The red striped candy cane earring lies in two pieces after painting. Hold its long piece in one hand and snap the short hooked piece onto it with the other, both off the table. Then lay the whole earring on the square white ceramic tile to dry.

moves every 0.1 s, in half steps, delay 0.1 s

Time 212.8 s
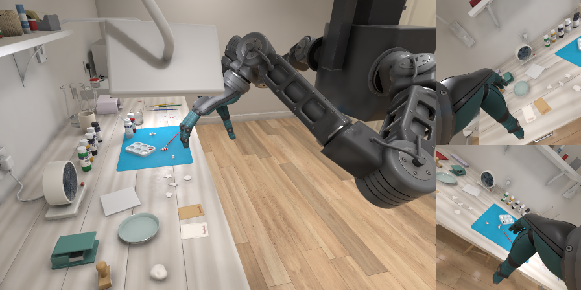C527 R496581520499600500403499477096t515488623i521606624m504606625r487607622e559578595 L496569398500600500598500522096t515512623i521394624m504394625r487393622e580565349

hold
B500495494
B500483479
B500468461
B501456449
B503453445
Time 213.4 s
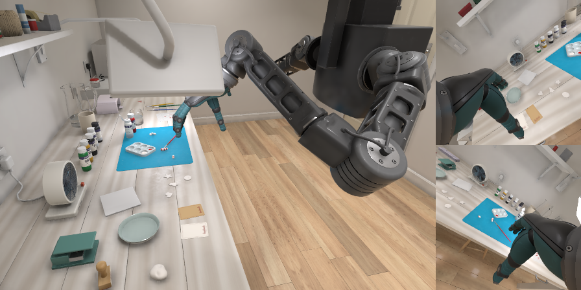C527 R498582538499600500401499485096t515488623i521606624m504606625r487607622e565578605 L488569416500600500599500514096t515512623i521394624m504394625r487393622e571565358

B504458451
B504471465
B502487484
hold
hold
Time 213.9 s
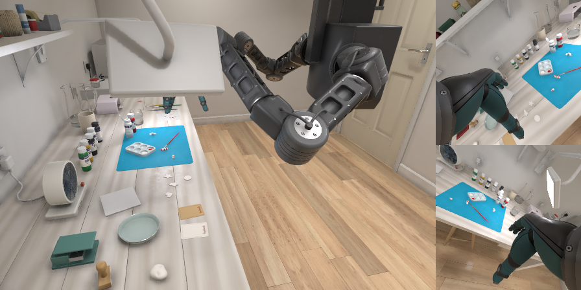C527 R502581571499600500400499498096t515488623i521606624m504606625r487607622e580578630 L476569451500600500600500501096t515512623i521394624m504394625r487393622e549565385

hold
hold
hold
hold
hold
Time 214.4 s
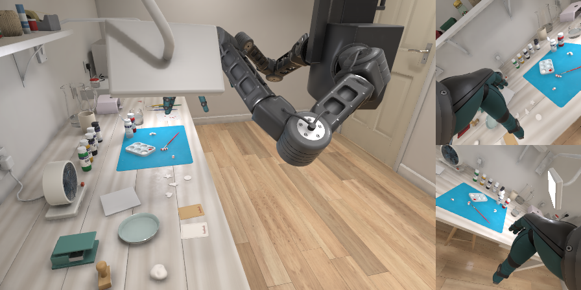C527 R502581569499600500400499498096t515488623i521606624m504606625r487607622e580578629 L477569450500600500600500501096t515512623i521394624m504394625r487393622e549565384

Rm500499500
Ri498500500m500488501r500494501
Ri496500500m500457488r500467498
Ri495500500m501442464r502438474
Rm502456455r502445453
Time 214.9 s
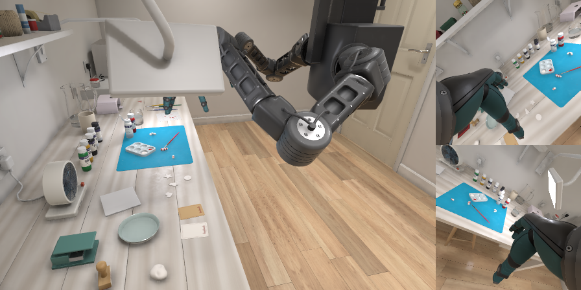C527 R502581569499600500400499498088t515488623i518605624m504576620r487584622e580578629 L477569450500600500600500501096t515512623i521394624m504394625r487393622e549565384

Ri498500500m502480466r504471450
Rm501496485r501494470
Rm501498493r500499489
Rm500500495r500500496
Rr500500498
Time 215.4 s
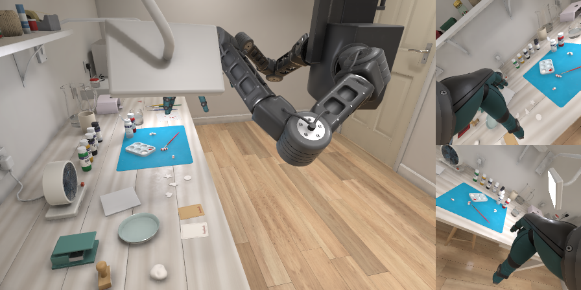C527 R502581569499600500400499498072t515488623i515605624m506543577r490540568e580578629 L477569450500600500600500501096t515512623i521394624m504394625r487393622e549565384

Li498500500m500512501r500507501
Li496500500m500543488r500533498
Li495500500m501558464r501561474
Lm502544455r502555453
Li498500500m502519466r500530452
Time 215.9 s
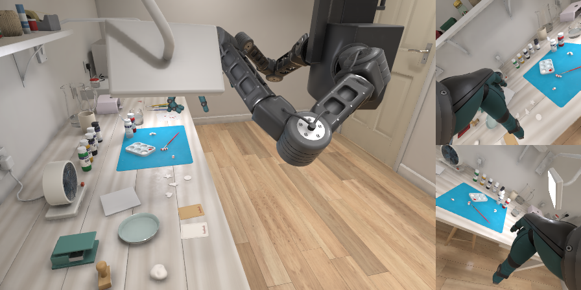C527 R502581569499600500400499498072t515488623i515605624m506544574r490540566e580578629 L477569450500600500600500501076t515512623i517395624m505447602r490444608e549565384

Lr500507472
Lm500502493r501501488
Lm500501495r501500495
R492504491500502500500t500510501i500490501 Lt500490501i500510501
R478510473499506502500t500512501i500489501 Lt500488501i500511501
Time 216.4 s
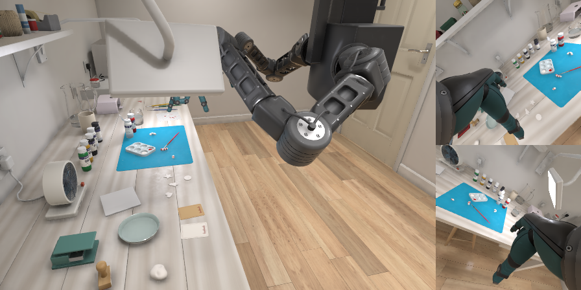C527 R502582569499600500400499498071t515488623i515605624m506544574r490540566e580578629 L477569450500600500600500501071t515512623i515395624m506457575r490460567e549565384

R461518452499510502500t500513501i500487500 Lt500487501i500513500
R447526434497514500500t500510497i499487490 Lt500490497i500513490
R441530425496518502500t500511490i500486484 Lt500489490i500514484
R441534422498520503500t501513483i501489484 Lt501487483i501511484
R440536424498520503500i502490492 Li501510492
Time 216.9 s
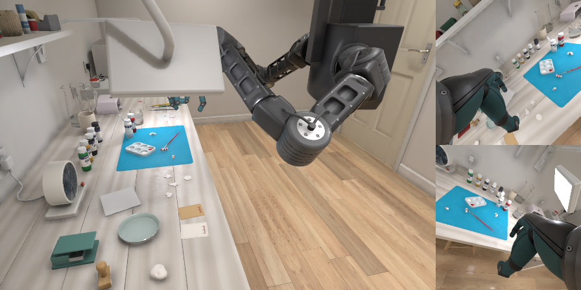C527 R489588553498600498401499511038t516509619i515580613m506544574r490540566e564585617 L477569449500600500600500501037t516491619i516420613m506457574r490460567e549565384

R440536424498520503500t501511491i502490497 Lt500489491i501510497
R440536424495520504500t500511497i501488500 Lt500489497i501511500
R441538425495520504500t501510499i501489500 Lt501490499i501505500
R442540428496522505500t501509499i500495500 Lt501496500i500501500
R442542428496526505500t501506500i501497500 Lt500498498i501505497m500500498r500500498
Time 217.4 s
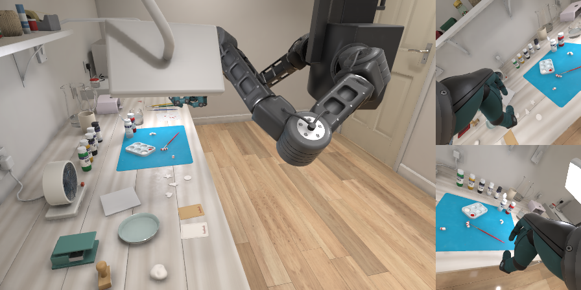C527 R473598533496600495405497530014t517525607i518564608m506544574r490540566e550591595 L477569450500600500600500501015t517475607i517433608m506457574r490460567e549565384

R442546428495528504500t500505500 Lt500501500i500502500m500499500r500500499
R443550429495528504500t500497499i501494498m500500499r500500499 Lt500498500
R447554432495530504500t500497500i500499500m500500501r501500500 Lt500498500i500502500m500500501
R449558436494534505500t500500499i500497499m500499500r501500500 Lt501491497i502509496m500500497r500500498
R452566441492540507500t501508497i501494497m500500498r500500498e485486411 Lt501499500i500499500m500501500r500500501
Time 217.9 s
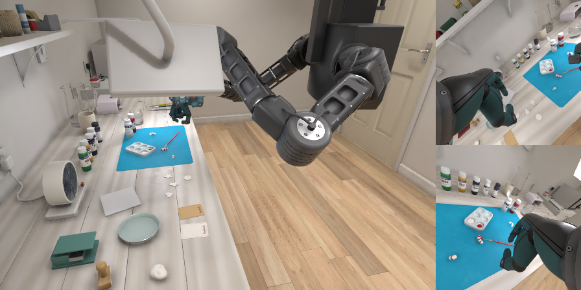C527 R457612513491599493417497555009t518528606i518561607m506543574r490540566e541591571 L477569450500600500600500501011t517472606i518436607m506456574r490460565e549565384

R459576448491546506500t500502500i500501500m500501500r499500500e488482410 Lm500500501r500500501
R469574461492540504500t500501501m500501501e489478429 Li499495502
R484560478495522504500i499505502e490482467
R494536495e494490495
R498518503500500500500e498496503
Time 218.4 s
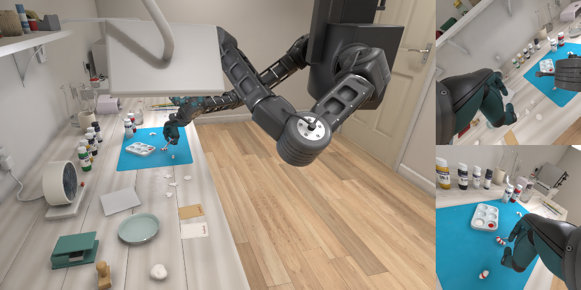C527 R448629502485598491437497578006t518532606i518562607m506544574r490540566e538586551 L477569449500600500600500501011t518472606i518435607m506456574r490460566e549565384

hold
hold
hold
hold
R496510505
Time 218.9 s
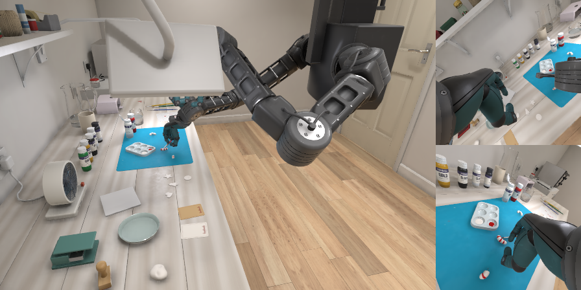C527 R448630503485598491437497577006t518532606i518562608m506544575r490540566e537586551 L477569449500600500600500501011t518472606i518435607m506456574r490460566e549565384

R491520508e495494506
R490526510e493490510
R490526513e496494509
R492522511500498500500
R494518511
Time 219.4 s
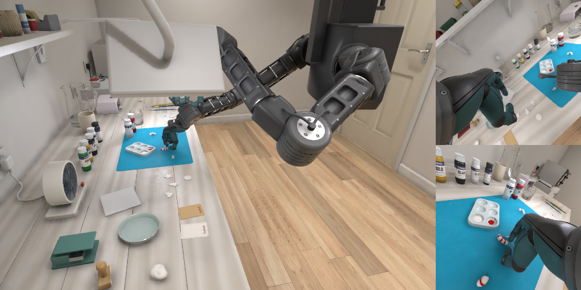C527 R446636505485598491436497577006t518532606i518562608m506544575r490540566e536584553 L477569450500600500600500501011t518472606i518435607m506456574r490460566e549565384

hold
R499502502
hold
R500500500
hold
R499502502
R498504503
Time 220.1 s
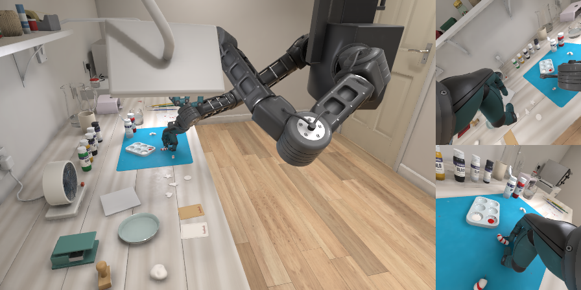C527 R445638506485598491436497577006t518532606i518562608m506544575r490540566e536585553 L477569450500600500600500501011t518472606i518435607m506456574r490460566e549565384

R499506504
R499506504
R499506504
R501500498
hold
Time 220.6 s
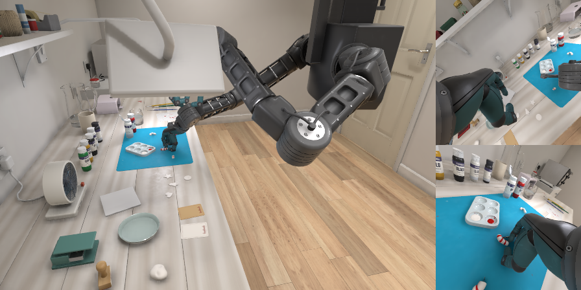C527 R445638507485598491436497577006t518532606i518562607m506544575r490540566e536585553 L477569449500600500600500501011t518472606i518435607m506456574r490460566e549565384

hold
hold
hold
hold
R497500498503500502500
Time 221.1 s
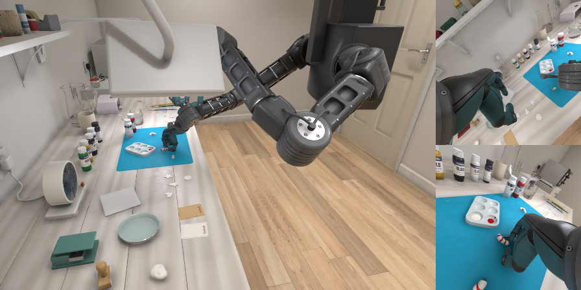C527 R445638507485598491436497577006t518532606i518562607m506544575r490540566e536585553 L477569450500600500600500501011t518472606i518435607m506456574r490460566e549565384

R492498497505500506500e493490492
R491500496507502508500e492484491
R491502496508502506500e493484487
R494504495505500504500e494490491
R497506498e497494498
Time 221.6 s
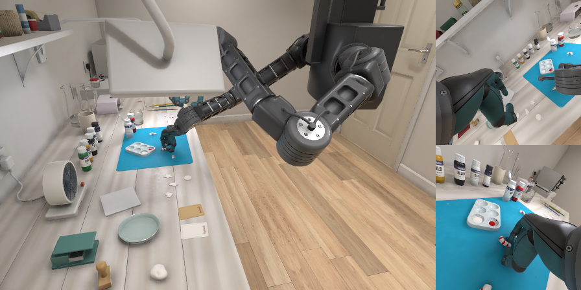C527 R443638506480598497437490577006t517532606i518562608m506544575r490540566e535582551 L477569450500600500600500501011t518472606i518435607m506456574r490460566e549565384

R499506502e497496500
Rt501499502
hold
Rt502499502
hold
R500504500495500496500t502498502
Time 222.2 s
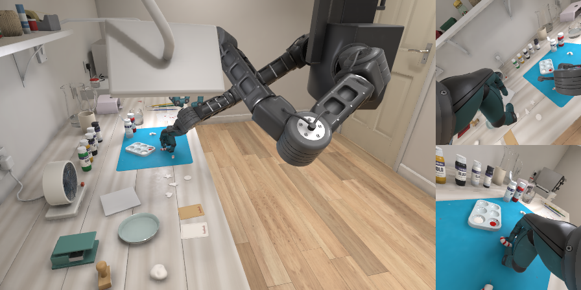C527 R443638506480598496437490577006t517532605i518562608m506544575r490540566e534581551 L477569450500600500600500501011t518472606i518435607m506456574r490460566e549565384

R500500500492498494500
R500500497492498494500t502498502
R500502497495498494500
R500504497
R501504498
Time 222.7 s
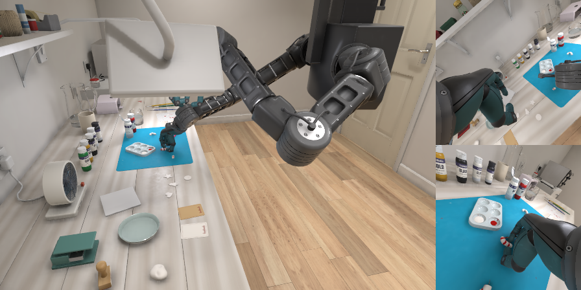C527 R443638505485598491435497576007t518532607i518562608m506544575r490540566e534581552 L477569450500600500600500501011t518472606i518435607m506456574r490460566e549565384

R501504498
hold
Rt500499501
hold
Rt499504501i500495501
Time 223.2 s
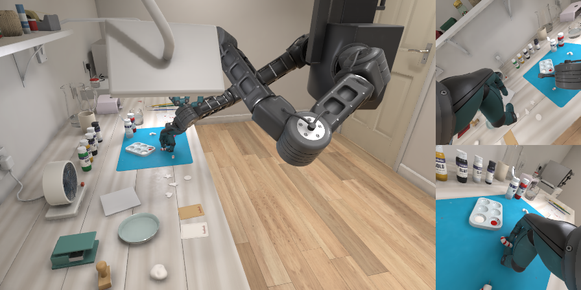C527 R443638505485598491435497576006t518532607i518562608m506544575r490540566e534581552 L477569450500600500600500501011t518472606i518435607m506456574r490460566e549565384

R501506498t499505500i500495500
Rt500504500i501495500
R500508503500500500500i501494500
Rt501499500i501497500
Rt501501498i500498498m500500499
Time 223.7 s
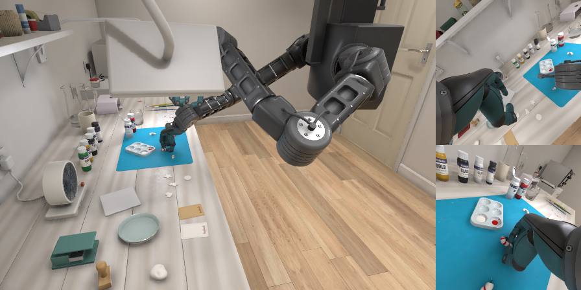C527 R443638505485598490435497576000t517535607i519556609m506544574r490540566e534581552 L477569449500600500600500501011t518472606i518435607m506456574r490460566e549565384

Rt501505497i501496496m500500497r500500497
Rt501508496i501495496
Rm500500497r500500497
Rt501508497i501494498m500500497r500500497
Rm500500497
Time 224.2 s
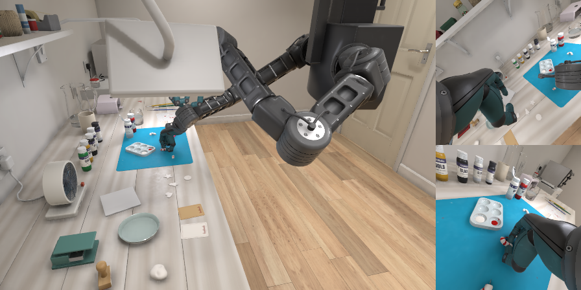C527 R443638505485598491435497576000t518536605i519555606m506544571r490540562e534581552 L477569450500600500600500501011t518472606i518435607m506456574r490460566e549565384

Rm500500497r500500497
Ri501493497m500500497r500501497
hold
Rt501508497m500500497r500501498
hold
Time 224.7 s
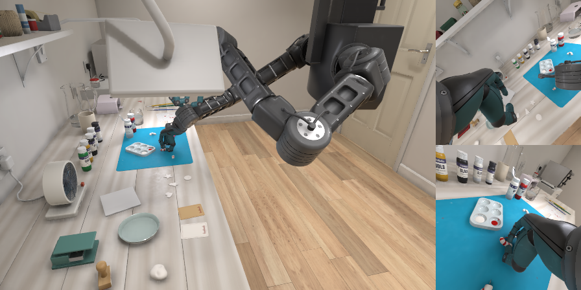C527 R442638505485598491435497576000t517536605i520555607m506544567r490541558e534581552 L477569450500600500600500501011t518472606i518435607m506456574r490460566e549565384

Rm500500497r500501498
hold
hold
hold
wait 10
Rt503508496i500492496m500501499r500501500
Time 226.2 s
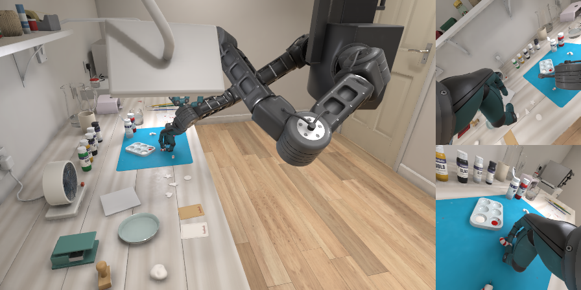C527 R442638505485598491435497576000t517536606i520555607m506544563r490542556e534581552 L477569450500600500600500501011t518472606i518435607m506456574r490460566e549565384

hold
hold
hold
hold
hold
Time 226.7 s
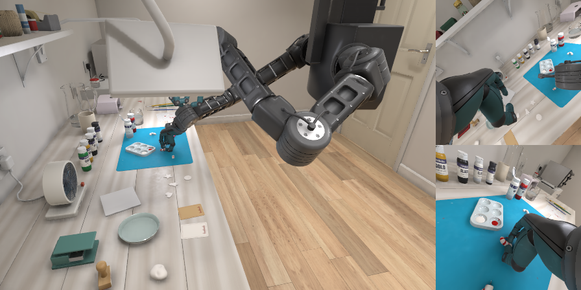C527 R442638505485598491435497576000t518536606i519555607m506545562r490543556e534581552 L477569449500600500600500501011t518472606i518435607m506456574r490460566e549565384

hold
R503500502
R503494502t501506497i501494497
R502484501t501504498i500496498
R500472500t500502499i499498499m500500501
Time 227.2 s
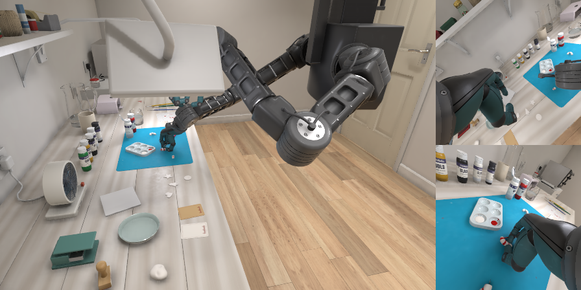C527 R443638505485598491435497576000t519536606i520555608m506545562r490543556e534581552 L477569450500600500600500501011t518472606i518435607m506456574r490460566e549565384

R502462501496496502500t500501500m500499503r500499502
R503458502489492504500i500498499m500499504r500499503
R505462506476482512500r500499503
R507468508464472520500m500500503r500499502
R511470511459468521500e533532611
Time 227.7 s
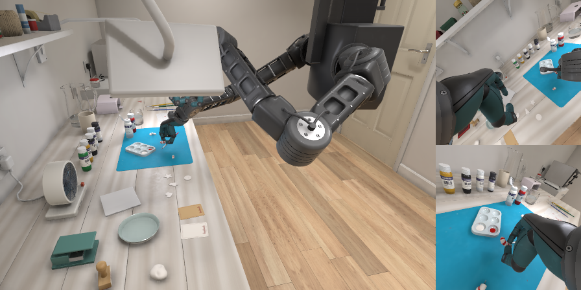C527 R443628505481596480430501571000t518535606i519555608m506544566r490542559e534583562 L477569449500600500600500501011t518472606i518435607m506456574r490460566e549565384

R513468510457466523500 L499504504
R511466508457466523500t500504498 L491518516
R512468507457466523500i501497498m500500499 L484536531
R514466508457466523500i501496498r500500499 L476556547
R513466510457466523500t500504498m500500498r500501499 L471570558500498500500
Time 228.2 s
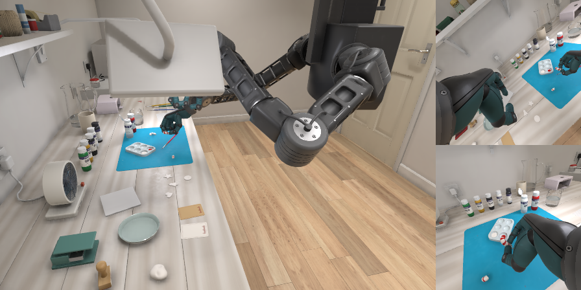C527 R446618506475576439410506544000t518535606i519556608m506544567r490541560e545590588 L475573453500600500600500501011t518472606i518435607m506456574r490460566e548566387

R514464508457466523500r500501498e527486563 L470576563
R515466507459468521500m500500498e513472558 L471572558
R511474506468476516500e502468544 L478554541
R508482503477484510500e493466530 L488536526
R506486499484488508500e483458525 L491526518
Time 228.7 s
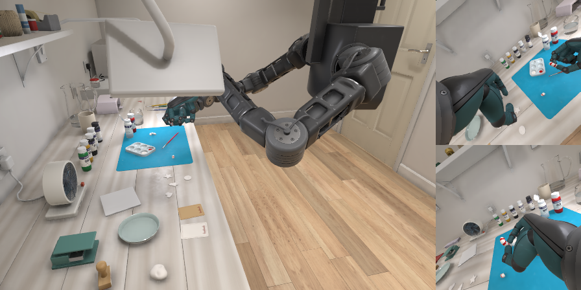C527 R451608507485544412401498515000t518536606i519555608m506544565r490542558e551586604 L468591468500600500600500502011t518472606i518435607m506456574r490460566e543574398

R506488499487490507500t500502500i500498499m500500501r500500501 L491526518
R506488499486488509500m500500502r500499502 L490526520
R506486502483488509500m500500503 L489530521500498500500
R504480511480486510500 L485540526
R512476507476480512500 L483548532
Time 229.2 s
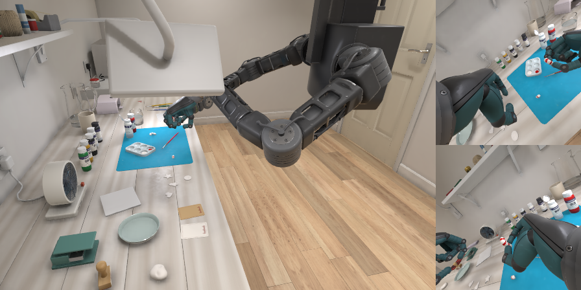C527 R453604506492529405401490505000t517535607i519556608m506544566r490542559e543569609 L465599473500600500600500502011t518472606i518435607m506456574r490460566e542576403

R516474505472476514500t501503498i501497498 L484554538
R522468501467472517500 L481568541
R524460501460468522500t501503499 L477580543500498500500e493518542
R527456501459466524500i500497499r500500501 L480588540
R527456501463470519500 L485586533500498500500
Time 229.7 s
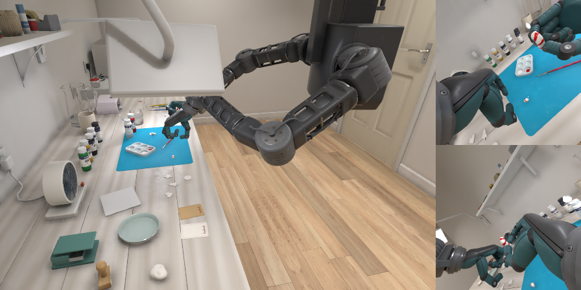C527 R458594508513501401404474487000t518535606i519555608m506544567r490541559e536560605 L460616484500600500600500503011t518472606i518435607m506456574r490460566e540581413

R524462501477482510500 L493568520
R520472500492494504500 L497544508
R509484502 L499522502
hold
hold
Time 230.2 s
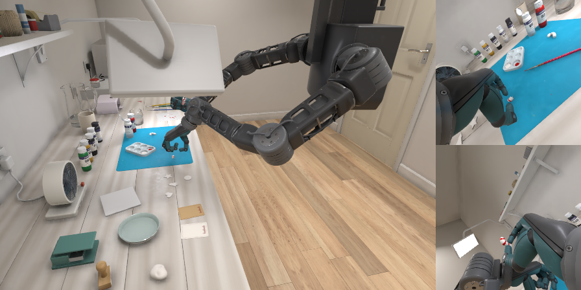C527 R464585508528486405410462479000t518535607i519555608m506544567r490541560e535561603 L458631489500600500600500504011t518472606i518435607m506456574r490460566e541586419

R501500498
hold
L500502500
L494512501500498500500
L492522501500496500500
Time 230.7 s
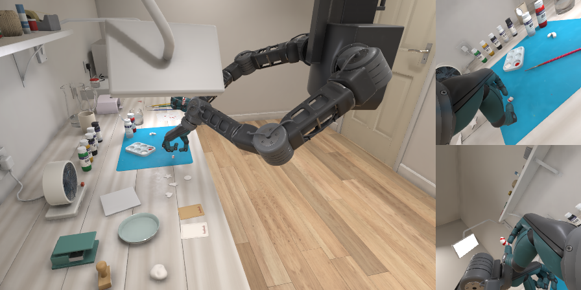C527 R464585508528486405410462479000t518535607i519555608m506544567r490541560e535561603 L458631489500600500600500504011t518472606i518435607m506456574r490460566e541586419

L491522498500496500500
L491516496
L495508496499498502500
L498504499
L500500500500500500500
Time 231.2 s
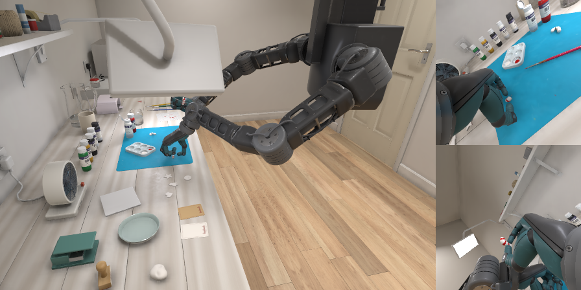C527 R464585508528486405410462479000t518535607i519555608m506544567r490541560e535561603 L455636488500600500600500507011t518472606i518435607m506456574r490460566e541587421

L500500500
hold
L498502499
L498504499
L497506498
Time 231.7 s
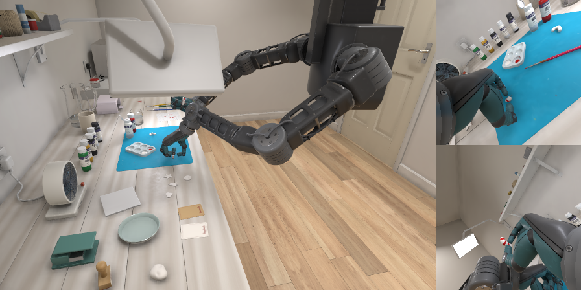C527 R464585508528486405410462479000t518535607i519555608m506544567r490541560e535561603 L455636488500600500600500507011t518472606i518435607m506456574r490460566e541587421

L497506498
L497506498
L497506498
L497506498
L497504498
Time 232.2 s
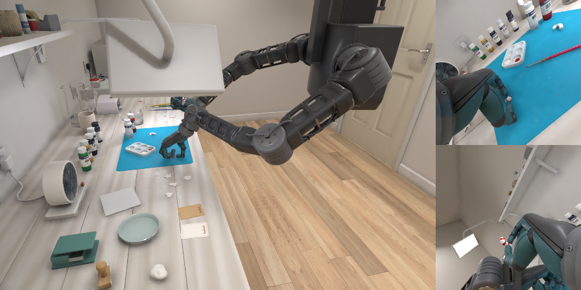C527 R464585508528486405410462479000t518535607i519555608m506544567r490541560e535561603 L454638488500600500600500507011t518472606i518435607m506456574r490460566e542587422

L495504496
L495506496
L497506498
L502500501t499500500i499498501
hold
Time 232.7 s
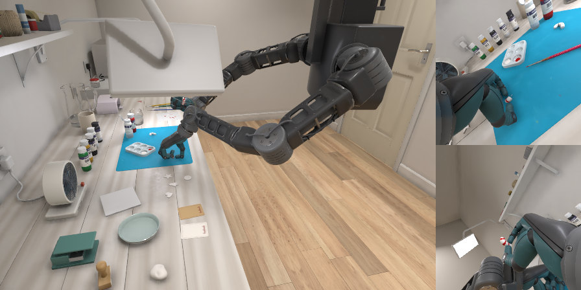C527 R464585508528486405410462479000t518535607i519555608m506544567r490541560e535561603 L453638487500600500600500507011t518472606i518436607m506456574r490460566e541587422

Rt500502499 Li499498501
hold
Li499499501
hold
Lt500495500i500504501
L502500501
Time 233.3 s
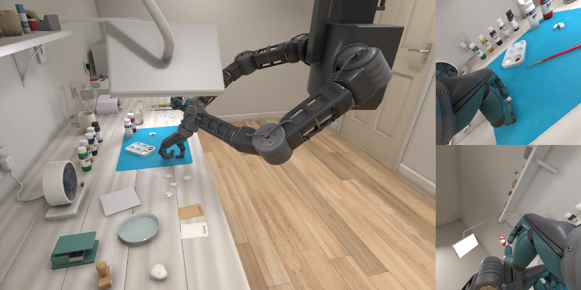C527 R464585508528486405410462479000t518535607i519555608m506544567r490541560e535561603 L454638487500600500600500507011t517472606i517435607m506456574r490460566e542587422

L503502502i501505500
Li501505500
Lt501499500i501505500
Lt500502500i500505500
Lt500504500i500505500
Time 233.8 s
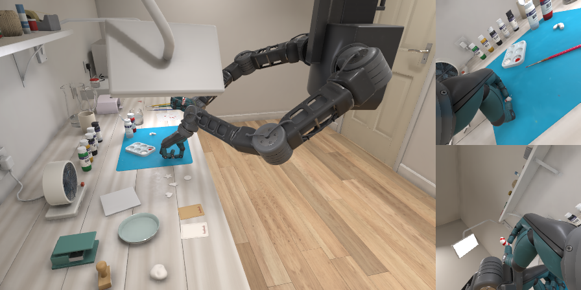C527 R464585508528486405410462479000t518535607i519555608m506544567r490541560e535561603 L454638487500600500600500507003t517467606i519441608m506456574r490460566e542587422

Li500505500
Li500505500
L503504500i500503500
Lt501497499i501502498m500500499r500500499
Lt501495499i501503498m500500497r500500497
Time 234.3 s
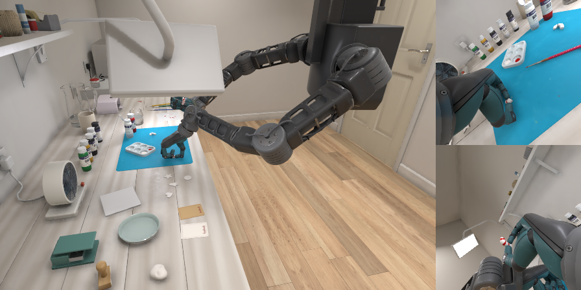C527 R464585508528486405410462479000t518535607i519555608m506544567r490541560e535561603 L454638488500600500600500507004t517471606i519446608m506456574r490460566e542587422

hold
Lt500497499i500503499m500500497r500500497
Lm500500497r500500497
Lm500500497
Lm500500497r500500497
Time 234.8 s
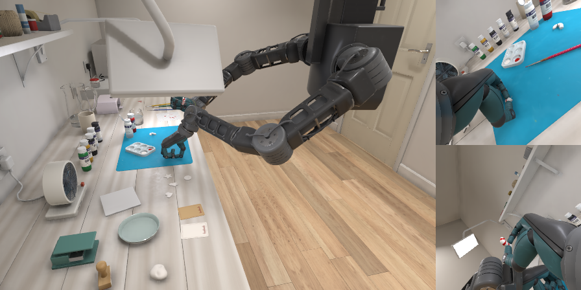C527 R464585508528486405410462479000t518535607i519555608m506544567r490541560e535561603 L454638488500600500600500507000t518467606i519446607m506456570r490460562e542587422

hold
Lm500500497r500499498
L501500498
L501496498
L500486500m500499499r500499499
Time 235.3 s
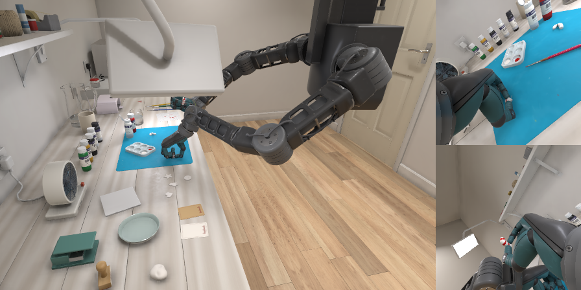C527 R464585508528486405410462479000t518535607i519555608m506544567r490541560e535561603 L454638488500600500600500507000t518467606i519446608m507456565r490459559e542587422

L499476502
L497462500
L497448500
L498436503500510497500
L498432506495532494500
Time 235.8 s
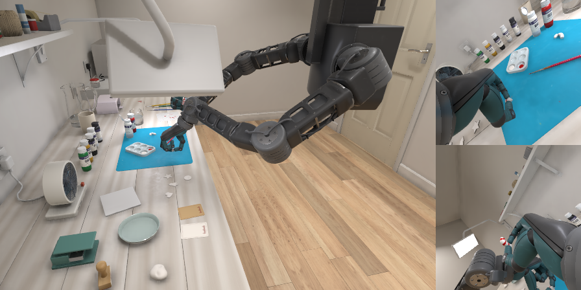C527 R464585508528486405410462479000t518535607i519555608m506544567r490541560e535561603 L454628488500600500600500506001t518467606i519446608m507455565r490458558e540585421

L496428509493548492500
L496426509492552491500
L496426509492554491500e472450494
L497426510493554490500
L499426512491554488500
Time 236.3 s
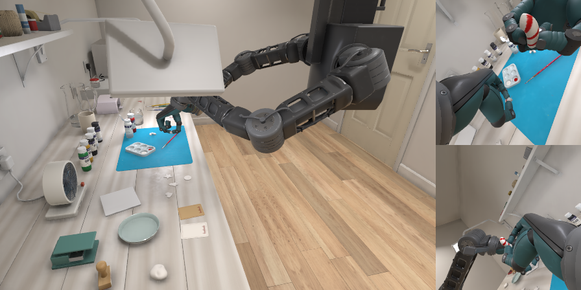C527 R464585508528486405410462479000t518535607i519555608m506544567r490541560e535561603 L453609490505599491592491462001t518467606i519446608m507455565r490458558e534575418

L500426513490556490500
L501428511492556491500
L503432512493554490500t499499499i501505497
L504438511493554490500
L507444510492554491500
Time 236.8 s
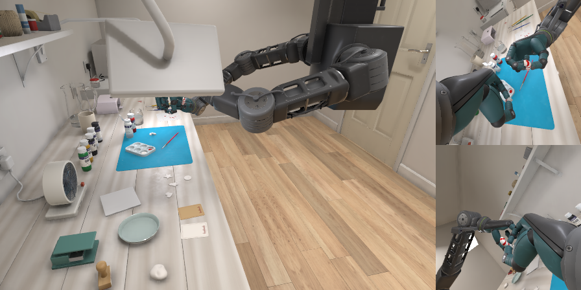C527 R464585508528486405410462479000t518535607i519555608m506544567r490541560e535561603 L454589492507597479561479423001t518467606i519446608m507455565r490458558e528562423

R502502491 L508452509492554491500
R507508475 L510460510492554491500
R511514456 L512470507490556490500
R514516443 L515482504490556490500
R514516445 L518494503492554491500
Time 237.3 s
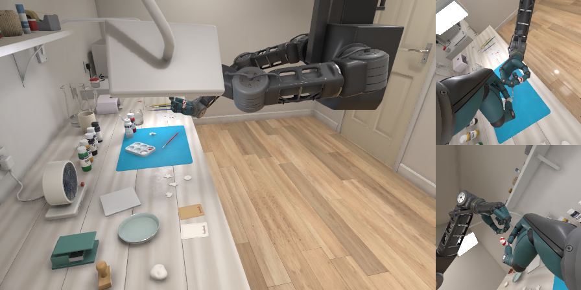C527 R466587501528486405410462479000t518535607i519555608m506544567r490541560e535563600 L456578494501595468513468406001t517467606i519446608m507455565r490458558e524550434

R512514459 L520506503492554491500
R507508478 L522516501493542492500
R502504491 L518520499495520496500
L512518497498506499500
hold
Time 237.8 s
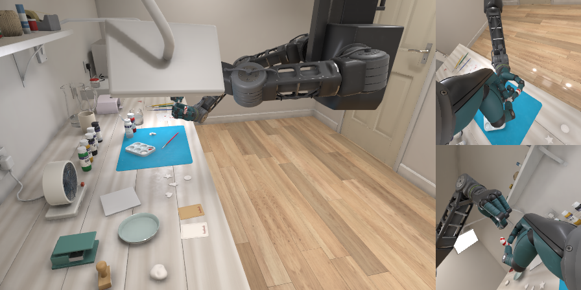C527 R468589493528486405410462479000t518535607i519555608m506544567r490541560e534567596 L461581494495593463478463410001t517467606i519446608m507455565r490458558e523548439

hold
hold
hold
hold
L500508503497500508500
L502514504495500514500
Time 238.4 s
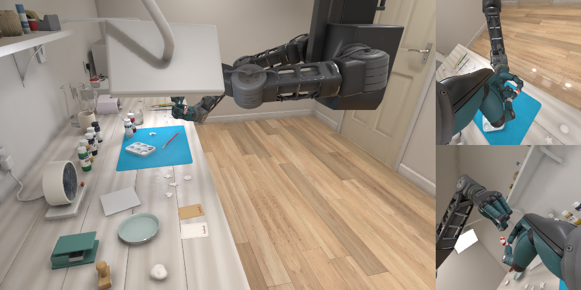C527 R468589493528486405410462479000t518535607i519555608m506544567r490541560e533567596 L461581494495593463478463410001t517467606i519446608m507455565r490458558e524549439

L505516504494500518500e505514471
L508514503493500520500e505514471
R500500500 L506512502495500514500e503508480
L505508504498500506500e502506491
hold
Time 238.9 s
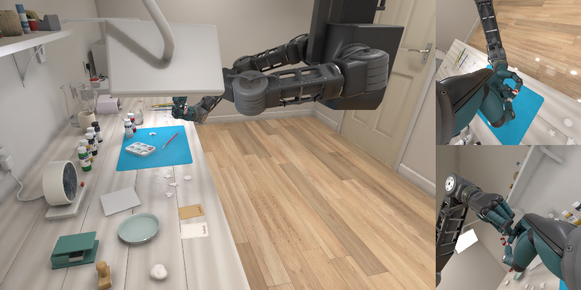C527 R468589493528486405410462479000t518535607i519555608m506544567r490541560e533567596 L462585494481589458484455412001t517467606i519446608m507455565r490458558e524552433

hold
hold
hold
L502498501
L500498503
L502498504
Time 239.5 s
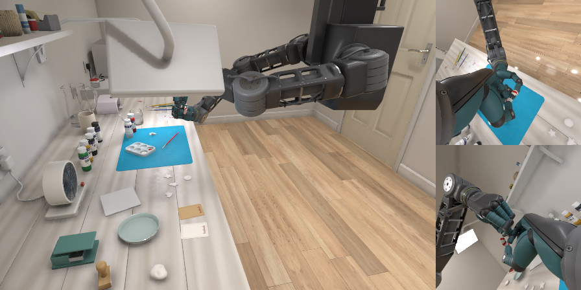C527 R468589493528486405410462479000t518535607i519555608m506544567r490541560e534567596 L463585495481589458484455412001t517467606i519446608m507455565r490458558e524553433

L503500502
hold
hold
hold
hold
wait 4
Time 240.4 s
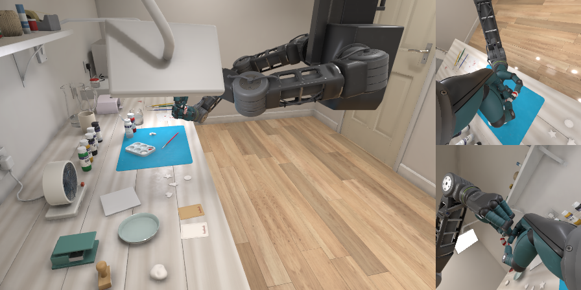C527 R468589493528486405410462479000t518535607i519555608m506544567r490541560e533567596 L463585495481589458484455412001t517467606i519446608m507455565r490458558e524553433

hold
hold
L501502498
L503502500
L503502500
L504502501
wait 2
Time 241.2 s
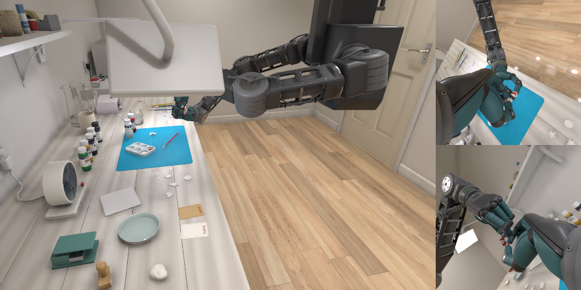C527 R468589493528486405410462479000t517535607i519555608m506544567r490541560e534567596 L464586495481589458484455412001t517467606i519446608m507455565r490458558e524553432

hold
hold
L500498500
hold
hold
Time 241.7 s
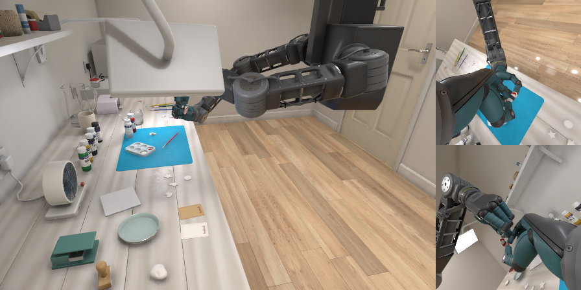C527 R468589493528486405410462479000t517535607i519555608m506544567r490541560e534567596 L464586495481589458484455412001t517467606i519446608m507455565r490458558e524553432

hold
hold
L502500501
hold
hold
L501500498
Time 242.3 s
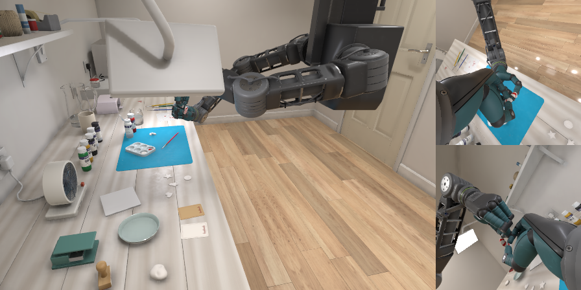C527 R468589493528486405410462479000t517535607i519555608m506544567r490541560e534567596 L464585496481589458484455412001t517467606i519446608m507455565r490458558e524553432

hold
hold
hold
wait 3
L497500500
hold
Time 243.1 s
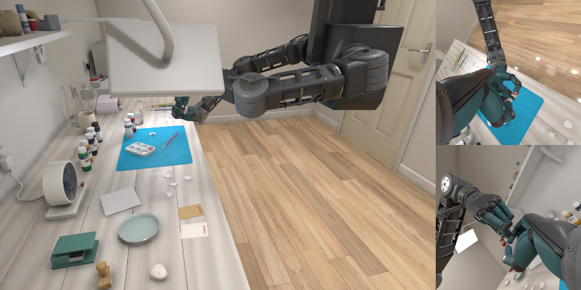C527 R468589493528486405410462479000t517535607i519555608m506544567r490541560e534567596 L464585495481589458484455412001t517467606i519446608m507455565r490458558e525553432

L500500500
L503500500
hold
hold
hold
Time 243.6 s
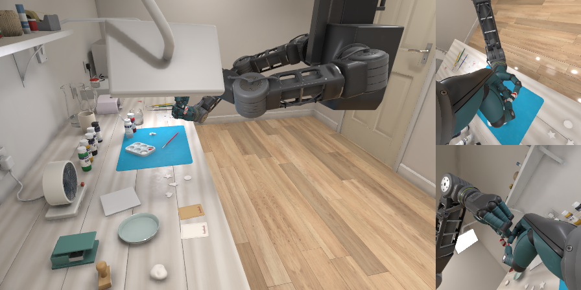C527 R468589493528486405410462479000t517535607i519555608m506544567r490541560e534567596 L464585495481589458484455412001t517467606i519446608m507455565r490458558e525553432

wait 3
L502500501
L500500503
hold
L500500500
L501500498
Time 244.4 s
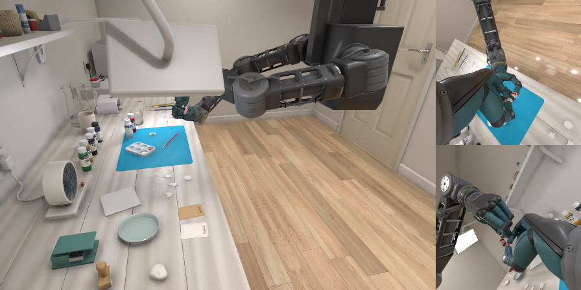C527 R468589493528486405410462479000t517535607i519555608m506544567r490541560e534567596 L464585496481589458484455412001t517467606i519446608m507455565r490458558e524553432

hold
hold
hold
L502500501
hold
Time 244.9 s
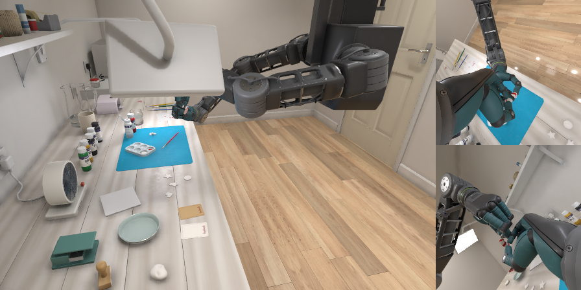C527 R468589493528486405410462479000t517535607i519555608m506544567r490541560e534567596 L464585495481589458484455412001t517467606i519446608m507455565r490458558e525554432

hold
hold
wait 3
L500498500
hold
Lt501499500i501504498
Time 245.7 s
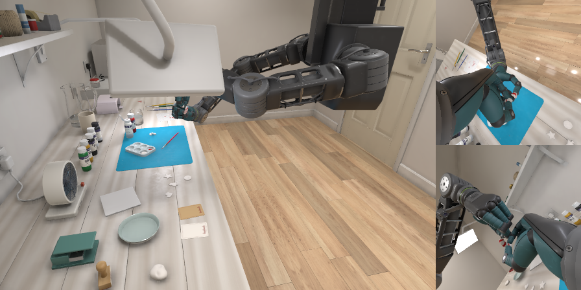C527 R468589493528486405410462479000t517535607i519555608m506544567r490541560e534567596 L465585496481589458484455412001t517467606i519446608m507455565r490458558e525554432

hold
hold
hold
hold
hold
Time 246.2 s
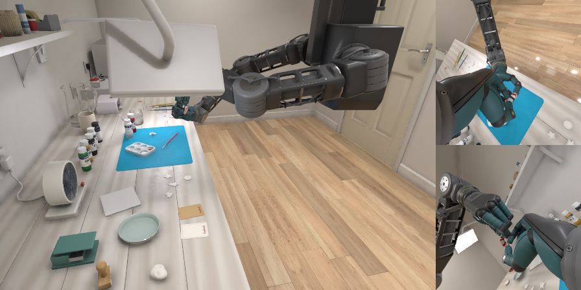C527 R468589493528486405410462479000t517535607i519555608m506544567r490541560e534567596 L465585496481589458484455412001t518467607i519446608m507455565r490458558e525554432

L503502500t500500499i500503498m500500501
Lm500501502r500500501
L503502500r500500502
L503502500m500500502
L502502501
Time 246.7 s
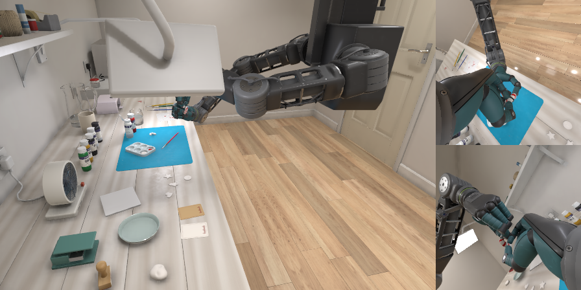C527 R468589493528486405410462479000t517535607i519555608m506544567r490541560e534567596 L465585496481589458484455412001t518467606i519446608m507456566r490458559e525554432

hold
hold
hold
Rt500505498i501495497r500500499 Li500501499
Rm500500498r500501498 Li500501500
Rt500506498m500500497r500501497 Lt500503501i500498500
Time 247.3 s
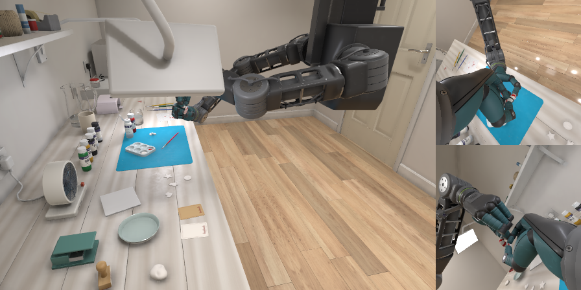C527 R468589493528486405410462479000t517535606i519555608m506544567r490541560e534567596 L465586496481589458484455412001t518467606i519446608m507456567r490458560e525554431

Lt500505500i500496500
Rm500501498r500501498 Lt500507500i499490499m500500502r500501502
Rm500501498 Lt500503500i499491500m500501503r500501504
Lt500498500m500501505r500501505
Lm500500504r500501504
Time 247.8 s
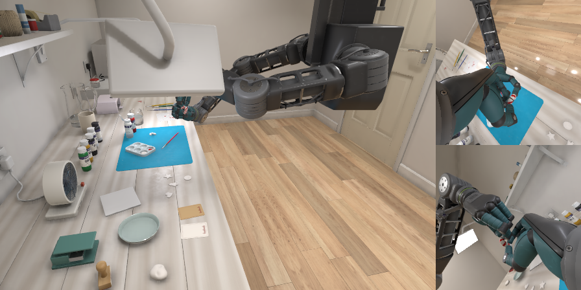C527 R468589493528486405410462479000t516536607i519555608m507545563r490543557e533567596 L465586496481589458484455412012t518473607i518436607m507456570r490459562e525554431

L501498498m500500503
L501492498m500500502
L502486501r500500501
L502482507
L502482507504496498500
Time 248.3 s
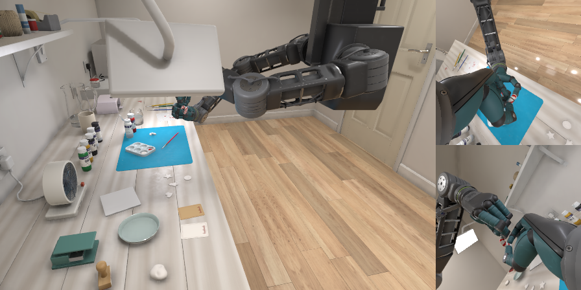C527 R468589493528486405410462479000t516536607i519555608m507545563r490543556e533567596 L466584496481589458484455412009t518470606i518435608m507457574r490460566e525553431

L498486503513488493500
L495490496521482489500
L494494495525480487500
L494496495525478487500
L495496494525476487500
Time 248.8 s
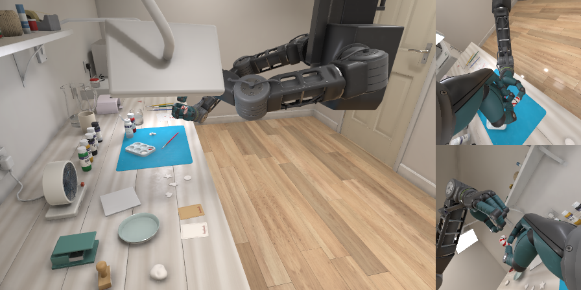C527 R468589493528486405410462479000t516536607i519555608m507545563r490543556e533567596 L465581496494596471493471405009t518470606i518435608m507457574r490460566e525555430

L496498492528476486500
L497500490528478486500
L499502489527478485500
L500504487527476485500
L500506490523480487500
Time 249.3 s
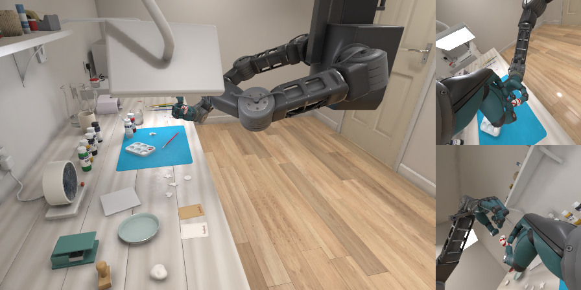C527 R468589493528486405410462479000t516536607i519555608m507545563r490543556e534567596 L465581495511599497513496401009t518470606i518435608m507457574r490460566e527561424

L500506493516486492500
L501504496511492496500
hold
hold
hold
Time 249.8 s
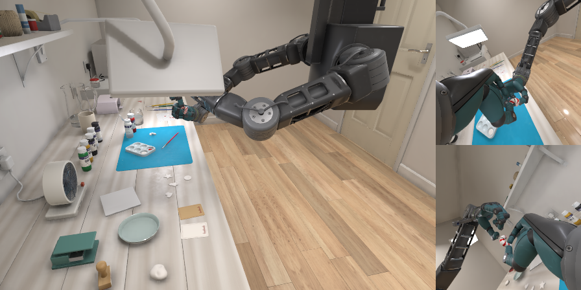C527 R468589493528486405410462479000t516536607i519555608m507545563r490543556e534567596 L465581494517598510522506403009t518470606i518435608m507457574r490460566e530567420

L499502502t499495500i500505500
L499504502501500498500
L499506502t500496500i501505500
Rt502505498r500500499 L500508500503500500500i500505500
L500508500504500498500i500505500
L500506500t500503500i500505500
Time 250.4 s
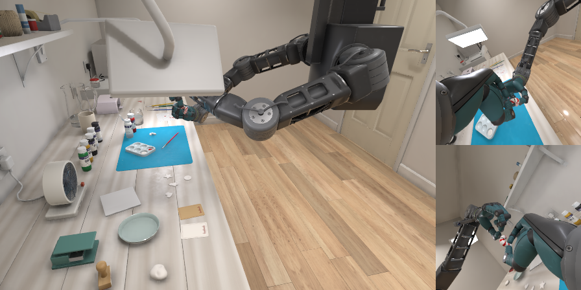C527 R468589493528486405410462479000t517536607i519555608m507545563r490543556e534567596 L465583495517598511522507403001t517465607i518441608m507457574r490460566e531568420

L499506502503500500500t500504500i501505500
L499506502503500500500t500501500i500501500
L499506502t501494498i501504498m500500499r500500499
L502506501t501487494i502509494m500500497r500500497
L502506501t502482490i503514490
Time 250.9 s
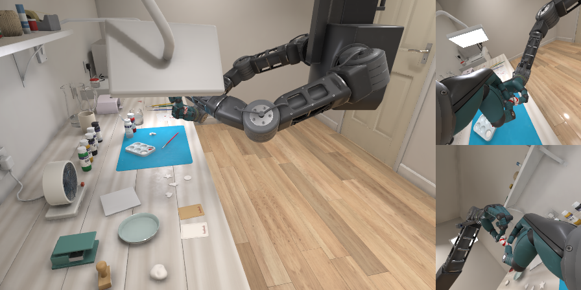C527 R468589493528486405410462479000t517536607i519555608m507545563r490543556e534567596 L465584495518597513522509403000t518466606i519447608m507457574r490460566e531569421

L502508501t502484491i503513491m500500497r500500497
L502508501m500500497r500500497
Rt501506497i501494497 L502510501i503513492m500500497
Rt501507496i501493496 L502512501t502484491i503514491m500500497r500500497
Rt501509496 L504514501m500500497
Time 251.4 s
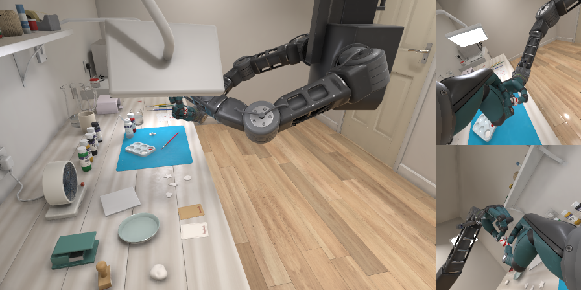C527 R468590493528486405410462479000t517535607i519555608m507545563r490543556e534567596 L465586495518597513522509403000t518461604i520450606m507457569r490460561e531570421

Rt502510495i502492495 L504516501m500500497r500499497
Rt503512495i502492495 L504516501m500500497r500499497
Rt503513494i502491494 Lm500500497
Rt503512494i501490494 L502514501m500499498r500499498
hold
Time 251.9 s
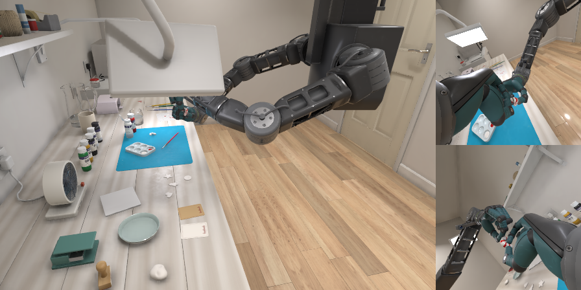C527 R468590494528486405410462479000t516534607i520554608m507545563r490543556e534567596 L466586495518597514522510403000t518461605i520450606m507456564r490459557e532570420

Lr500498499
hold
L506516499
L506518499
L506522499
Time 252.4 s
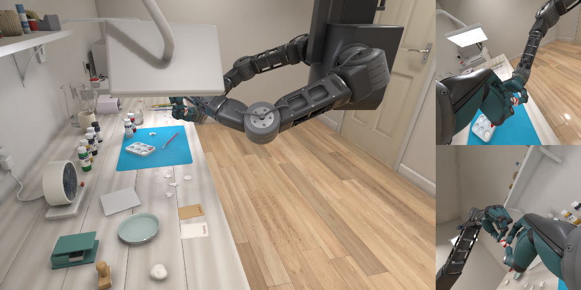C527 R468590493528486405410462479000t516534607i520554608m507545563r490543556e534567595 L466586496518597514522510403000t518461605i520450606m507456563r490457555e532570420

L506522502
Rt505513493
hold
hold
L506520499
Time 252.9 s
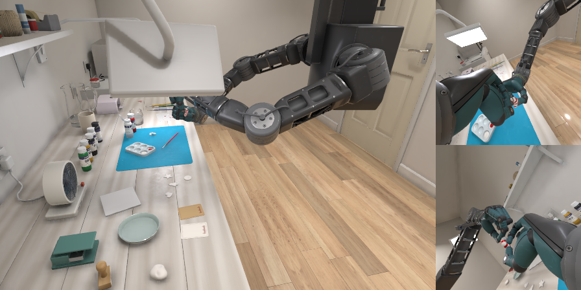C527 R468590493528486405410462479000t515534607i520553608m507545563r490543556e534567596 L466587496518597514522510403000t518461604i520450606m507456563r490457555e532571420

L507522500
L507522500
L509522502
Rt504513493 L507522500
hold
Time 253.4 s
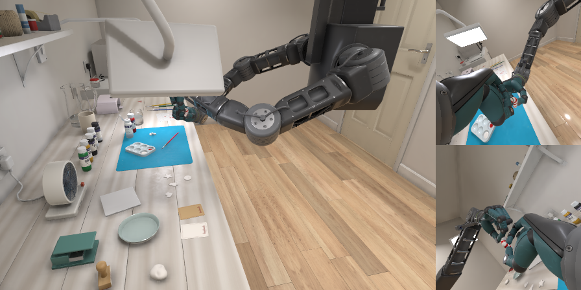C527 R468591493528486405410462479000t515534607i521553608m507545563r490543556e534567596 L467587496518597514522510403000t518461604i520450605m507456563r490457555e532571420

hold
L507524500
L510526500
L510526500e506508492
L508526499
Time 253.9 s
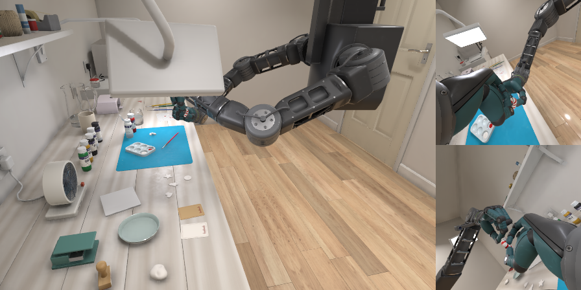C527 R468591493528486405410462479000t513534607i521553608m507545563r490543556e534568595 L467587496518597514522510403000t518461604i520450605m507456563r490457555e533572420

Lt502486493i503513493m500499498r499500499
Lt501490496i502509496m500499497r499499498
Lt500495499i501505499
Lt500500501i500500501m500499498r500499498
Lt500495498i501505498m500500502r500501501
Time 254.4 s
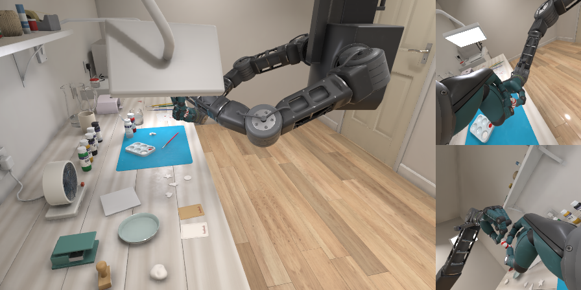C527 R468591493528486405410462479000t513534607i521552608m507545563r490543556e534568595 L468588496518597514522510403000t518460604i520450605m507455561r489456554e533572419

L501514498t502488494i502511494m500501504r500501503
L497504498t502485492i503514492m500501503
L492496497r500500501
L491490496t502485492i503514492
L491486496t502484492i503515492
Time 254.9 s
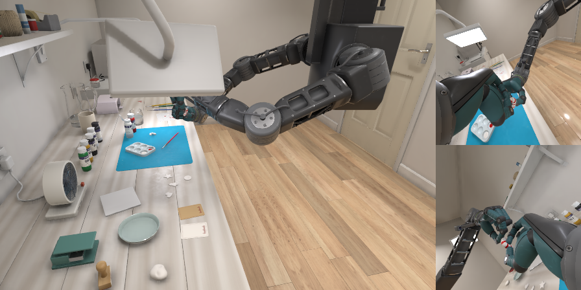C527 R467589493528486405410461479000t514535607i521553608m507545563r490543556e533567595 L467586496518597513522509403000t518460604i520450605m507455563r489457556e532570420

L494482495i503515491
Rt503510496i500491494 L494478495t502483490
Rt502506498i499494496 L495476496t503482489i504515489m500500499
Rt502505498i500495496 L497484498
Lt503482488
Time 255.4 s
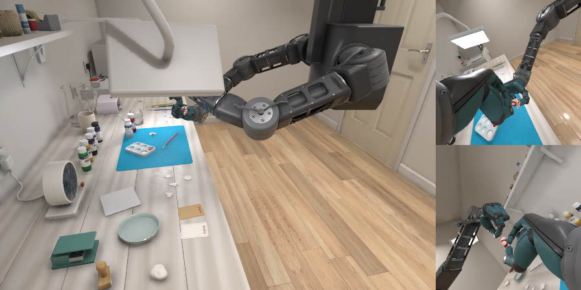C527 R467589493528486405410461479000t516535607i519554608m507545563r490543556e533567596 L465581494518597513522509403000t517460606i520450607m507455563r489457556e530567421

Rt501506497 Li504515488
hold
R499500504 L501498496t502484490i503513490m500499499r500499499
R493500522508504499500t500504498i500496497 L505488474t502489493i503509493m500499498r500499498
R486500545520510497500m500500501r500500501 L514480448t501494496i501505496m500499497r500499498
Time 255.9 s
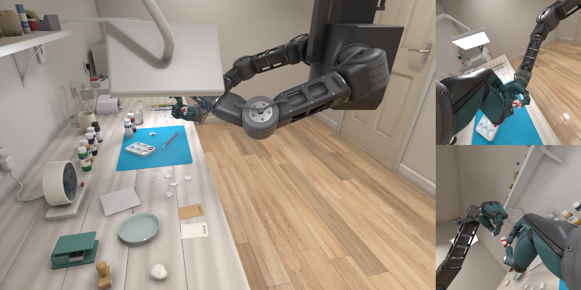C527 R467589494528486405410462479000t516535606i520554608m507545563r490543556e534567596 L465580494518597513522509403000t517460606i519450607m507455562r489457556e530566420

R475500572531514496500m500500502r500499502e519448565 L526486427t500499498i500500499r500499498
R468500591540518493500t501503499i501496498e524430574 L539502416t500500499i500499500m500501502r500500501
R465502602546522492500t501504499e531426574 L546518414t500500499m499501505r500501503
R466504600549524492500i501495497e536428565 L550530418m499501506r500502504
R468506594550524493500t501505498e536428552 L552536422m500501505r501502504
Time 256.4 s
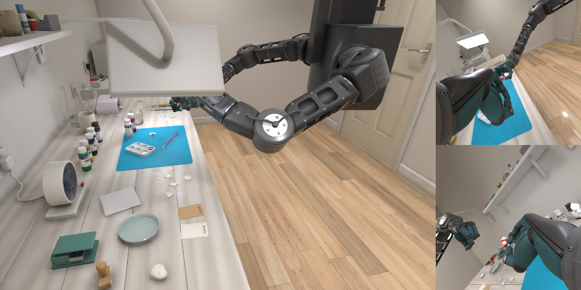C527 R460591514513515402405472483000t515535607i519555608m507545565r490542557e539553613 L472579475518597513522509403000t517461606i519448607m507455562r489456555e538571405

R470506588552524492500i501494496m500500499r500501499e525428537 L553542424t501498499i501502499r501501503
R472510579552526492500i501493496e519422522 L551548426t501496498i501504498r500500501e532520464
R473512572552526492500t500506498m500500498e508418506 L553550430t501495497i501505497m500500498r500499499e569518439
R476512565553524493500t500506497r500500499 L554550433t500499500i500501500r500499498
R479516554554524491500 L555554431m500500499r500500499
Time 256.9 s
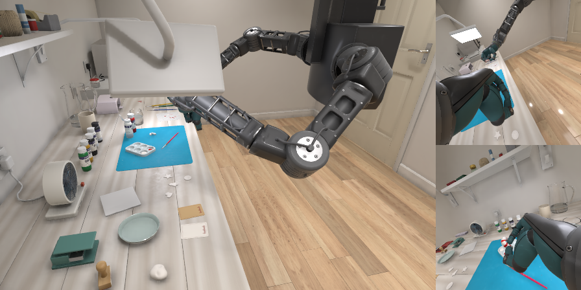C527 R452595538494559419401486497000t515534607i519554608m507545564r490543557e546532621 L487591454518597513522509403000t517460605i520449607m507456566r490458559e555578387

R480518545554526491500 L554554433m500500501r500501501
R481518541553526493500e477428447 L550554438m500500502r500501502
R486522532553526493500e476456452 L541542453i500501499m500500502
R490528523554526491500e471484455 L527528471r500500501
R490530513553524490500e466508456 L511512486m500500501
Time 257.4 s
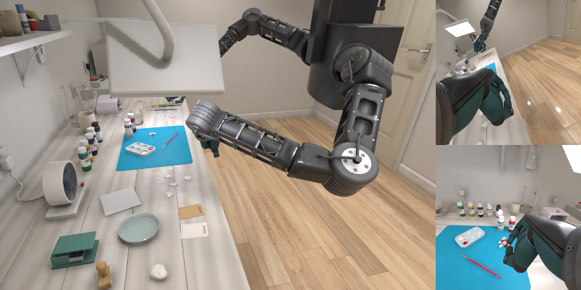C527 R446601552484590460402490516000t515535607i519554608m507545563r490543556e542513611 L500605437519597514522509403000t517461606i520449608m507456567r490458559e574579374

R494532505550522490500e462528458
R497528500535516494500e470526467 L498500499
R501522498517508498500t501505498i501495497e482520481
R500514500506504499500t502503499i501497498m500500501r500500501e492514494
Rm500499502r500499502
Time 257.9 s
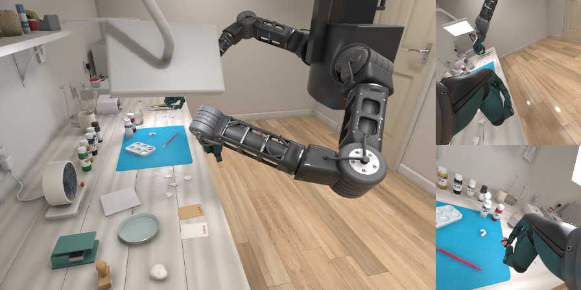C527 R445608556487599497405488529000t515535607i519554608m507545563r490543556e534517602 L502607435519597513522509403000t517461606i520449607m507456568r490458560e577578373

Rm500499503r500499503
Rm500499503 L500500500
Rr500499502 B500500501
Lr500500501 B500503507
Li500502499 B498509518
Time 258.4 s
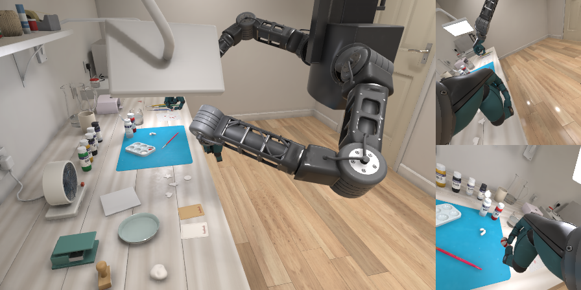C527 R445609556487599497405488529000t516534607i519555608m507544566r490542559e534518602 L502607435519597514522509403000t517461606i520449607m507456568r490458560e577578373

B497515532
B496522544
B496527555
B497531563
Lt500498499 B497534569
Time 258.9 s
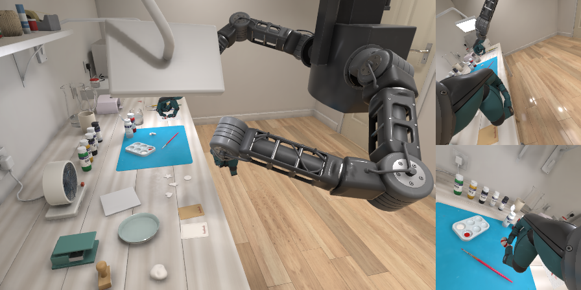C527 R441609524488599495402489516000t516534607i519555608m507544566r490541560e523518582 L513607412517597516535509407000t517461606i519449607m507456568r490458561e596578360

B499537573
B502537574
B503536573
B505534570
B507531563
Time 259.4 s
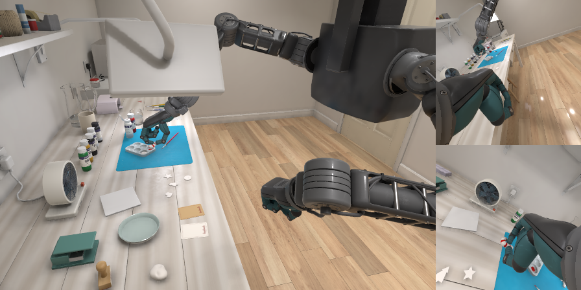C527 R443609456489599492401489489000t516534607i519555608m507544566r490541560e506518534 L543606368512597520559509420000t517461606i519449607m507456568r490458561e637578341

B507526555
B506521545
B505515533
B503509520
hold
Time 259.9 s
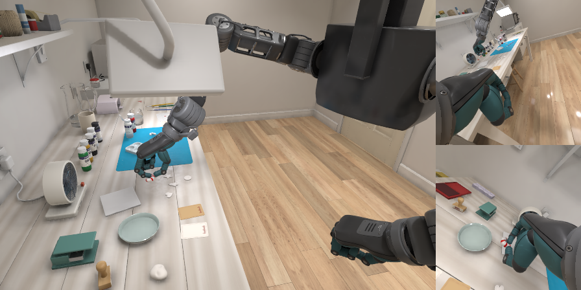C527 R453609408491599490405489470000t516534607i519555608m507544566r490541560e499518497 L568606341508597522573509433000t517461606i519449607m507456568r490458561e665578333

hold
hold
hold
hold
R486506505e496516509
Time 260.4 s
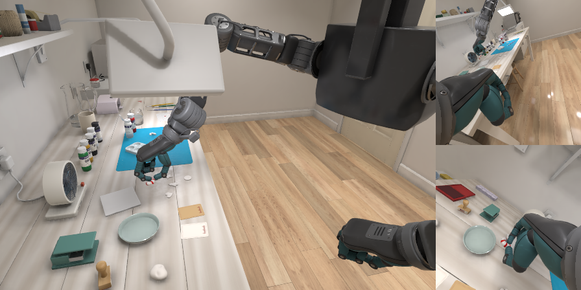C527 R453609406491599490406488469000t516534607i519555608m507544566r490541560e499518495 L569607341508597522574509434000t517461606i519449607m507456568r490458561e667578333

R468512516e491532521
R455518523e489544527
R446520524e491548531
R442524526e492554527
R442528526e494554521
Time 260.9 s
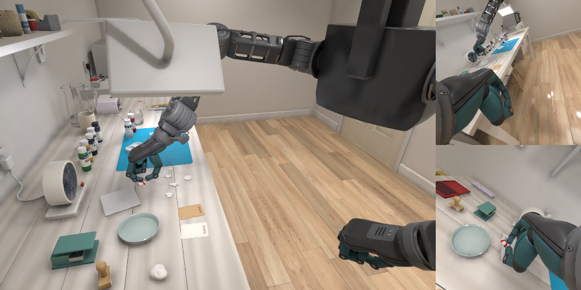C527 R444612410491599490406489469000t516534607i519555608m507544566r490541560e497527500 L570607340508597522574509434000t517461606i519449607m507456568r490458561e667578333

R445530526
R448534526499498502500
R450536522
R454542520
R461548518
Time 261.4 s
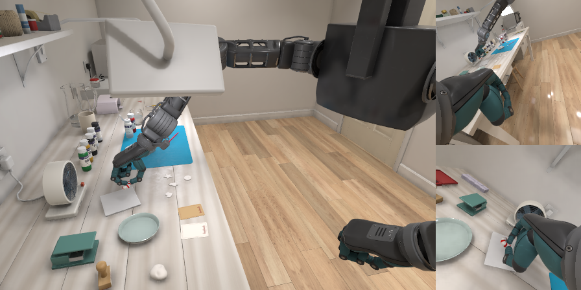C527 R429621417491599490406488468000t516534607i519555608m507544566r490541560e496537502 L570607340508597522574509434000t517461606i519449607m507456568r490458561e667578333

R469552514502500501500
R481544508
R493530502
R499514502
R500504500
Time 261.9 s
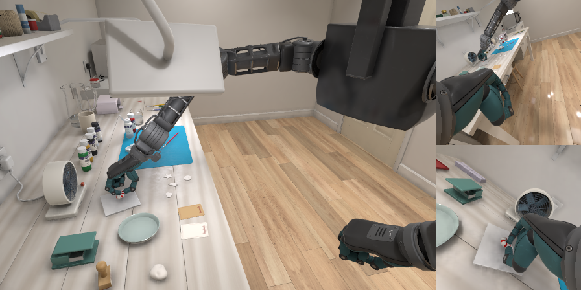C527 R423633421491599491406488468000t516534607i519555608m507544566r490541560e497545498 L570607340508597522574509434000t517461606i519449607m507456568r490458561e667578333

hold
hold
R500500500
R500504500 L502500501
R500508500
R500508500
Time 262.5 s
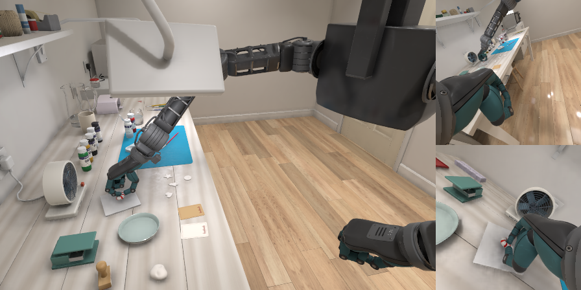C527 R422634421491599491406488468000t516534607i519555608m507544566r490541560e497545498 L570607341508597522574509434000t517461606i519449607m507456568r490458561e667578333

R500506500
R498506499e500498493
R498506499
R500504500
R500506503
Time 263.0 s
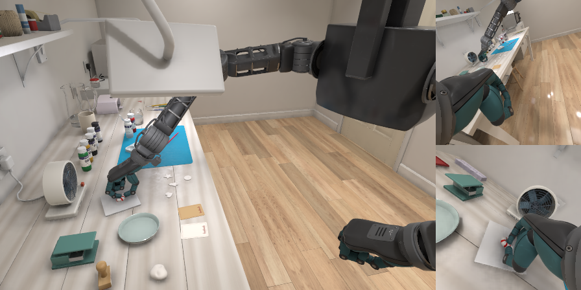C527 R422636420491599491406488468000t516534607i519554608m507544566r490541560e497546496 L570607341508597522574509434000t517461606i519449607m507456568r490458561e667578333

R502506501
R500506500
R500500500m500500501
R502498501
L502500501
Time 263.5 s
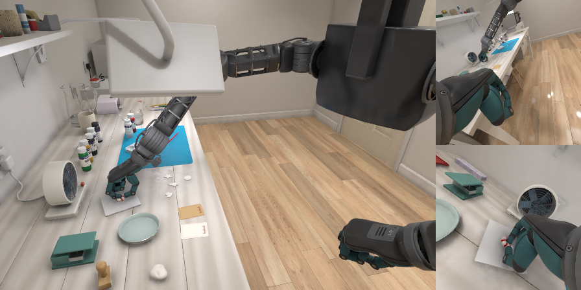C527 R422636420491599491406488468000t516534607i519555608m507544567r490541560e497546496 L570607341508597522574509434000t517461606i519449607m507456568r490458561e667578333

Lt501497499i500502499
hold
Lt501498499
Rt500502499i500498499
R499502502t500499500i500499500
Rt500498500i500502500
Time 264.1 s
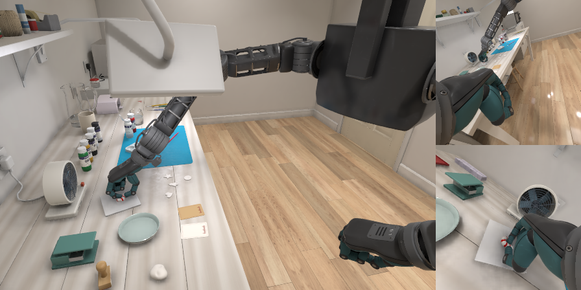C527 R422636421491599491406488468000t516534607i519555608m507544567r490541560e497546496 L570607341508597522574509434000t517460606i519449607m507456568r490458561e667578333

Rt500496500i500505500
R500498503t500494500i499509500m500500502r500500502
R499492504t501496500m500500504r500499504
R496482505t501500500i499504500m500500505r500499505
R498472503t501502500m500500504
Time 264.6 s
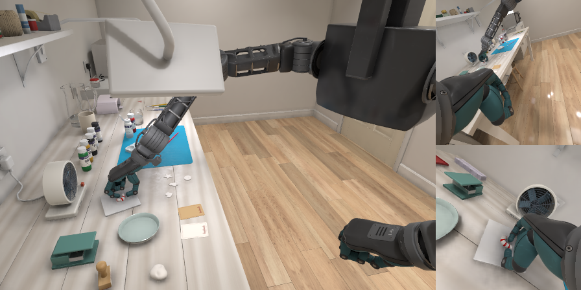C527 R422636421491599491406488468010t516528607i518562608m507543569r490541562e497546497 L570607341508597522574509434000t517460606i519449607m507456568r490458561e667578333

R499458504t501502500m500500503r500500502
R503440510r500500501
R507430528e498454549 L500500500
R510428546r500500501e503452568 Le501496498
R516436565e509470587
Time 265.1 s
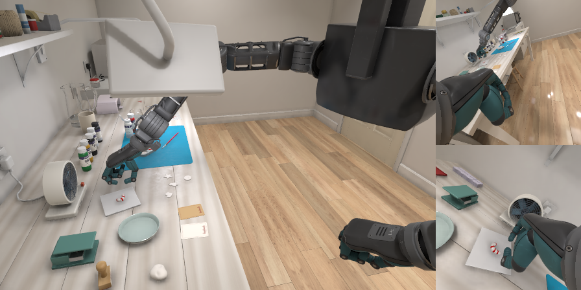C527 R423622424490599491406488468008t517530607i518563608m507543574r490540565e497538505 L570606341508597522574509434000t517460606i519449607m507456568r490458561e667578333

R520448576e518486602
R518460572 Lt500499499i500501499
R513474553
R507488528
R503496510
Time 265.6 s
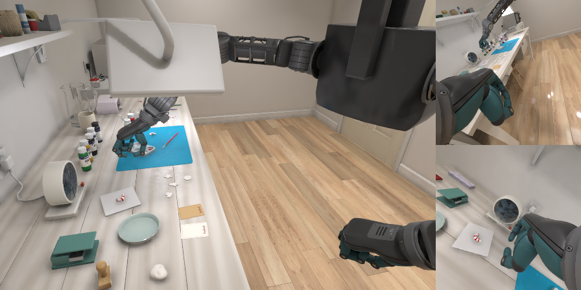C527 R427609442490599491406488468008t518531607i518563608m507543574r490540566e501533527 L570607341507597522574509434000t517461605i519449607m507456568r490458561e667578333

hold
hold
hold
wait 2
R497500500
Li500502500
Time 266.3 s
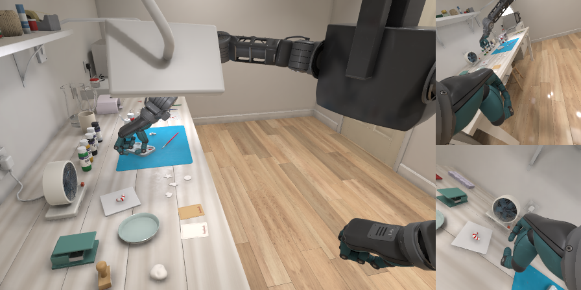C527 R428609443491599491406488468008t518531607i518563608m507543574r490540566e501533528 L570607341508597522574509434000t517461605i519449607m507456568r490458561e667578333

Lt500498500
hold
hold
Lt501498499
hold
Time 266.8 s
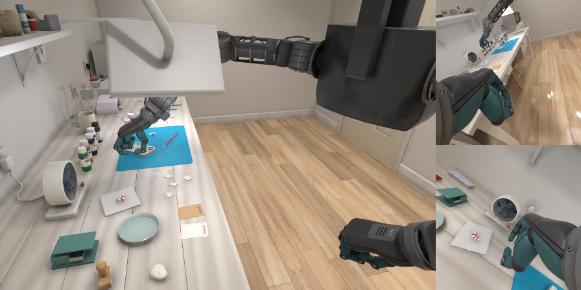C527 R427609443491599491406488468008t518531607i518563608m507543574r490540566e501533528 L570607341508597522574509434000t517461606i519449608m507456568r490458561e667578333

hold
hold
hold
hold
hold
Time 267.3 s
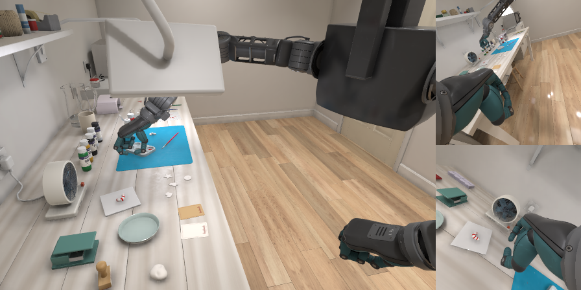C527 R427609443491599491406488468008t518531607i518563608m507543574r490540566e501533528 L570607341508597522574509434000t517460606i519449608m507456568r490458561e667578333

done
